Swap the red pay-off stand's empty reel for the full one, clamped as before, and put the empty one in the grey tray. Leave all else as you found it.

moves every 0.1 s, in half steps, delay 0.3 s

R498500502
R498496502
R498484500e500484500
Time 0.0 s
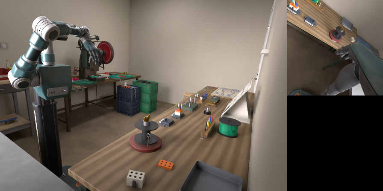C515 R420524545501600500576500435096t515488623i521606624m504606625r487607622l472604602e377481481

R496468501e500466500
R496454503e500454500
R496444503e498452502
R498446502e498454500
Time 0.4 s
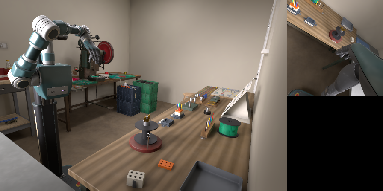C515 R420522545501600500576500435096t515488623i521606624m504606625r487607622l472604602e377480481

R498454500e500456500
R498458500e500456500
R498458500e500456500
R498456502e500456500
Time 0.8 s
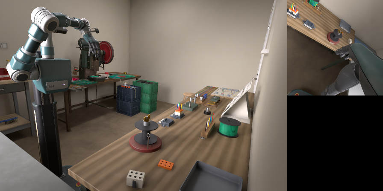C515 R420511545501600501576500435096t515488623i521606624m504606625r487607622l472604602e377470481

R498458502e500456500
R496464503e502458500
R496478501e504468499
hold
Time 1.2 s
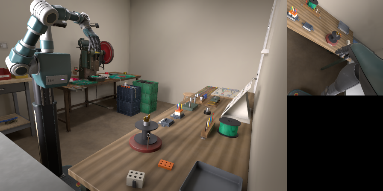C515 R420502545501600501576500435096t515488623i521606624m504606625r487607622l472604602e377461481

hold
R498500502
hold
hold
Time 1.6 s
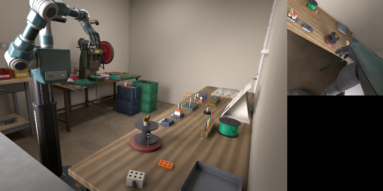C515 R420498545501600500576500435096t515488623i521606624m504606625r487607622l472604602e377454481

B501501500
B504505501
B509511502
B514518503
B519524504
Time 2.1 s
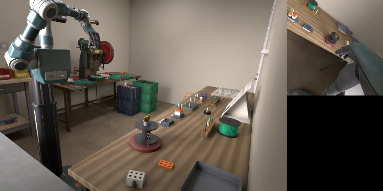C515 R420498545501600500576500435096t515488623i521606624m504606625r487607622l472604602e377454481

B524530504
B529535505
B532540506
B535544507
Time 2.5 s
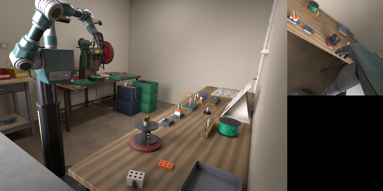C515 R428498547501600501576500436096t515488623i521606624m504606625r487607622l472604602e386454483

B538548508
B541551508
B544554509
B545556509
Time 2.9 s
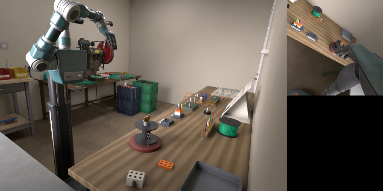C515 R448498552501600501578500437096t515488623i521606624m504606625r487607622l472604602e407454488

B546558509
B546558509
B546558509
B545557509
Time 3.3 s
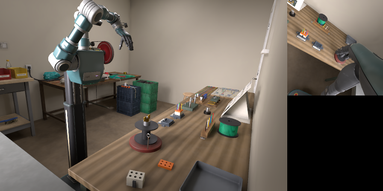C515 R476498560501600501579500439096t515488623i521606624m504606625r487607622l472604602e436454494

B544555509
B543553508
B540550508
B537547507
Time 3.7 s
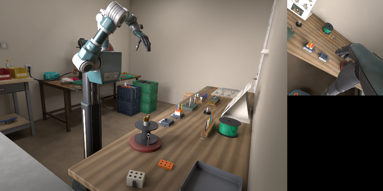C515 R506498569501600501581500441096t515488623i521606624m504606625r487607622l472604602e468454503

B534542507
B531538506
B527533505
B522528504
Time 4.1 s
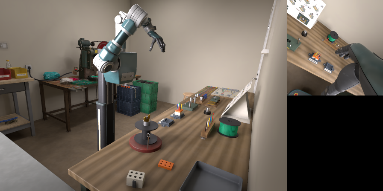C515 R532498578500600500582500443096t515488623i521606624m504606625r487607622l472604602e495454511

B517521504
B512515503
B507509502
hold
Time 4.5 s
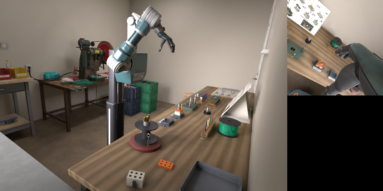C515 R549498585500600500583500444096t515488623i521606624m504606625r487607622l472604602e514454517

hold
hold
hold
hold
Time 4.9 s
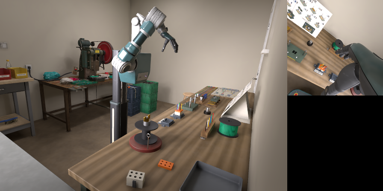C515 R554498587500600500583500445096t515488623i521606624m504606625r487607622l472604602e519454519

hold
hold
hold
hold
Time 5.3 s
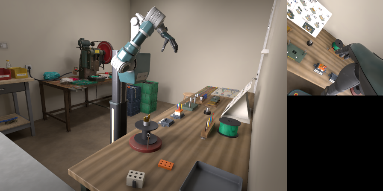C515 R554498587501600501583500445096t515488623i521606624m504606625r487607622l472604602e519454518

hold
Ri501500500r500487501l500497502
Ri502500500m501500500r500460494l502476507
Ri502500500m502500500r502439468l506444494
Rm502500500r503450451l507440465
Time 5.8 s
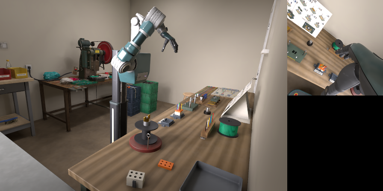C515 R554498587501600501583500445096t515488623i521606624m504606625r487606622l472604602e519454518

Rr502476457l504463454
Rr501495479l501492468
Rl500501486
Rt500501500i500497501m500499500r500501495l501501494
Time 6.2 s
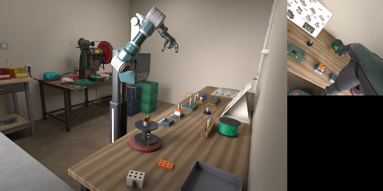C515 R554498587501600501583500445096t515488623i523606624m506606625r490541582l478540584e519454518

R502504489t500506501i500490501m500493500r500501495e492496489
R509508474500498500500t500511501i500486501m500488500e481488475
R516514444500494500500t500514501i501488500m500488500e466482449
R523520418500490500500t500513500i501489500m500488500e454480427
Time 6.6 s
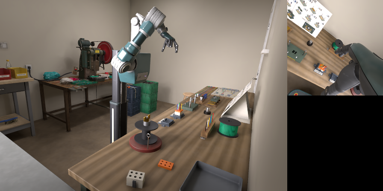C515 R554498587501600501583500445096t515489623i523604625m506606625r490540568l479539560e519454518

R527528393500488500500t500512500i500489500m500488500
R526534379500488500500t500513500i500489500m500488500
R522542372500486500500t500513500i500489500m500488500
R515546373500486500500t500511500i500488500m500488500
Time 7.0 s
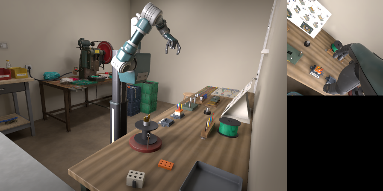C515 R559502574500600500586500449068t515505624i524587626m506590625r490540566l479539559e513451509

R503548375498486500500t500509500i500494500m500488500
R493548379498486500500t500507500i500494500m500495500e451560381
R486552381500486500500t500503500i500497500m500496500e438568386
R479554380500486500500t500499500i500498500m500499500e424576390
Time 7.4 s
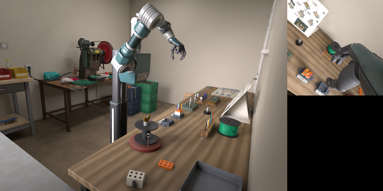C515 R564511547500600501591500458039t515519624i524572626m506574625r490540566l479539559e510459483

R472556383500486500500t500505499i500496499m500495499r500500499e414584400
R464558387498486500500t500500499i500499500m500499500r500501500e402588411
R455558392498486500500t500501500i500501500r500501500e388592426
R447560394500488500500i500502500r500500501e373596441
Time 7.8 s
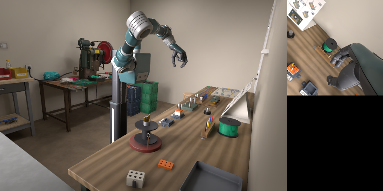C515 R561522520500600501594500467031t515523624i524568626m506569625r490540566l479539559e498473458

R440560397500488500500e362598457
R434560400500488500500t500501500e353598477
R431562405500488500500e349592500
R430562407500488500500r500500499
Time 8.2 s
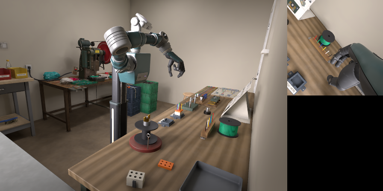C515 R552534496500600501597500476028t515525624i524568625m506568625r490540566l479539559e475492442

R428560408500488500500
R427560406500488500500
R427562406500488500500
R427562406498488500500
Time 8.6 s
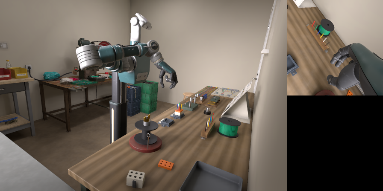C515 R538548475500600501599500485028t515525624i524568625m506568625r490540566l479539559e445511440

R432558411498488500500
R438554420498490500500e440528550
R452542438498492500500
R467528457500494498500
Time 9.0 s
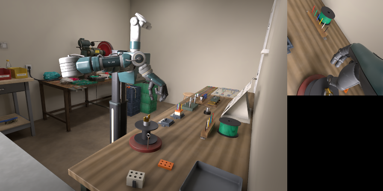C515 R523561455500600501600500493028t515525624i524568625m506568625r490540566l479539559e420524452

R484514479
R495504493
hold
hold
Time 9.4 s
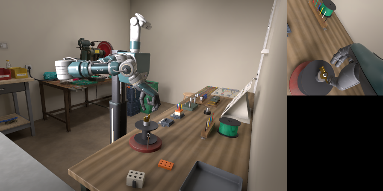C515 R514568443500600501600500498028t515525624i524568625m506568625r490540566l479539559e411528459

hold
hold
R499498506
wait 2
R501498504
hold
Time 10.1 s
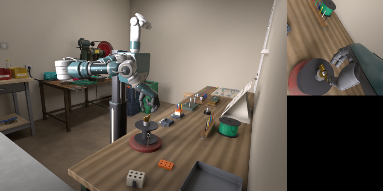C515 R513569442501600500600499499028t515525624i524568625m506568625r490540566l479539559e410528460

hold
R496508501498502500500
R492520500498504500500
R490532502
R494542503
R498544502
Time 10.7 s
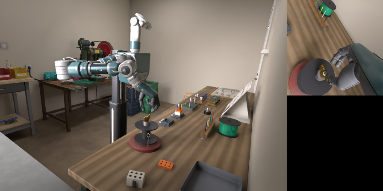C515 R513569442501600500600499498028t515525624i524568625m506568625r490540566l479539559e410528460

R500538502
R501524504500490500500
R503508504500474500500
R502500502500458500500
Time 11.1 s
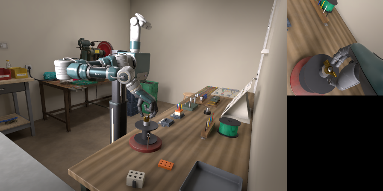C515 R512577441500600500600500497028t515525624i524568625m506568625r490540566l479539559e409528461

R502498502500448500500
R502498502500444500500
R503500504502442500500
R501500506502442500500i500499500
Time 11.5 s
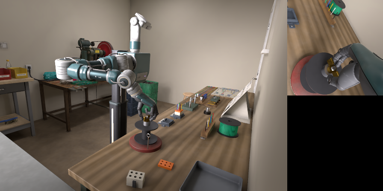C515 R512581442500600500599500514028t515525624i524568625m506568625r490540566l479539559e411527459

R499498506500442500500
R499498504500442500500
R501498504500442500500
R501498504500442498500
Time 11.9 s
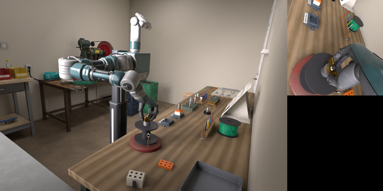C515 R513581442500600501585500552028t515525624i524569625m506568625r490540566l479539559e418525453

R499498504500442498500
R499500504500442500500i500498500
R499500506500442500500
R499498504500448500500
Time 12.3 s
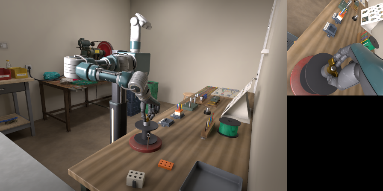C515 R513580442500600500557500582028t515525624i523569625m506568625r490540566l479539559e427523447

R499498504500456500500t500499500i501500500m500502500
R499498504498472500500t500493500i501507500m500507500
R499498506498488500500t500490500i501512500m500510500
R497496507i500513499
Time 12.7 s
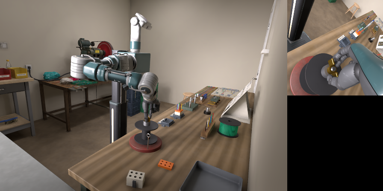C515 R513580442501600501520499598028t515525624i523568626m506568625r490540566l479539559e436522443

R498494509t500495500i500506500
R500494508i499500500
R500496508
R500496508
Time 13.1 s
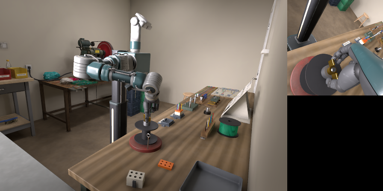C515 R513580443500600500507500600046t515517624i524579625m506577625r490540566l479539559e439522442

hold
hold
hold
R516498507
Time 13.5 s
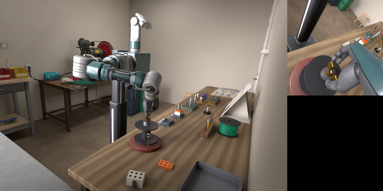C515 R513579444500600500507500600049t515515624i523579625m506578625r490540566l479539559e438522442

R531498514
R536498528
R526498542
R506498552500500500500
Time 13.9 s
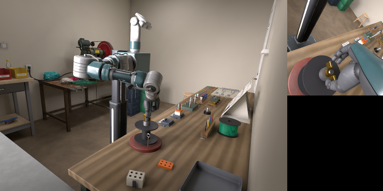C515 R515579445500600500507500600049t515515624i523579625m506578625r490540566l479539559e439522441

R485498552t498503500
R466498537
R453498519t500505500
R451498497t502505500
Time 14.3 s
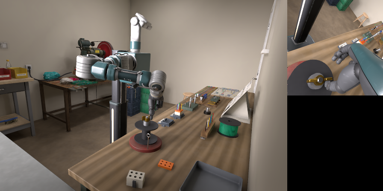C515 R518579453500600500507500600052t515511624i523579625m506578625r490540566l479539559e442521440

R455498478t504504500
R474500460t505501501
R495500452t505498501
R520500455t504496501
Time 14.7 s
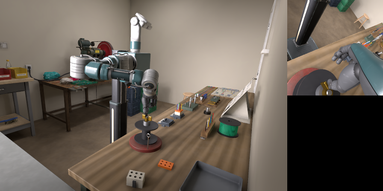C515 R510579455500600500507500600046t511518624i523579625m506578625r490540566l479539559e434522443

R537500469t502495500
R547500491t500494500
R549498513t498495500
R537496534t496496500e527492491
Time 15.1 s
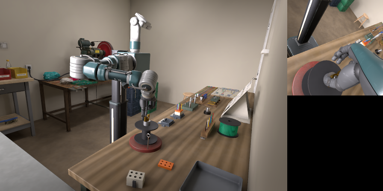C515 R510579445500600500507500600045t518519625i523579625m506578625r490540566l479539559e435523443

R521498547e512492498
R498498551t495501499
R478498547t496504499
R461496532t498506499
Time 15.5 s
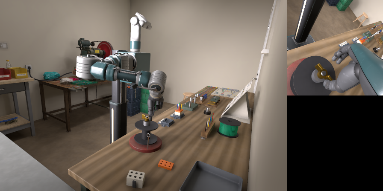C515 R519579448500600500507500600053t518511625i523579625m506578625r490540566l479539559e443522440

R452498515t500507500
R451498491t504506500
R458500471t506504501
R479500455t507501501
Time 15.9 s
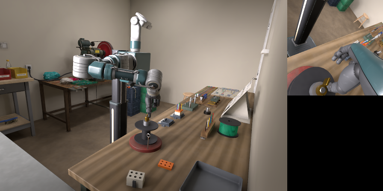C515 R514579456500600500507500600052t510512624i523579625m506578625r490540566l479539559e438522442

R501500451t506498501
R525500459t503496501
R542500474t501495500
R548500497t499495500
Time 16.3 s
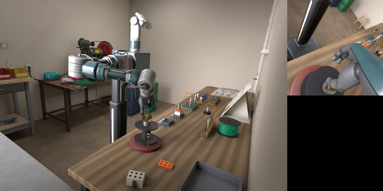C515 R508578449500600500507500600043t515520624i523579625m506578625r490540566l479539559e432522444

R546498520t497495500
R532496539
R516496550t495499500
R491498551
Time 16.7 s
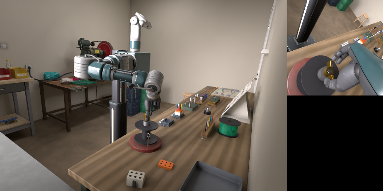C515 R516579445500600500507500600049t519515624i523579625m506578625r490540566l479539559e440522441

R472498544t496504499
R456498527t499506499
R451498507t501507500
R454498484t505505500
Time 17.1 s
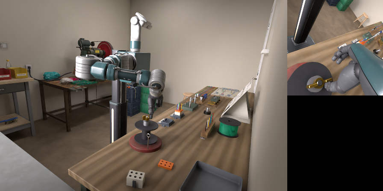C515 R518578454500600500507500600054t513509625i523579625m506578625r490540566l479539559e442522441

R465500466t506503501
R485502454t506499501
R509502451t505496501
R532500463t503495500
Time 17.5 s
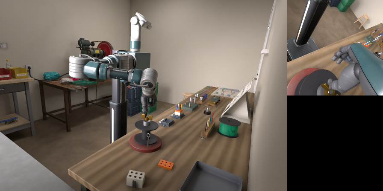C515 R509578454500600500507500600045t511519624i523579625m506578625r490540566l479539559e433522444

R545498479t501495500
R548498505t499495500
R543498524t497496500
R527498544t496498500
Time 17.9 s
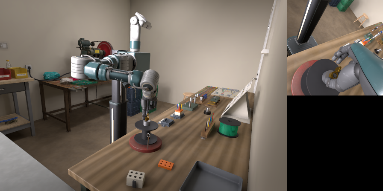C515 R511578445500600500507500600046t519517624i523579625m506578625r490540566l479539559e436522443

R508498551t495500500
R485496550t496503500
R467496541t497505500
R453498521t499506500
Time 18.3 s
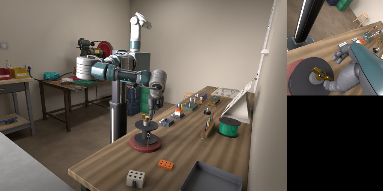C515 R519578450500600500507500600054t517510624i523579625m506578625r490540566l479539559e443523440

R449500501t502507500
R457500478t505505500
R470500459t506502500
R495500450t506499500
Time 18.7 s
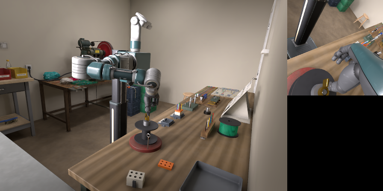C515 R512578456500600500507500600050t509514624i523579625m506578625r490540566l479539559e436523443

R518500454t504497501
R537500469t502495501
R546498487t500495501
R545498514t498498500
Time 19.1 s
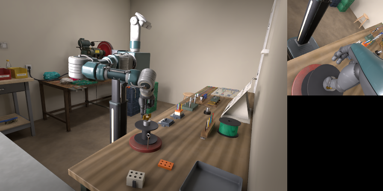C515 R508578448500600500507500600044t516520624i523579625m506578625r490540566l479539559e433523444

R533498526
R497500505
R465502474
R462504473
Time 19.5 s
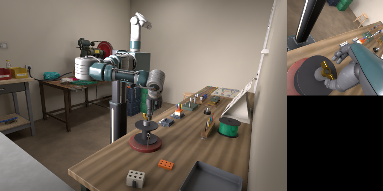C515 R517578446500600500507500600049t516515625i523579625m506578625r490540566l479539559e441523441

hold
hold
hold
hold
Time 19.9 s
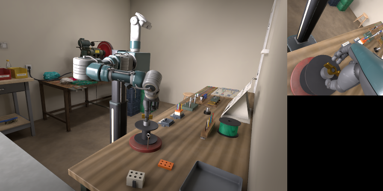C515 R512578443500600500507500600049t515515625i523579625m506578625r490540566l479539559e439523442

R498502502500510500500t500503500i500497500m500497500
R498506502500520500500t500508500i500492500m500492500
R501504504500516500500t500512500i500488500m500488500
R501500504t500512500i500488500m500488500
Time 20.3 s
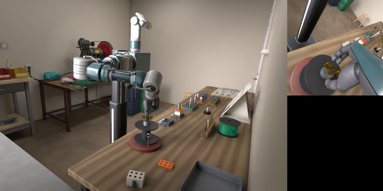C515 R513578443500600500508500600048t515515625i523579625m506578625r490540566l479539559e439523442

Rt500511500i500487500m500487500
Ri500494500m500494500
Rt500501500i500494500m500495500
Rt500503498i500498499m500499498
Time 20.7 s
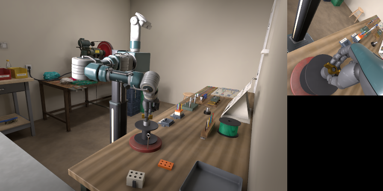C515 R513579443500600500517500599023t515528625i523566626m506565626r490540566l479539559e437523442

Rt500509497i499496498m500497498r500500497l500500498
R499498504t501514495i499496497m500496497
R501484504t501512496i499495498m500495498r500500497l501500497
R498466500500504500500t501512497i499494499m500494498r500500497
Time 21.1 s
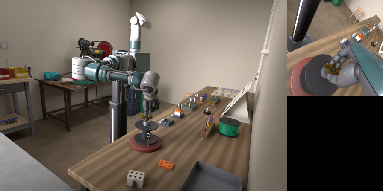C515 R513579443500600500516500599016t515529625i524561626m506561625r490540566l479539559e437523442

R484452491500514500500r500500497l501501498
R467452478498528500500i499493498r500500497l500500498
R446468459498548500500r500500497l500500498
R428488444500564500500
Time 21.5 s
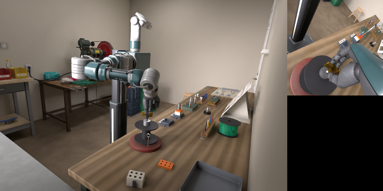C515 R513575442500600500519500598014t515532624i523561625m506561625r490540562l479539556e436523443

R419500436500572500500i499494498r500501497l500501498
R419508438500574500500
R424524441498574500500e433500553
R431542448498572502500r499501499l500501499e443502552
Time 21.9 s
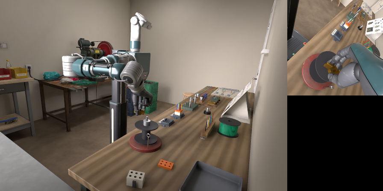C515 R500570432500600500553500585014t515531624i524561625m506560625r490540559l479539554e424522449

R446566459498564502500e455502541
R462584473498554500500
R479598488498542500500t502512497r500502499l500501499
R491602498498532500500
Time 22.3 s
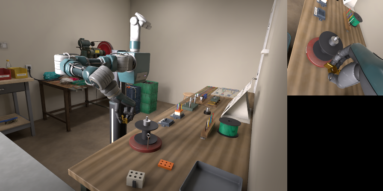C515 R485577420500600501589500546014t515531624i524561625m506560625r490541557l478541552e409522461

R501600504498524500500
R501592504498522500500
R501570504498516500500
R501548504500510500500
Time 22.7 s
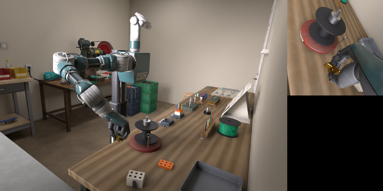C515 R481597416500600500598500519014t516531624i524561625m506560625r490543556l478542551e405521465

R501530504
R498522502
R500512502
hold
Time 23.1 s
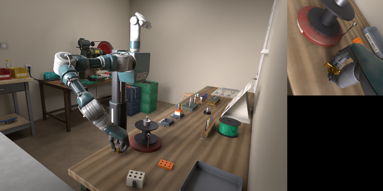C515 R481611416500600501600500509014t516531624i524561625m506560625r490543556l478542551e408522462

hold
Rt500506498i500497499m500498499
Rt500499500i500499500m500499500
Ri500501500m500501500
Rt500499500i500502500m500502500
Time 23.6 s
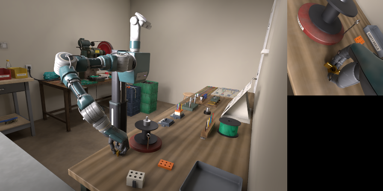C515 R481613416500600500600500509014t516531624i524561625m506560625r490543556l478542551e409522461

Rt500498500i500503500m500503500
Rt500497500i500504500m500503500
Rt500493500i500508500m500509500r500499504l500499503
Rt499492500i500509500m500509500
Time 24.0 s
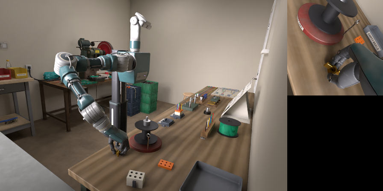C515 R481613416500600500600500509017t516529624i524562625m506561625r490543556l478542551e409522461

Rt499492500i500508500m500509500r500498507l501498506
Rl500499503
R501492504t499490500i500509500m500510500r500501503l500500503
R501474504t499486500i500513500m500513500r500500502l500500502
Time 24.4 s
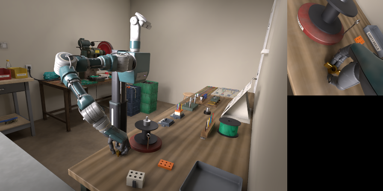C515 R481613416500600500600500509028t516525624i524568625m506568625r490542559l478541553e409522461

R501446504t499493500i500508500m500507500r500500502
R501418504t500500501i500501500m500500501
R503400504i500497501m500496501r500499501l501500501e477496527
R507392507500502500500t500503500r500499501e477498529
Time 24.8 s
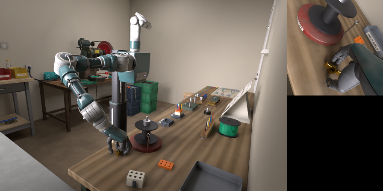C515 R481611416500600500600500509049t515515624i524579625m506580625r490542564l478540557e408522461

R517394513500508500500i500498500
R529400525500514500500l500499501
R546416538500522500500
R563436551500530500500
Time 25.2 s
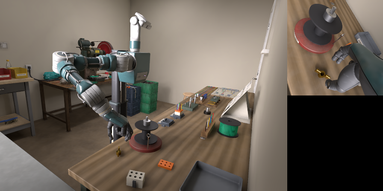C515 R482592417500600500600500508050t515514625i524579626m506579626r490540566l479540559e403521467

R573460562500534500500
R577482565500536500500e510490488
R577496565502538500500e520498476
R577498563502538500500
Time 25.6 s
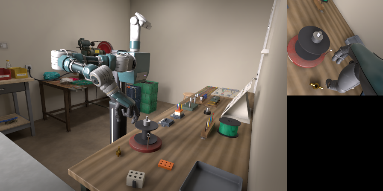C515 R490574424500600499600500493048t515515624i524578625m506579626r490540566l479539560e400517471

R565502555500532500500
R546508540500524500500
R527510523500516500500
R510506512
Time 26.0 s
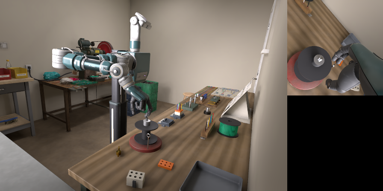C515 R506572437500600500595500468048t515515624i524578625m506579626r490540566l478539560e404516466

hold
hold
hold
R500512502
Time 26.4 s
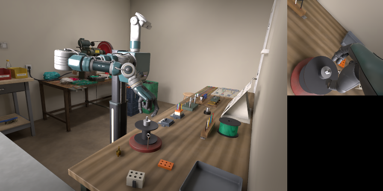C515 R513574443500600500590500456048t515515624i524578625m506579626r490540566l478539560e409517461

R500526502
R500542502
R498550502
R500544502
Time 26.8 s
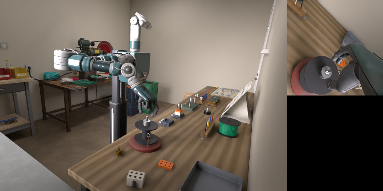C515 R512574443500600500590500456048t515515624i524578625m506579626r490540566l478539560e409517461

R501534504
R501518504
hold
hold
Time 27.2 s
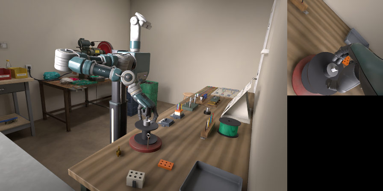C515 R512583443500600500590500456048t515515624i524578625m506579626r490540566l478539560e410517460

Rt500502500i500498500m500497500
Rt500508500i500492500m500491500
Rt500512500i500488500m500488500
Rt500510500i500490500m500494500
Rt500503500i500496500m500495500
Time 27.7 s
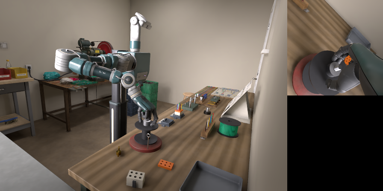C515 R513586443500600500590500456047t515516624i524578625m506578626r490540566l478539560e411517459

Ri500500499m500497499
Rt501506498i499498499m500495498r500500498l500500498
Rt502512497i499495499m500494497r500500497l501500497
R498496502r500500497
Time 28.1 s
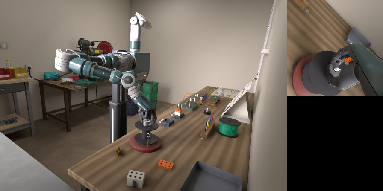C515 R513586443500600500590500456030t514524625i524568626m506569626r490540566l478539560e411517459

R500482502t501512498i499493499m500493498r500500497l501501497
R500464502r500500497
R501444504r500500497l500500498
R500432500t500512497r500500497l500500498
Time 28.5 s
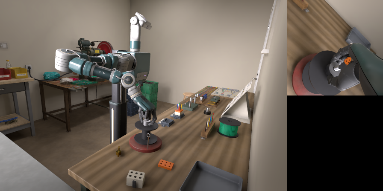C515 R513586442500600500590500456028t515525624i524569625m506568625r490540563l479539557e411517459

R494430489e485502515
R486438470r500501497l500501498e483504516
R475462442e485500515
R466486417e492498510
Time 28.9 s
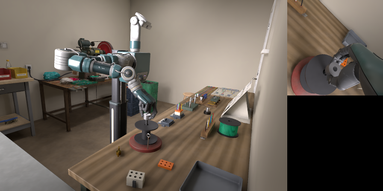C515 R512576442500600500590500456028t515525624i523568625m507568625r490540560l479540554e409516461

R459502404r499501499l500501499
R457508402
R458522408
R462538418r500502499l500501499
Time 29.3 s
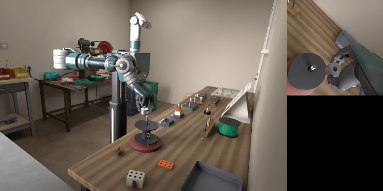C515 R508567431500600500590500456028t515525624i523568625m507568625r490541557l479541552e407517463

R469562435
R479582453
R487598476
R495604493
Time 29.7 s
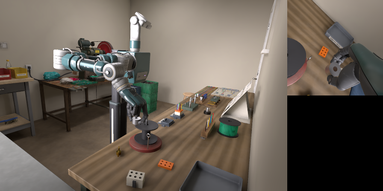C515 R499572411500600501590500456028t515525624i523568625m507568625r490542556l478542551e407517463

R498602502
R499594504
R499572504
R501550504
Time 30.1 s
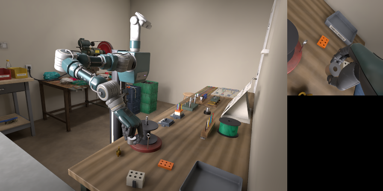C515 R496591404500600501590500457028t515525624i523568625m507568625r490543556l478542551e411517459

R501532504
R501522504
R499510504
hold
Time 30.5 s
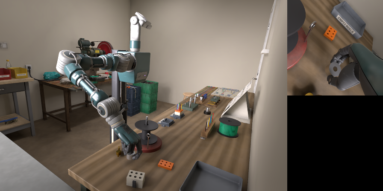C515 R496608403500600500590500457028t515525624i523568625m507568625r490543556l478542551e416519455

hold
R501500504
Rt500509498i500496499m500496499
Rt500503500i500499500m500498500
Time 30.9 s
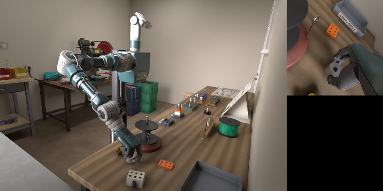C515 R496611404500600500590500456028t515525624i523568625m507567625r490543556l478542551e417520454

Rt500499500i500501500m500501500
Rt500499500i500502500m500501500
Rt500499500i500502500m500502500
Rt500498500i500503500m500503500
Rt500495500i500506500m500507500r500499501l500499501
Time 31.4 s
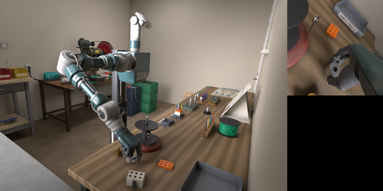C515 R496611404500600500590500457030t514523625i524568626m507568626r490543556l478542551e417520454

Ri500506500r500499502l501498504
Rr500498506l500499503
Rr500499504l501498505
Rt501499500l500500503
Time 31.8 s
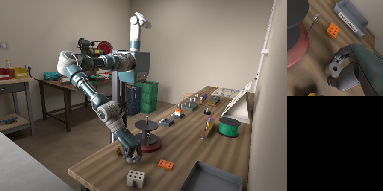C515 R496611404500600500590500457036t514521624i524572625m507572626r490543556l478542551e417520454

Rr500498503l500500503
R501496504t500498500i500502500m500502500r500498503l500500502
R501482504t500492500i500507500m500508500r500499503e494504503
R501464504t500487500i500512500m500513500e486502511
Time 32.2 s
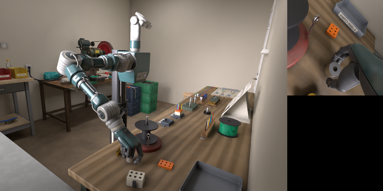C515 R496611404500600500590500457043t515518624i524576626m507576626r490541561l478540556e417520454

R501436504t500484500i500516500m500516500r500501501l501500501
R501412504t500483500i500516500m500517500r500501501
R504398509t500483499i500513500m500517500r500501501
R507396517t500488498i500508499m500512499r500500501l500499501
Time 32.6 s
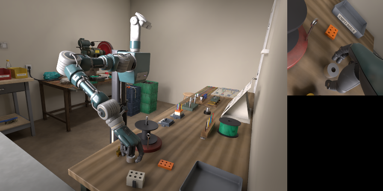C515 R496608404500600500590500457058t515511625i524583626m507583626r490539564l478540558e415520455

R515404536500502498500i500506498r500500501
R521416555
R529438576500504498500
R533458589500504498500e481498520
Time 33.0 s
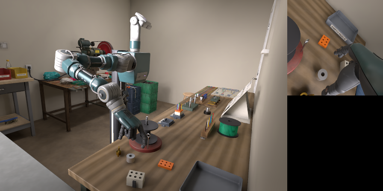C515 R497588405500600500590500456096t515490624i524602625m507604626r490540566l479540559e410518460

R537480599500504498500e490502512
R537492601499504496500
R537500599499504496500
R534504591500504498500
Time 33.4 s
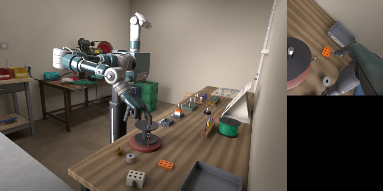C515 R502574419501600499589498454096t515488623i524601626m507606625r490540566l479539560e405516465

R525512567
R516518540500502498500
R507516517
hold
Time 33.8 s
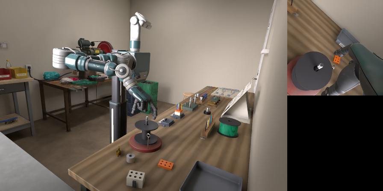C515 R509574439503600498587496451096t515488623i524601626m507606625r490540566l479539560e405516465

R501500504
hold
hold
hold
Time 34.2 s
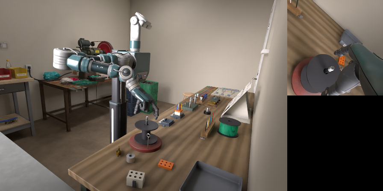C515 R511577444504600497587495451096t515488623i524601626m507606625r490540566l479539560e406516464

Rt500498499i500508497m500501500
Rt501491496i499516493m499507497r500500508l501499503
Rt500483491i498521488m498511493r498517537l500504524
Rt500480487i498523484m498519487r494556547l495532544
Rt497485488m498514489r495587526l490573529
Rt500492492i499509492m499510492r500571502l490578501
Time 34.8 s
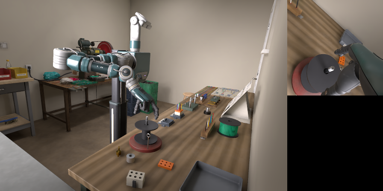C515 R511577444504600497587495451096t515485622i523606624m507608624r490540568l479539561e406516464

Rm499506495r503532492l494550483
Rm500504497r502512493l501517487
R500500502i500500499l501507492
R500514502
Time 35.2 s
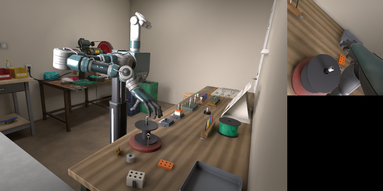C515 R511577444504600497587495451096t514464608i521629608m504626611r485619611l470604601e406516464

R500532502l500503496
R500556502t500500499
R500572502
R501570504
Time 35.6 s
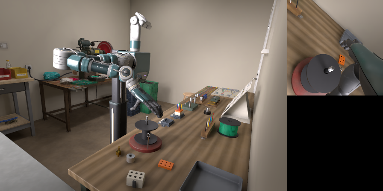C515 R511578444504600497587495451096t515464607i521630607m504630608r487631604l469624585e406516464

R501554506
R501530504
hold
hold
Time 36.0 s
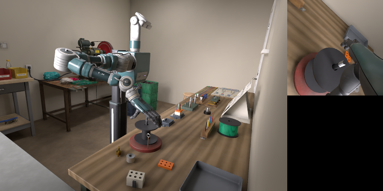C515 R511591444504600498587495451096t515464606i521630607m504630608r487631604l469625583e409517460

Rt500501502i500498502m500498502r500498502l500499502
Rt500504505i500495504m500495504r500495505l501496505
Rm500495504
Rt500504504i500496504m500495504r500495504l501496504
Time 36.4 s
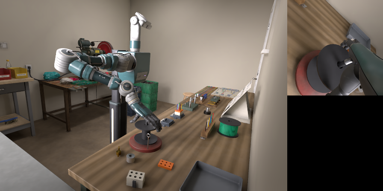C515 R511595444504600498587495451096t515464606i521630607m504630608r487631604l469625583e411517459

Rt500503503i500496504m500495504r500495504l501497503
Rt500503502i500496504m500495504r500495504l501498503
Rt500503502i500494504m500495504r500495504
Rt500503502i500494505m500495504r500495504l501497503
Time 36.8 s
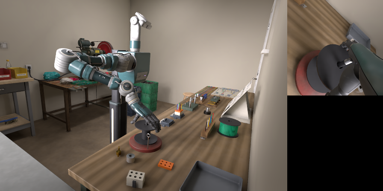C515 R511595444504600497587495451096t515468611i521624612m504624613r487625610l471620589e411517459

Rt500503502i500499500m500495504r500495504l501495505
Rt500503502m500495504r500494504l500495505
Rt500503502m500494503r500494504l500495504
Rt500504502m500494503r500494503l500495504
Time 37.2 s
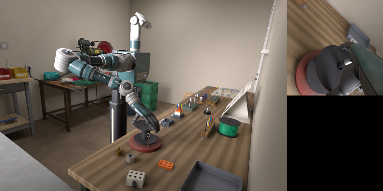C515 R511595444504600497587495451096t515472614i521620616m504618619r488618615l472616593e411517459

Rt500504502i500501500m500499500r500494503l500494505
Rt500505502r500494502l500492505
R499500504t500504502r500495502l500494504
Rt500504503r500501500l500498501
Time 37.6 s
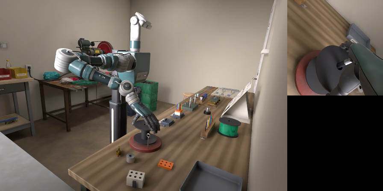C515 R511595444504600497587495451096t515477617i521620615m504613622r488611619l472609599e411517459

Rt500503502r500501500l500499500
Rt500503501i500497502m500498501r500503499l500503498
Rt500516504i500491504m500494501r500501499l500508495
Rt500529505i500485506m500490502r500501499
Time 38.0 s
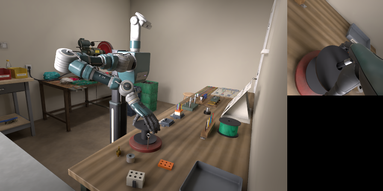C515 R511595444504600497587495451096t515480620i521621615m504614621r487609621l472602604e411517459

Rt500534504i500484505m500488502l499505497
Rt501529503i499485505m501488502r500497501
Rt501526503i499485505m501487502r500495501
Rm502486503
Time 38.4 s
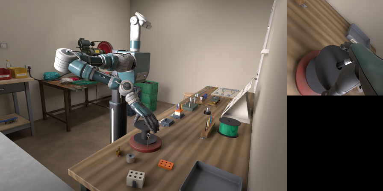C515 R511594444504600497587495451096t515490622i521616617m503612621r487611619l472608600e411517459

R501502504500500500500t502524503i499484505
Rr500504499
hold
R501502504i498485505r500499501
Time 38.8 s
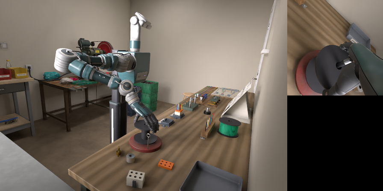C515 R511594444504600498587495451096t514492622i521615617m503611621r487607620l471608600e410517459

R503488504e491506508
R502470502r501496501e488500512
R503442504t501522502r500499500e485492517
R503418504e478492523
R501406504r500504499
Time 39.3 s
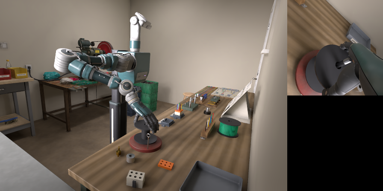C515 R511594444503600498587496451096t515494623i521615617m503611622r487609620l471608600e410518460

R501404504
R502402502m503487502r500498501
R504406499
R517422483500504500500
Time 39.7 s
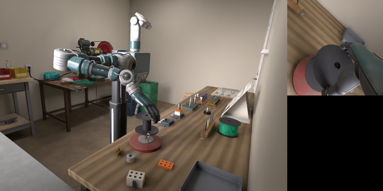C515 R511579444504600498587496451096t516493623i521615617m503610622r487608620l471608600e407517463

R535438459500508500500t499523501i497484505r500502499
R555464435500510500500
R566486420500512500500
R570500416500514500500t498521502i497483506r500498501
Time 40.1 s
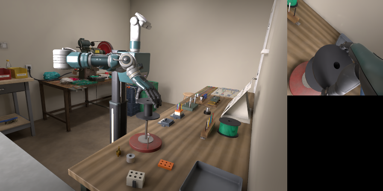C515 R512560443504600497586495450096t516493623i522615617m503610622r487607621l471608600e407517463

R569502414498516500500
R569500414496516501500
R570498416498514500500t498522501r500502499e581516456
R570498416498514500500e582510462
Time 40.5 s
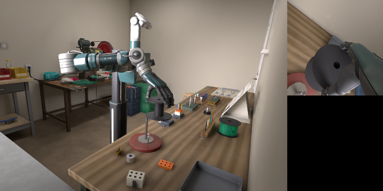C515 R525555427504600499582496443096t516494623i521616617m503610622r487609620l471608600e421520451

R567498414496514501500
R567500414496514499500m503488503r500498501
R569498414498516498500
R569500414498516498500
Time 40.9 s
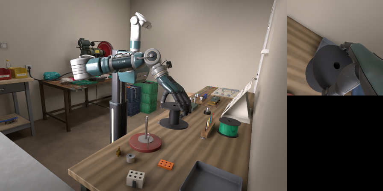C515 R539555409503600499575497434096t515493623i521615617m503610622r487609620l471608600e439524441

R567504414496514501500m504486502r500502499
R564522419496514501500e597502496
R559540424496514499500
R547564436496512499500t498521501r500498501
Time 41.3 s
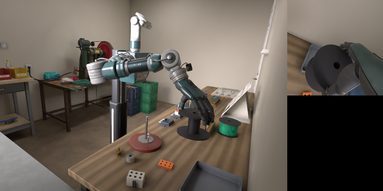C515 R554556391503600498568497427096t515493623i521615617m503611622r487607621l471608600e459526437

R534584453496508501500
R519598472
R508600486496502499500m503486503r500502499
R499584496
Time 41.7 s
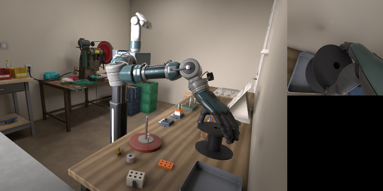C515 R567564375503600498561497421096t515493623i522615617m504610622r487609620l471608600e479528437

R498558502
R499528504t499520501i496482505r500498500
R499508504
Rr500497501
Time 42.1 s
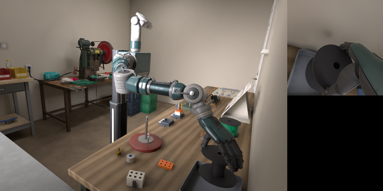C515 R570584371503600497560496420096t515493623i522615617m504610622r487609620l471608600e485536439

Rr500503499
hold
hold
Rm503485503r500497501
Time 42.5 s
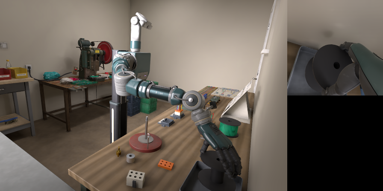C515 R570588371503600496559495420096t515493623i521615617m504610622r487607620l471608600e485538439

hold
R497496505
Rr500503499
hold
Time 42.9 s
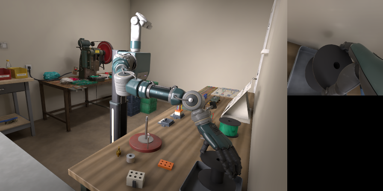C515 R570588371503600496559495420096t515493623i521615617m504610622r487608620l471608600e485538439

hold
R492508501508500500500i496482506m504485503r500497501
R486520501514500501500
R488534500
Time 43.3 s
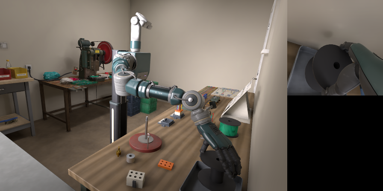C515 R570588371503600496560495420096t515493623i521615617m504610622r487610619l471608600e485538439

R494540503r500503499
R499534504
R499524504e513506504
R499510504i495481506m503484503r500497501
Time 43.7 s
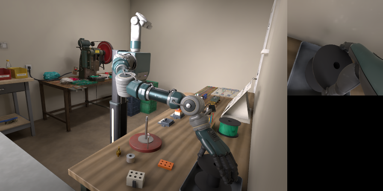C515 R568594370502600503560501420096t515493623i521615617m504610623r487607620l471608600e486539440

hold
hold
R499498504m504484503r500503499
Rt499514502i497486505m502488503r500503499
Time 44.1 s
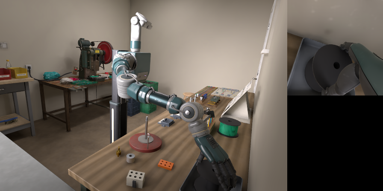C515 R568599370502600503560501420096t515493623i521615617m504610623r487608620l471608600e487541440

Rt500505501i499495502m501496501r500501500
Rt499500500i500501500m500500499r500498501
Rt499500500i500501499m500501499r500499501l500501499
Rt500499500i500502499m501501499r500501500l500502498
Ri499502498m501502499r500503499l500504497
Rt501497500i499506495m501506496r500507497l500504497
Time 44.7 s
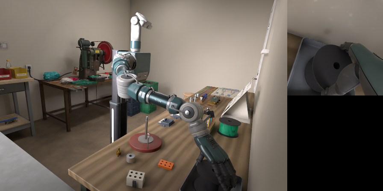C515 R568599370502600503560501420096t516491623i521617617m503611622r487609620l471608600e487541440

Rt500487495i500511491m501508494r500511493l500507494
Rt500479488m500515488l499510491
Rt502478484m500511491r500515488l498513487
Rt500487489m500508494r500511491l498510490
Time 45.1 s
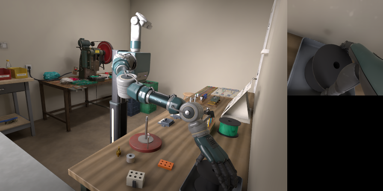C515 R568599370502600503560501420096t515487622i520622613m504616619r487613618l472610598e487541440

Rt499495494
R499496504m500502499r500503497l499504495
R499480504
R501460506
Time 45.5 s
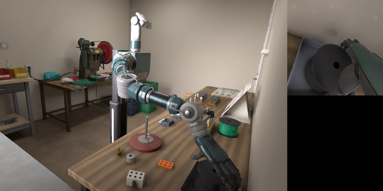C515 R568599370502600503560501420096t516464608i521630607m504629609r487629606l470622587e487541440

R504432511500498500500
R511416524500494500500
R530434553500486500500
R548468582500476500500
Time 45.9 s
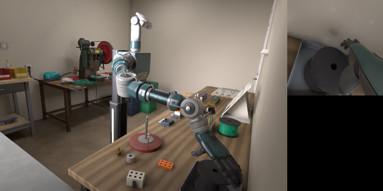C515 R568594371502600503560501420096t515464607i521630607m504630608r487631605l470624585e487539440

R559492597500472500500e502502502
R559496599500470500500e509502502
R559498599500470498500e515504503
R559500599500470498500e521504504
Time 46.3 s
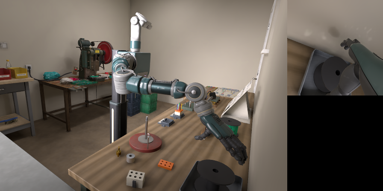C515 R574583380502600503567501426096t515464607i521630607m504630608r487631604l470624585e484536439

R559500599498470500500e528506507
R559498599498470500500
R559498599500472498500
R559498599500472498500
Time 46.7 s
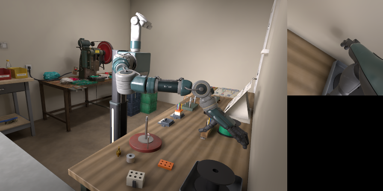C515 R588582402502600502583499444096t515464607i521630607m504630608r487631604l470624585e486536439

R559498597500470498500
R559498597500470498500
R559498597500472498500e552500519
R559498599500472498500
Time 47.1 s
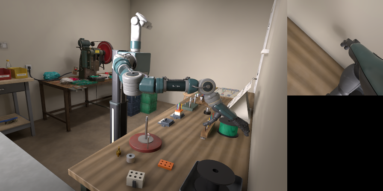C515 R601582423502600501593499463096t515464607i521630607m504630608r487631604l470624585e493538441

R559498597498470498500
R559500597500470498500
R559498597500472498500
R559498597500472498500
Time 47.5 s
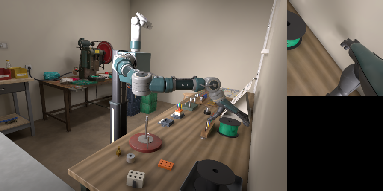C515 R613582443503600501599497483096t515464607i521630607m504630608r487631604l470624585e504538445

R559498597498470498500e565498545
R559500597498470498500e567496550
R556508591500474498500e563504555
R548520581500476498500e555512555
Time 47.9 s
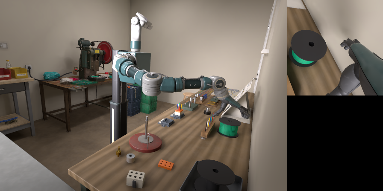C515 R626582462503600501600497505096t515464607i521630607m504630608r487631604l470624585e516540453

R530532551500484498500
R513536524
R501524506
hold
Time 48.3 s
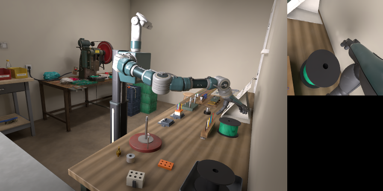C515 R637585480504600501597496524096t515464607i521630607m504630608r487631604l470624585e529540463

R499498504
hold
R499502504
R499510504
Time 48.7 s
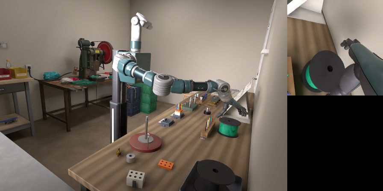C515 R637590481504600501597496524096t515464607i521630607m504630608r487631604l470624585e530543466

R501520506
R501534506
R499546506
R497542505
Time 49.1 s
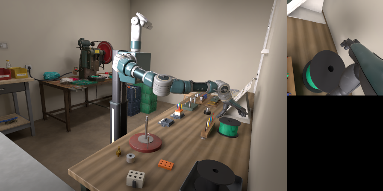C515 R637591481504600501597496524096t515464607i521630607m504630608r487631604l470624585e530543466

R498528502
R498514502
hold
hold
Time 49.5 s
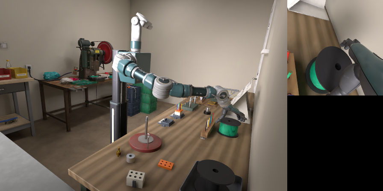C515 R638600482504600501597496524096t515464607i521630607m504630608r487631604l470624585e531547468

Rt500503502i500497503m500497503r500497503l501497504
Rt500505505i500495505m500495505r500495504l502495506
Rt500504504m500494504r500495504
Rt500503503i500495504m500494504r500495504l501495505
Rt500503502i500494504m500494504r500495504l501495505
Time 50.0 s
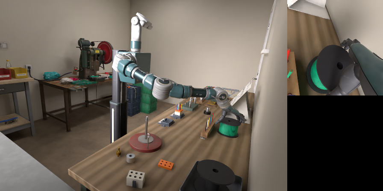C515 R638601482504600501597496524096t515464607i521629607m504630609r487630605l470623586e531548469

Rt500503502i500494504r500496504l500495504
Rt500503502i500495504m500496504r500495504l500495504
Rt500503502i500501500m500496503r500495504l500495504
Rt500503502m500495503r500494504l500495504
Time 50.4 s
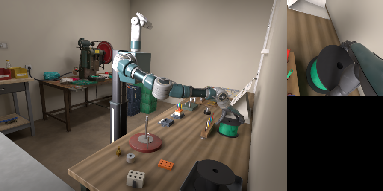C515 R638601482504600501597496524096t515469612i521622613m504622615r487623611l472616593e531548469

Rt500504503m500495504r500494504l500495504
Rt500505503m500495503r500494503l500495503
Rt500505503m500498502r500494503l500495503
Rt500505502m500500499r500495503l500496503
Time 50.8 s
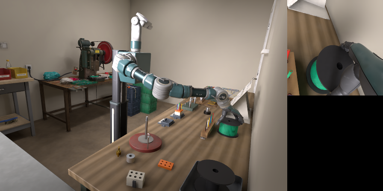C515 R638601482504600501597496524096t515473615i521621615m504617619r487617616l472610598e531548469

Rt500504502r500496503l500499501
Rt500503502r500501499l500503498
Rt500502502
Rt500504503
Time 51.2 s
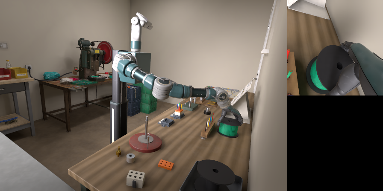C515 R638601482504600501597495524096t515479618i521622614m504615621r487611620l472604602e531548469

Rt500505503
Rt500507502i500495503m500498501l500505497
Rt500522505i500489505m500494502r500499501
Rt500535505i499483507m500490502r500496501
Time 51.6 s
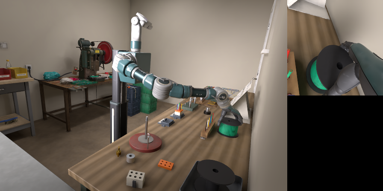C515 R638601482504600501597496524096t515482620i521622614m504615620r487612619l472605602e531548469

Rt500535503i499482506m500489502
Rt499530503i499483506m501488502r501495502
Rt498526502
Rm502488502r501495502
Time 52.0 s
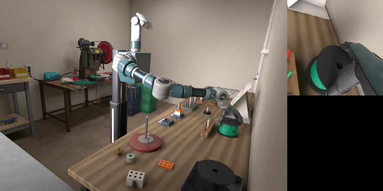C515 R638600482504600501597496524096t516490622i522618616m503614621r487611619l472609599e531548469

Rt497525502r501497501
hold
hold
R496494501
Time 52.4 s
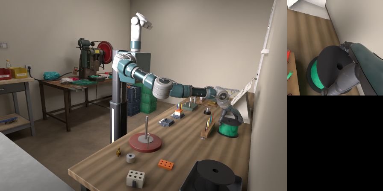C515 R638600482504600501597496524096t517495623i522616617m503612621r487610619l472609599e531548469

R496484501
R498474500
R501464504t498524502i497487504r501495501
R499464504
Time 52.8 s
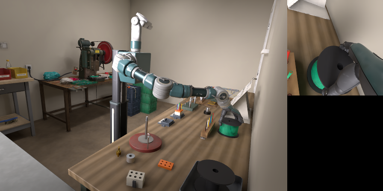C515 R638600482503600501597496524096t516495623i522616617m504612621r487611619l472609599e531548469

R499470504i498492503r501493502
R499480504
hold
R499490504t498525501r502492502
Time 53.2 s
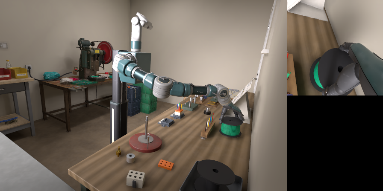C515 R638596482504600501597496524096t515495624i521611619m504610621r487611619l472609599e530546468

hold
R498488502
R498480502498500502500i498493502
R501466504497500505500e516474507
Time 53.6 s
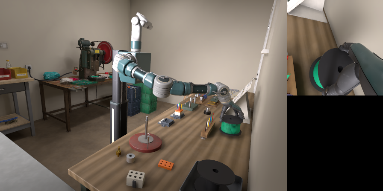C515 R638594482504600501597496524096t515494624i521612619m504610621r487610619l472609599e530545467

R501446506496500509500e525460512
R501438504494500513500e530452519
R500440502496500513500e529460523
R501456504498500509500e524468520
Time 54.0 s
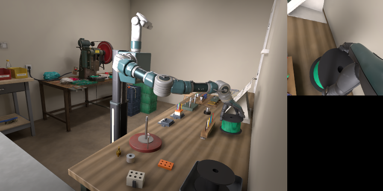C515 R638591482502600501597498524096t515494624i521611619m504610621r487610619l472609599e531543467

R499476504497500505500
R498488502t497525501i498494502m502490502r502491503
hold
hold
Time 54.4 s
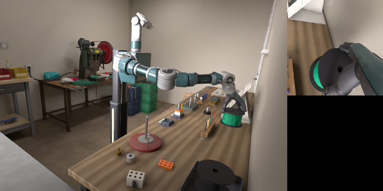C515 R638580482493600499597507524096t515494624i521612619m504610621r487610619l472609599e536535470

Ri498495502r502493502
hold
hold
R496496503
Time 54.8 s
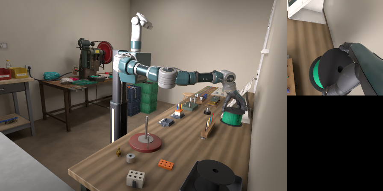C515 R638580482493600497597508524096t515494624i521612619m504610621r487610619l472609599e536534471

hold
Rt496524501r502491503
hold
hold
R499480504i498495501r502493502
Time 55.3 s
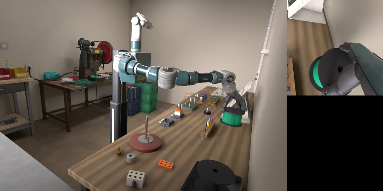C515 R638580482493600498597508524096t515495624i521612619m504611621r487611619l472609599e536534470

R499462504
R497436505
R493420503
R479412498498504500500
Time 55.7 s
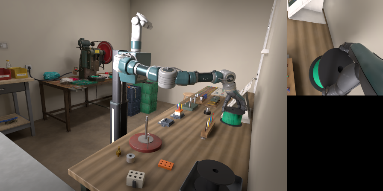C515 R638578482492600498597508524096t515495624i521612618m504611621r487611619l472609599e536534470

R462420493498506500500t497523501m501489502r502491502
R441438487500510500500
R423460482500514500500e439486438
R412480478500516500500t498523501i498496501r502489503e431492436
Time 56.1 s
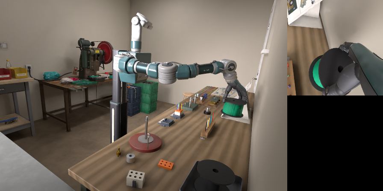C515 R635563481492600497597508523096t514495624i521612618m504611621r487611619l472609599e535527468

R410490478500514500500
R413496480500514500500
R413498482500516500500
R413496480500516502500
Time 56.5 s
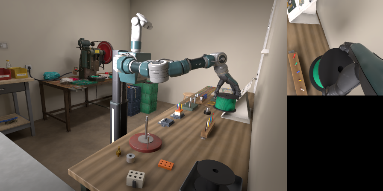C515 R619556476493600498599507513096t515495624i521612618m504611621r487611619l472609599e523524456

R411494480500514502500
R413494480500514500500
R413494480500516500500
R412496478498516502500e423496478
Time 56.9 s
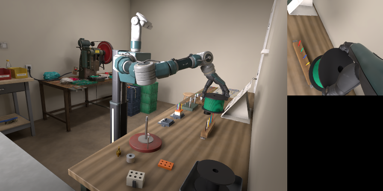C515 R601557471492600499600508502096t515495624i521612618m504610622r487611619l472609599e507526445

R413496480498516502500e415494480
R413494480500514500500t497522501i498497501m501488502r502488503e416494485
R413494480500514500500e413498490
R413492480500516500500e411494494
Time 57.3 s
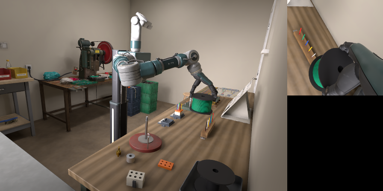C515 R583556466492600499599507491096t515495624i521612618m504610622r487611619l472609599e490527439

R413496480500516502500
R413494480500514502500
R414492478498514500500
R413494480498516500500
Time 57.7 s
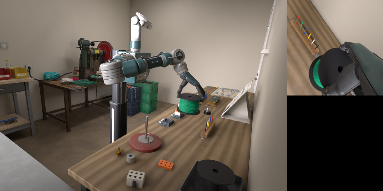C515 R564557461493600501598507480096t515495624i521612618m504610622r487610619l472609599e471526436

R413496480500516502500
R413494480500516502500
R414494478500516500500
R413494480500514500500
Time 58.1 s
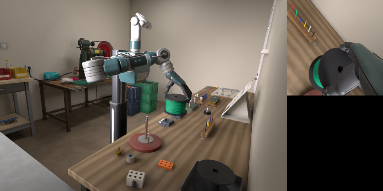C515 R546557456493600501595507469096t515495624i521612618m504610622r487610619l472609599e451525438

R415494480498514500500
R417494481498516500500
R423496482500514500500t495522501i499498501r502488504
R442502486500510502500
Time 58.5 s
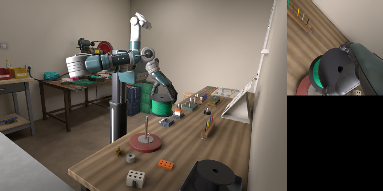C515 R528557450493600503591507459096t515495624i521612618m504610622r487610619l472609599e431522445

R466508492r502489503
R487506498498502500500r502491503
R496500503
hold
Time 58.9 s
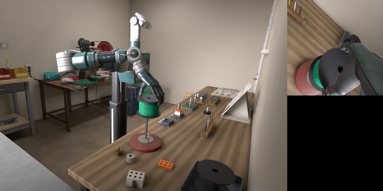C515 R513558446493600503587508451096t515494624i521613618m504610622r487610620l472609599e415519456

hold
R500504502495500505500
R501516504489500508500
R501524506
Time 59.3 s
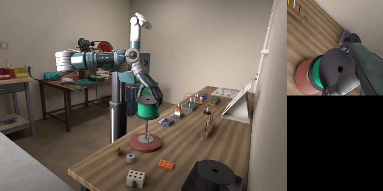C515 R513559446493600503587507451096t514494624i521613618m504610622r487611620l472609599e413519457

R501526506
R499536504
R498550502
R498564502
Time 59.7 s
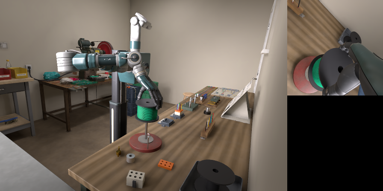C515 R513563446489599499586509450096t514494624i521613618m504610622r487611620l472609599e414519456

R499572504t497522501
R499576506
R499572504
R499556504
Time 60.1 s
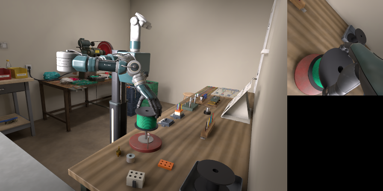C515 R513576446489599499586509450096t514494624i521613618m504610622r487611620l472609599e414518456

R499538504
R501516504
R499502504
hold
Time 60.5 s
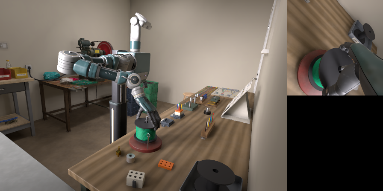C515 R513590446489599499586509450096t514495624i521613618m504610622r487611620l472609599e416519455

Rt498522501m501488503r501489503
hold
hold
R502494502
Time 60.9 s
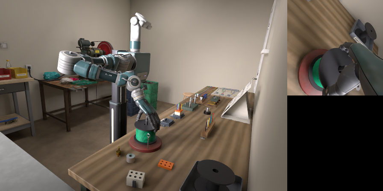C515 R513592446490599498586508450096t514495624i521613618m504610622r487611620l472609599e417519454

hold
R502494502
hold
hold
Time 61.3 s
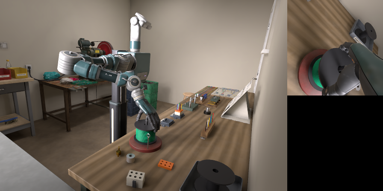C515 R513592446490599498586508450096t515494624i521613618m504610622r487611620l472609599e417519454

hold
R501498504498500500500
R501504504t497516502i499498501m501490502r501493502
R501504504t499505501i500499500m500497501r500498501
Rt500499500i500501500m500501500r500501500
Ri500502499m500502499r500502499l500501499
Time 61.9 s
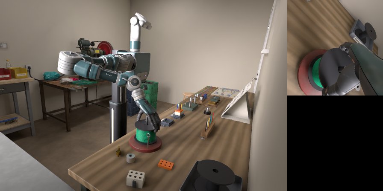C515 R513592446490599498586508450096t515495624i521613618m504610622r487611620l472609599e417519454

Rt500501500i500503498m500503498r500502498l500502498
Rt500500501i500503498m500503498r500503498l500504497
Rt500497500i500507495m500506496r500505497l500504497
Rt500487495i500511493m500511493r501508494l500508493
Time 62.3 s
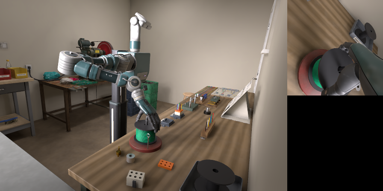C515 R513593446490599498586508450096t516491623i521614618m504611622r487612620l472609599e417520454

Rt499478487i500511493m500512491r501511492l499509491
Rt501476483i500508495m500511492r501513490l497511488
Rt500486488m501508494r500510492
Rt497496494
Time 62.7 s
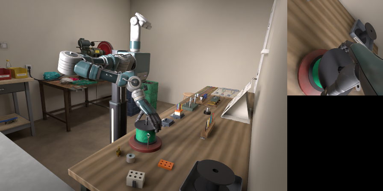C515 R513593446489599498586508450096t516486622i521621612m503618618r487617616l472613596e417520454

R500496502t498500498i500501499m500502498l500501499
R500484502t500500499r500501499l500500501
R500464502
R501436504l500501499
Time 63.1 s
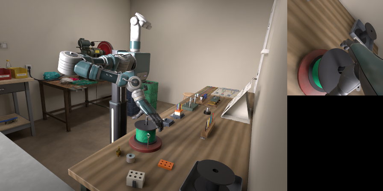C515 R513593446489599498586508450096t515463607i521629608m504630609r487630605l470624584e417520453

R498416498500500498500e477496519
R488420478500498492500
R477440455503496485500
R474468450503496485500
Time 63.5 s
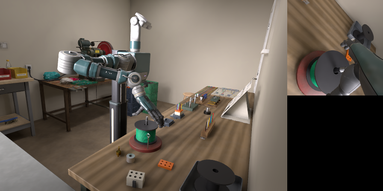C515 R513586446489599498586508450096t515463606i521630607m504630608r487631605l470624585e416519455

R482488459504496487500
R492498479
hold
R500500502
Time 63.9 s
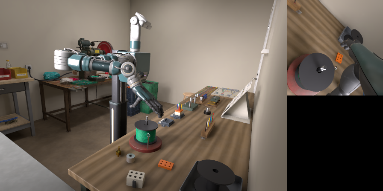C515 R510573438498600499588502452096t515463606i521630607m504630608r487631605l469625583e408517462

hold
hold
Rt500502503i501497504m500499502r500498501
Rt503509508i501489510m501493506r500475510l501493508
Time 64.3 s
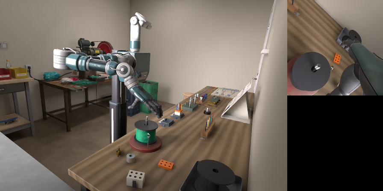C515 R509573435500600500589500454096t515463606i521630607m504630608r487631605l469625583e407516463

Rt501517514i502483514m502488511r500433502l503462522
Rt500519513i502480513m502485512r501420476l507426508
Rt499516509m502484511r503441452l509425471
Rt499509504m501487507l506457457
Rr501494481l502488471
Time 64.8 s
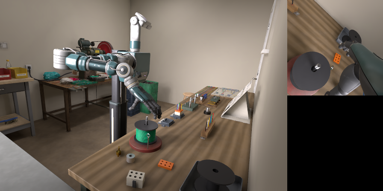C515 R509573435500600500588500453096t517472614i522620616m505624614r487600615l471613595e407516463

Rr500499496l501499492
Rt500503501i500494501m500496500r500500499l501500495
R497500493t500508501i500489501m500491499
R490500481t500511501i500486501m500489500
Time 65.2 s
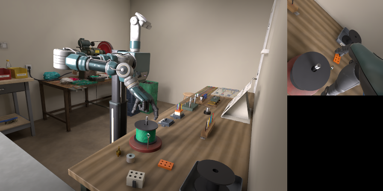C515 R509573435500600500588500453096t515487623i524606624m506607625r490541568l478539564e407516463

R482500461500498500500t500511500i500488500m500488500l500500499
R477498445t500512500i500488500m500487500
R471500430t500512500i500488500m500488500
R467502425500498500500t500513500i500495500m500488500e502508498
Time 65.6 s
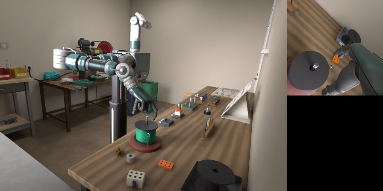C515 R508573433500600500588500453086t515495624i524595625m506598625r490540567l479539560e406516464

R467512425t500505500i500495500m500495500
R471524430498498500500t500504500m500495500
R475546442498498500500t500501500i500499500m500499500
R479562455t500510499i500496499m500495499r500500498l500500499
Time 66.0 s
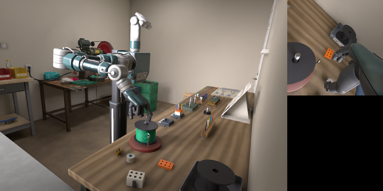C515 R502573419500600501589500455057t515510624i524581625m506583625r490541567l479539560e406516464

R487574474t500501500i500499500m500499500r500500499l501500500
R494580489t500507500i500496500m500496500r500500499l500500499
R498578498t500497500i500501500m500501500r500500501l500500501
R498570502
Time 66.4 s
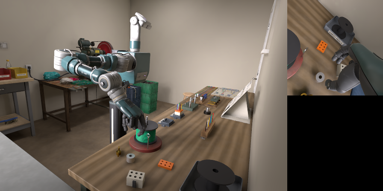C515 R497582406500600500590500456048t515515624i524578625m506578625r490541566l479539559e409517461

R501552504m500502500
R499534504
R499516504
hold
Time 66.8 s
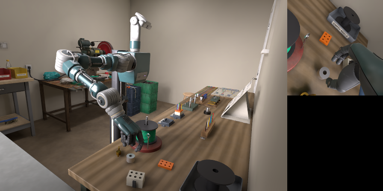C515 R496598404500600500590500456045t515517624i524577625m506577625r490540566l478539560e412518458

hold
hold
R501512504
R501528504
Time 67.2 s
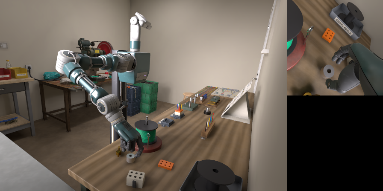C515 R496603404500600500590500456047t515515624i524578625m506578625r490540566l478539560e414519456

R501538504
R501534504
R501520506
hold
R501498504
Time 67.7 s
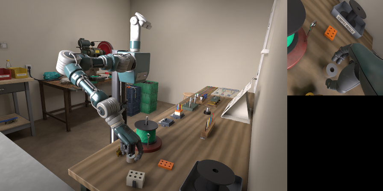C515 R496608404500600500590500456048t515515624i524578625m506578625r490540566l478539560e415520455

Rt500503500i500498500m500498500
Rt500508500i500492500m500492500
Rt500512500i500489500m500489500
Rt500501500i500499500m500499500
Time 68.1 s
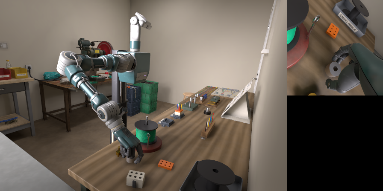C515 R496611404500600500590500456047t515515624i524578625m506578625r490540566l478539560e416520454

Rt500504500i500499500m500499500r500500499l500500499
Rt501508498i499497499m500498499r500500497l501500497
Rt501513497i499493499m500493498
Rr500500497l501501497
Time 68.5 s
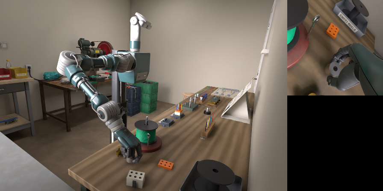C515 R496611404500600500590500456034t515522624i524571625m506571625r490540566l478539560e416520454

R501496504i500494499r500500497l501500497
R501482504t500510498r500500497l501500498
R501460504i499494499r500500497l500500498
R501432504t501510498m500495499r500500497l500500498
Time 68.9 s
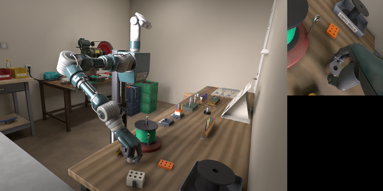C515 R496611404500600500590500456028t515527623i523570625m506569624r490540563l479540556e416520454

R503408504e472494524
R503394506i499493499r500501497l500501498
R506392511
R511398526
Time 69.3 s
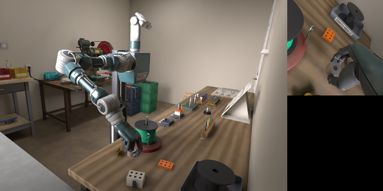C515 R496601404500600500590500456028t515526624i523570625m506569625r490540559l479540554e414519456

R520406543
R531424565500498500500r499501499l500501499
R538448584
R543472596
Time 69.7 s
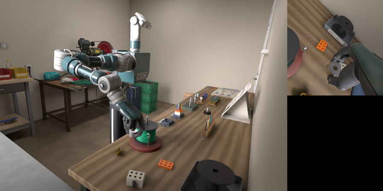C515 R497579407500600500590500456028t515526624i523569625m506569625r490541557l479541552e408517461

R543488600r500502499e502504500
R545496599
R542500592
R531508569
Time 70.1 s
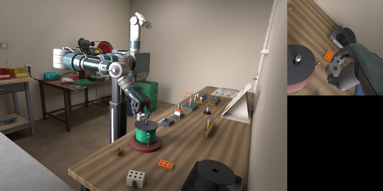C515 R505570424500600499590500457028t515526624i523569626m506569625r490542556l478542551e406516464

R519512545
R508510521
hold
R501500504502500500500
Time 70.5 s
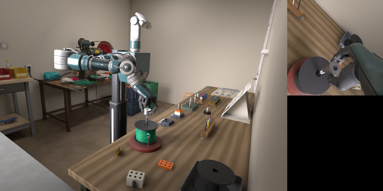C515 R512571441500600499590500457028t515526624i523569626m506569625r490543556l478542551e408517462

hold
hold
R496504503500500498500
R493508505499500496500
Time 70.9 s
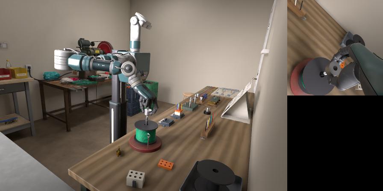C515 R513572442500600500590500457028t515526624i523569626m506569625r490543556l478542551e409517461

R493512505499500496500
R497516505
R500524502
R501534504
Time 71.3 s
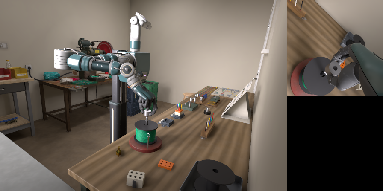C515 R512573443502600500590498457028t515526624i523569626m506569625r490543556l478542551e408516462

R501538504
R501540504
R499536504
R499530504
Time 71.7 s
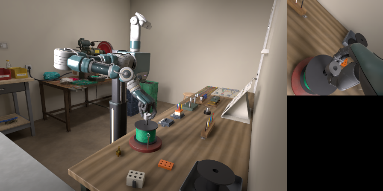C515 R512579443502600500590498457028t515526624i523569626m506569625r490543556l478542551e408516462

R499516504
hold
hold
Rt501507499i500495499m500496499
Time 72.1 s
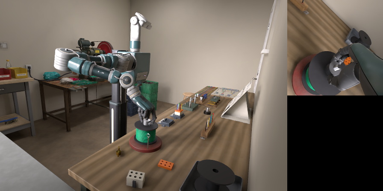C515 R512586442502600500590498457028t515526624i523569626m506569625r490543556l478542551e409516461

Rt500502500i500498500m500499500
Rt500499500i500501500m500501500
Rt500499500m500501500
R501500504t500498500i500502500m500502500
Rt500498500i500502500m500502500
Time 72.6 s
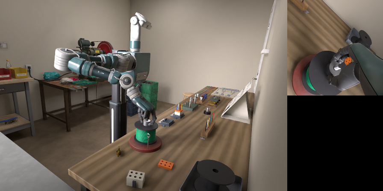C515 R512586442503600500590498457028t515526624i524570626m506569625r490543556l478542551e410516460

Rt500495500i500505500m500504500r500499501l500499501
Rt501495500i500504500m500505500r500499502
Ri500502500m500503500r500498506l501498505
Rr500499504l501499504
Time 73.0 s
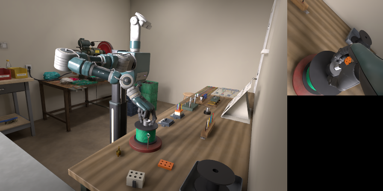C515 R512586443502600500590498457033t514524624i524572626m506572625r490543556l478542551e410516460

R500496502t500499500r500499506l501498504
R500482502r500499505l500500504
R500460502l500500504
R495432497500498500500l500500502e479500520
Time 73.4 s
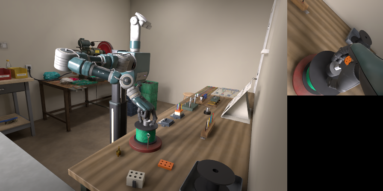C515 R512586443502600500590498457041t515519624i524576626m506576625r490541560l479540555e410516460

R486416488500494500500r500500501e475500527
R459436467500480500500e467494539
R433470446500468502500e463492544
R418494434500462500500
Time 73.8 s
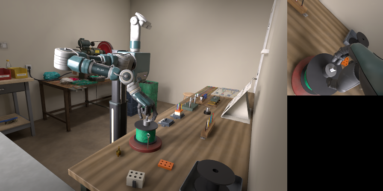C515 R512579442502600500590498457041t515519624i524576626m506576625r490540565l478539559e408516462

R416506432500462500500
R419524436498462502500
R428544440498464502500
R442570454498470500500
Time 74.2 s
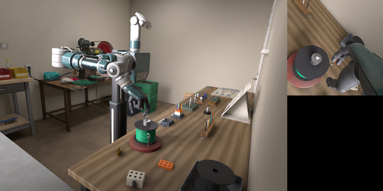C515 R500570432502600501597499475041t515519624i524576626m506576625r490540566l478539559e401515470

R460592469498480500500
R477602486498488502500
R491600496
R498580500e518516476
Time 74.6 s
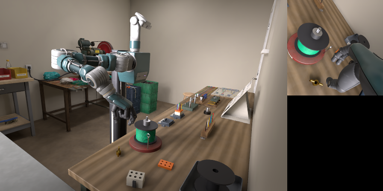C515 R484579419501600501600499499042t515519624i524576626m506576625r490540566l478539559e401517470

R500554502e512512486
R501526504e505508493
hold
R500498502
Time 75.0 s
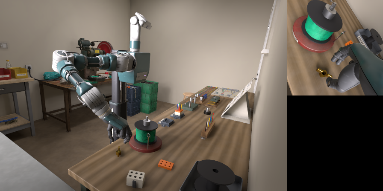C515 R481599417500600501600500505042t515519624i524576626m506576625r490540566l478539559e404520466

hold
R500500502t500501500i500498499m500498500
R502508502t500503500i500496499
R502520502500498500500t500501500i500498500
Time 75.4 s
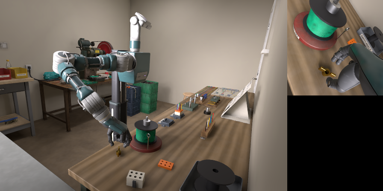C515 R481603417500600500600500504042t515519624i524576626m506576625r490540566l478539559e405521465

R502534502t500503500i500498500m500498500
R500542502t500500501i500501500m500499500
R500538502
R500526502t500499500
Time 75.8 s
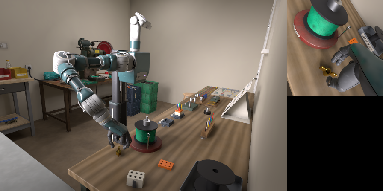C515 R481606416500600500600500505037t515521624i524573625m506574625r490540566l478539559e406521464

R501514504
R499504504
Rm500501500
Rt500503500i500498500m500498500
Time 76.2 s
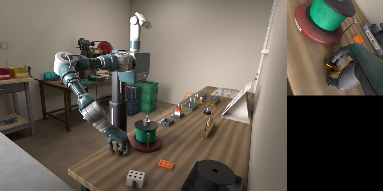C515 R482613416500600500600500505037t515521625i524573625m506573625r490540566l478539559e408522461

Rt500508500i500492500m500492500
Rt500512500i500489500m500489500
Rt500512500i500489500m500489500
Rt500511500i500496500m500496500
Rt500505499i500495500m500496500
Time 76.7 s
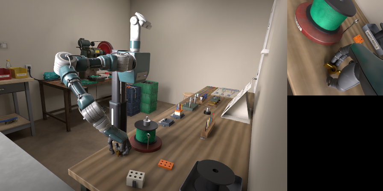C515 R482613416500600500600500505034t515522624i524571625m506570625r490540566l478539559e408522461

Rt500503499i500499500m500499500
Rt501507498i499497499m500497499r500500499
Rt501513496i499496498m500496498r500500497l501501498
Rt502515495i499495498m500495497
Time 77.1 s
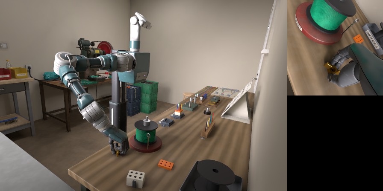C515 R481613416500600500600500505016t515530625i524561626m506561625r490540566l478539559e408522461

R503498504t501514496r500500497l501501497
R505484503i499494498m499495498r500500497
R502464502t501510498i499495499m499496499l500500498
R502434502t501508498r500500497l500500498
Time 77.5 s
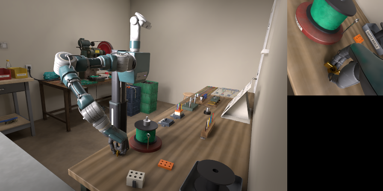C515 R481613416500600500600500505014t515531624i524561625m507560624r490540563l479540557e408522461

R501408504m500496499l500500498
R503394506t501510497r500501497l500501498
R507392507t501511497i499494498m500495498l500501498
R519396515t501512497i499493498r500501498l500501498
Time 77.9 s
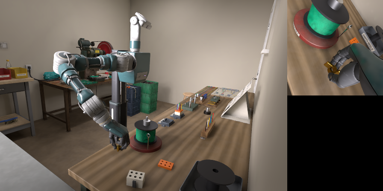C515 R482604416500600500600500505014t515532624i523562625m506560625r490540560l479540554e406521463

R533404526500498500500l500501498e495500507
R553424543r500501499
R570446556500498500500
R580470566502496500500
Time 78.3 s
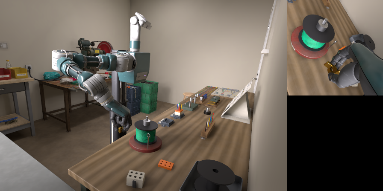C515 R484582418500600500600500505014t515532624i523561625m506560625r490541557l478541552e402518469

R584488570r499501499
R582496568500498500500
R575500563500498500500
R556506548
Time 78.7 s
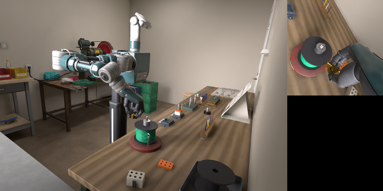C515 R498572430500600500600500507014t515532624i523561625m506560625r490542557l478542551e403518467

R534512530500498498500
R515510515
Rt500512497
hold
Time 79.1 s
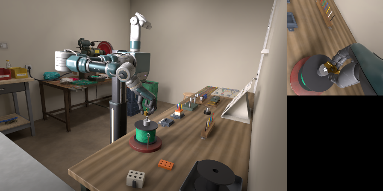C515 R512573441500600500600500509014t515532624i523561625m506560625r490543556l478542551e410518460

hold
R498506502
R498512500502500498500
R498516500
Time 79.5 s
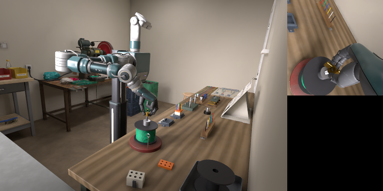C515 R513574442500600500600500509014t515532625i523561625m506560625r490543556l478542551e411518459

R498516502
R499518504
R501518504t500509497i499495498m500496498
Rt500503499i500498499m500499499
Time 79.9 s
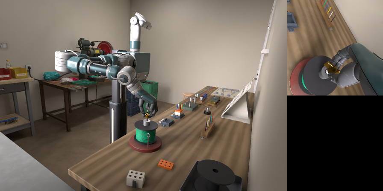C515 R513577442501600501600499509014t515532625i523561625m506560625r490543556l478542551e411518459

R500502502t500499500i500501500m500501500
Rt500499500i500502500m500502500
Rt500498500i500502500m500502500
Rt500498500i500503500m500503500
Rt500495500i500505500m500506500r500499501l500499501
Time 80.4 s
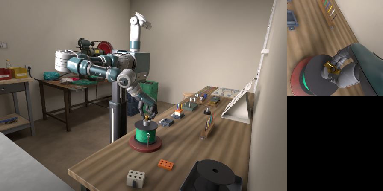C515 R513579442501600501600499509015t514531625i524562625m506560625r490543556l478542551e411518459

Rt501491500i500510500m500511500r500497503
Rt501487499i500514500m500515500r500498506l501498505
Rt501490499i500510500l501499503
Rt500494500l500499503
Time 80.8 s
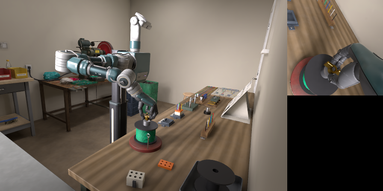C515 R513580442501600501600499509020t514529625i524565625m506563625r490543556l478542551e411518459

Rr500500502l500499504
R501498504r500500502
R502496512r500500502l501500503
R504492520498500502500r500500502
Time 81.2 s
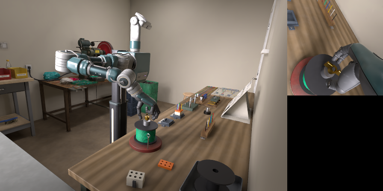C515 R513580442501600501600499509048t515516624i524578625m506579625r490540562l478540555e411518459

R506490521r500500502
R506490521
R503494516
hold
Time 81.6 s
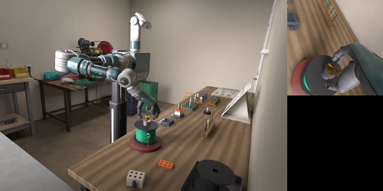C515 R513579444501600500600499509049t515515624i524578625m506579625r490540564l479539559e411518459

hold
hold
R514498510
R528498519
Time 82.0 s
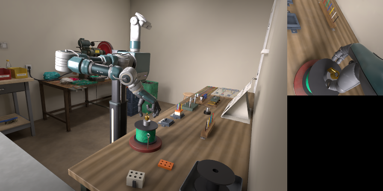C515 R514578446500600500600500509049t515515624i524578625m506579625r490540566l479539559e411518459

R540500519
R547500509
R545500489
R538502473
R521502459t500504499
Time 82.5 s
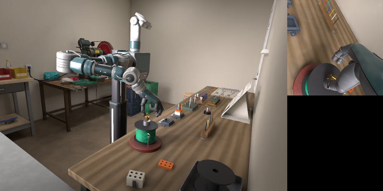C515 R518578449500600500600500509049t515514624i524578625m506579625r490540566l479539559e414519456

R502500455t497504499
R478498459t496504499
R461500469t495501500
R451500491t495498500
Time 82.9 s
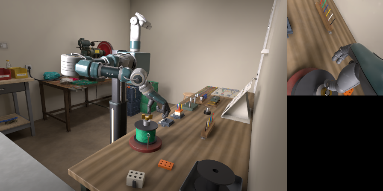C515 R526578444500600501600500509051t518513624i524578625m506579625r490540566l479539559e422522450

R449500512t497497501e459494530
R462500534t498496501
R478498547t500495501
R499500551t502496500
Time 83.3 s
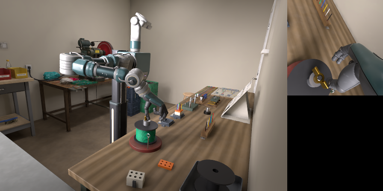C515 R520578437500600500600500509044t514519624i524579625m506579625r490540566l479539559e418520453

R519500547t503497500
R537500534t504499500
R548500515t505501500
R548500493
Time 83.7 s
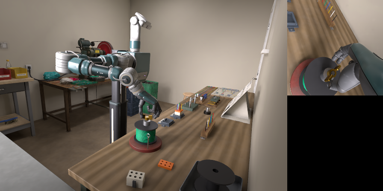C515 R515578445500600500600500509049t511514624i524579625m506579625r490540566l479539559e412519458

R540500474t503504500
R521498461t501506500
R503500453t498507500
R482500457t496505500
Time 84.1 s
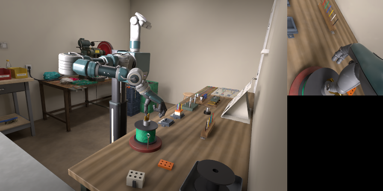C515 R523578448500600500600500509054t516510624i524579625m506579625r490540566l479539559e419521452

R463500466t494502500
R451500489t494499500
R449500510t496497500
R459500532t498496500
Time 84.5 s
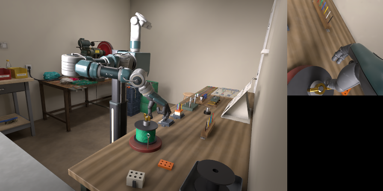C515 R525578440500600500600500509046t520518624i524579625m506579625r490540566l479539559e421521451

R474500546t500495500
R498500551t501495500
R517500548
R537500534t503498500
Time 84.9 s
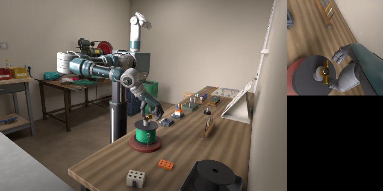C515 R516578440500600500600500509045t513518624i524579625m506579625r490540566l479539559e414519456

R546500518t504500500
R548500495
R541500478t503504500
R525500463t501506500
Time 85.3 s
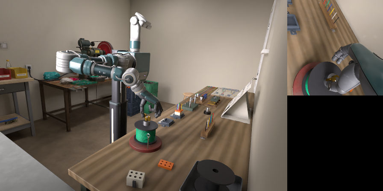C515 R518579448500600500600500509052t512511624i524579625m506579625r490540566l479539559e414519456

R506500454t498507500
R483498454t496506500
R465500464t495503500
R452500485t495499500
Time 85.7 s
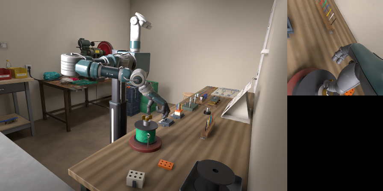C515 R526579445500600501600500509052t519511624i524579625m506579625r490540566l479539559e421521450

R449500508t496497500
R457500531t497496500e459492532
R472500544t499495500
R497498549t501495501
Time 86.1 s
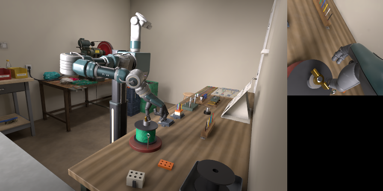C515 R521579437500600500600500509044t516520624i524579625m506579625r490540566l479539559e418520453

R517498548t502496501
R535500536t503497501
R545500520t504500500
R547500499t504502500
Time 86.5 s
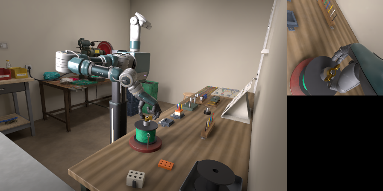C515 R514579444500600500600500509048t511515624i524579625m506579625r490540566l479539559e412519458

R541500480t504505500
R527500462t502506500
R509500453t499507499
R485500454t496506499
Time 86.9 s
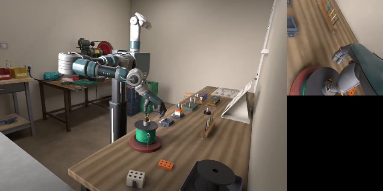C515 R522579448500600500600500509055t515509625i524579625m506579625r490540566l479539559e418521453

R465500464t495504499
R450500483t494500500
R448500506t495497500
R459500528
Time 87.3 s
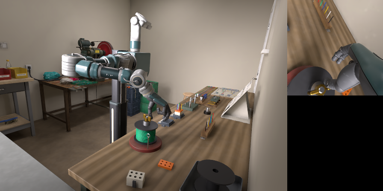C515 R525579440500600501600500509046t520517624i524579625m506579625r490540566l479539559e422522450

R474500544t499495500
R493500550t501495501
R507500546t502495501
R497500515t504497501
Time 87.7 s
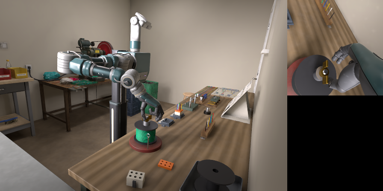C515 R516579439500600500600500509045t512519624i524579625m506579625r490540566l479539559e414519456

R479502486e488502512
R478502480t503501500
Rt501502499
hold
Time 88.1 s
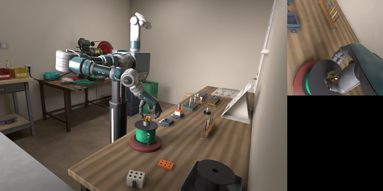C515 R515580446500600500600500509051t513513625i524579625m506579625r490540566l479539559e412518458

Rt500501500
hold
hold
R500500502500492500500t500505500i500495500m500495500
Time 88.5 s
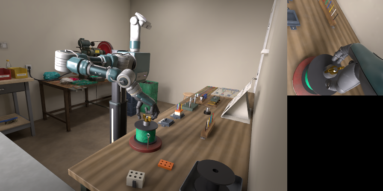C515 R512580444500600500600500509049t515514624i524579625m506579625r490540566l479539559e410518459

R500502502500486500500t500511500i500490500m500490500
R500502502500484500500t500505500i500498500m500499500
R501502504500488500500t501515497i499493499m500494499r500500498l500500498
R503500504500506500500t500502500i500497500m500497500r500500501l500500501
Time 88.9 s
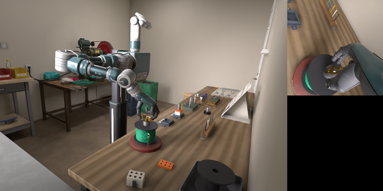C515 R512580443500600500599500513044t515517624i524576625m506576625r490540566l479539559e411518459

R501500504500528500500t499501500r500500501l500500501
R501500504498546500500t499501500i500499500m500499500r500500501
R501500506498554500500t501515496i499493498m500493498r500501498l501500498
R503498504500558500500t500501500i500499500m500499500r501500500l501500500
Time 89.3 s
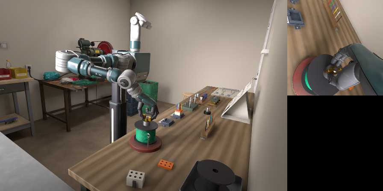C515 R512581443500600500599500514027t516527624i523569625m506570625r490540565l478539559e412518458

R503498504500558500500t501504499i500497499m500497499r500500498l500500498
R503498504500558500500t501499500i500501500m500499500r500500497l500500497e502508500
R503500504500560502500t501499500m500499500
R502498502498560502500t501498501i500501501r500500497l501501498
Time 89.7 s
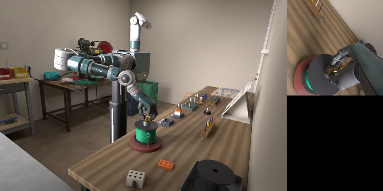C515 R512581444500600500597500475021t515531623i523566624m506568624r490540565l479539559e409516461

R502500502498560502500r500501498l500501498
R502500502498560500500l500501499
R502500502500558500500
R502500502500558500500m500499500r500500501l500500501
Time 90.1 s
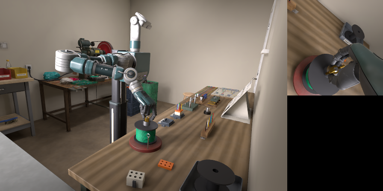C515 R513581444500600500578500438023t515529623i523566625m506568625r490540561l479540556e411518459

R500500500500558502500t500499500
R500498500498560502500r500500502l501499502
R500500500498560502500m499499500
R498500500498560502500t502500500r500500502
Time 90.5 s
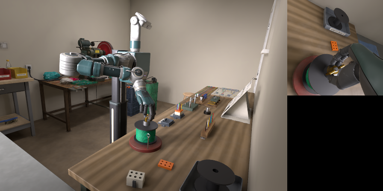C515 R513581444501600500551500414023t515528624i523566625m506568625r490541561l478540555e419521452

R498498500498560502500i501501500l500500501
R498498502498558502500
R498500502500558502500l500500501
R498498502500554500500r500499501
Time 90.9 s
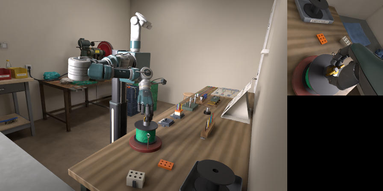C515 R514581443501600500505500400025t514527624i523566625m506569625r490541563l479539557e431525445

R498498502498552500500e542498484
R496500503498552502500e544472484
R496498501500554502500e546454485
R496498501500552502500t503501500i500501500
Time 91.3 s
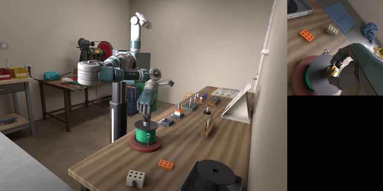C515 R514581443501600500466501406027t513526624i524567625m507570626r490540564l479539558e443528440

R494498503500548500500
R495498505500536500500m499497499e520470498
R495498505t505503500r500500499
R495498507500506502500t506504500i499499500l500500499
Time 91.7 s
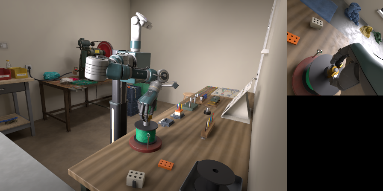C515 R514581442500600500435500424029t510525624i524567625m508570626r490540565l479539558e453522438

Rm498496499r500501498
Rl500500498
R495498507502496500500t506503500i500501500m498498499l500500499
R497498507502484500500t506495501i501508501m498504500r500500501l500500501
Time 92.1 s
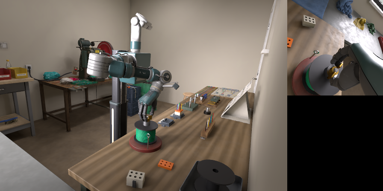C515 R514581442500600499427500432029t509525624i523567625m509570626r490540564l479539558e456518437

R497496507502472500500t506496500i501506500m499502499r500500502
R499494506500468500500t505490500i500510500m499508499l501499502
R501486504500472500500t503485500i500513500m499513499r500500502l500500502
R503470504500478500500t501482500i500516500m498520499
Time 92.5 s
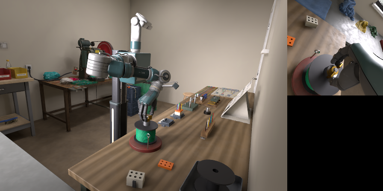C515 R514580442500600500433500426034t511523624i524571626m508573626r490541563l478539557e455518437

R503454504502478500500t500482500i500517500m499518500r500499501l500500501
R500446502502468500500t500485500i500517500m499516500
R500446502500456500500t500485498i500515499m500513500
R499452504500448498500
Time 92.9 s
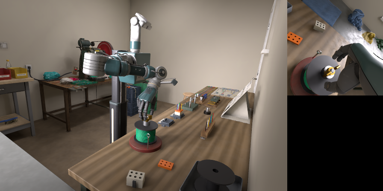C515 R514576443500600500448500415068t515506624i524587626m507590625r490541565l478539559e451518438

R499460506500444498500t500494499i500504499
R497466505500442500500
R497470505500444500500
R497474505502448500500
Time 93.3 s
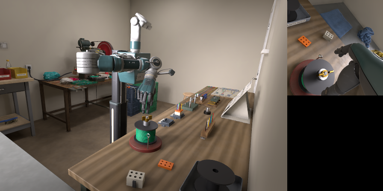C515 R514567443500600500473500404096t515490623i524605625m506605625r490540566l479539560e443517440

R499482504500462500500
R501492504500482498500
hold
R501500504500500500500
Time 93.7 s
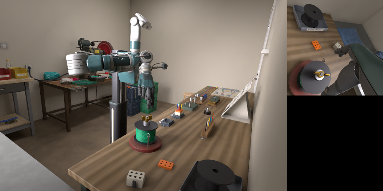C515 R513560443500600500516500401096t515487623i524605624m506606625r490540566l479539560e431520445

hold
hold
hold
hold
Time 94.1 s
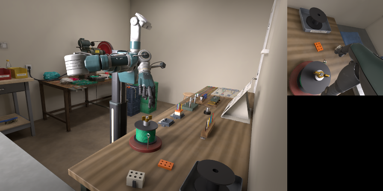C515 R513559443500600500520500402096t515487623i524605624m506606625r490540566l479539560e428521446

hold
hold
hold
hold
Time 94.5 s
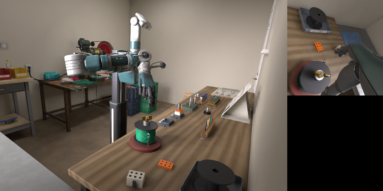C515 R513559443500600500520500402096t515487623i524605624m506606625r490540566l479539560e429521446

hold
hold
hold
hold
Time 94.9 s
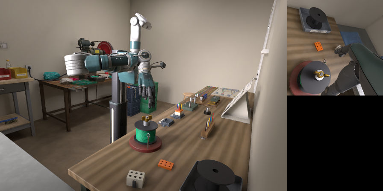C515 R513559443500600500520500402096t515487623i524605624m506606625r490540566l479539560e428521446

done
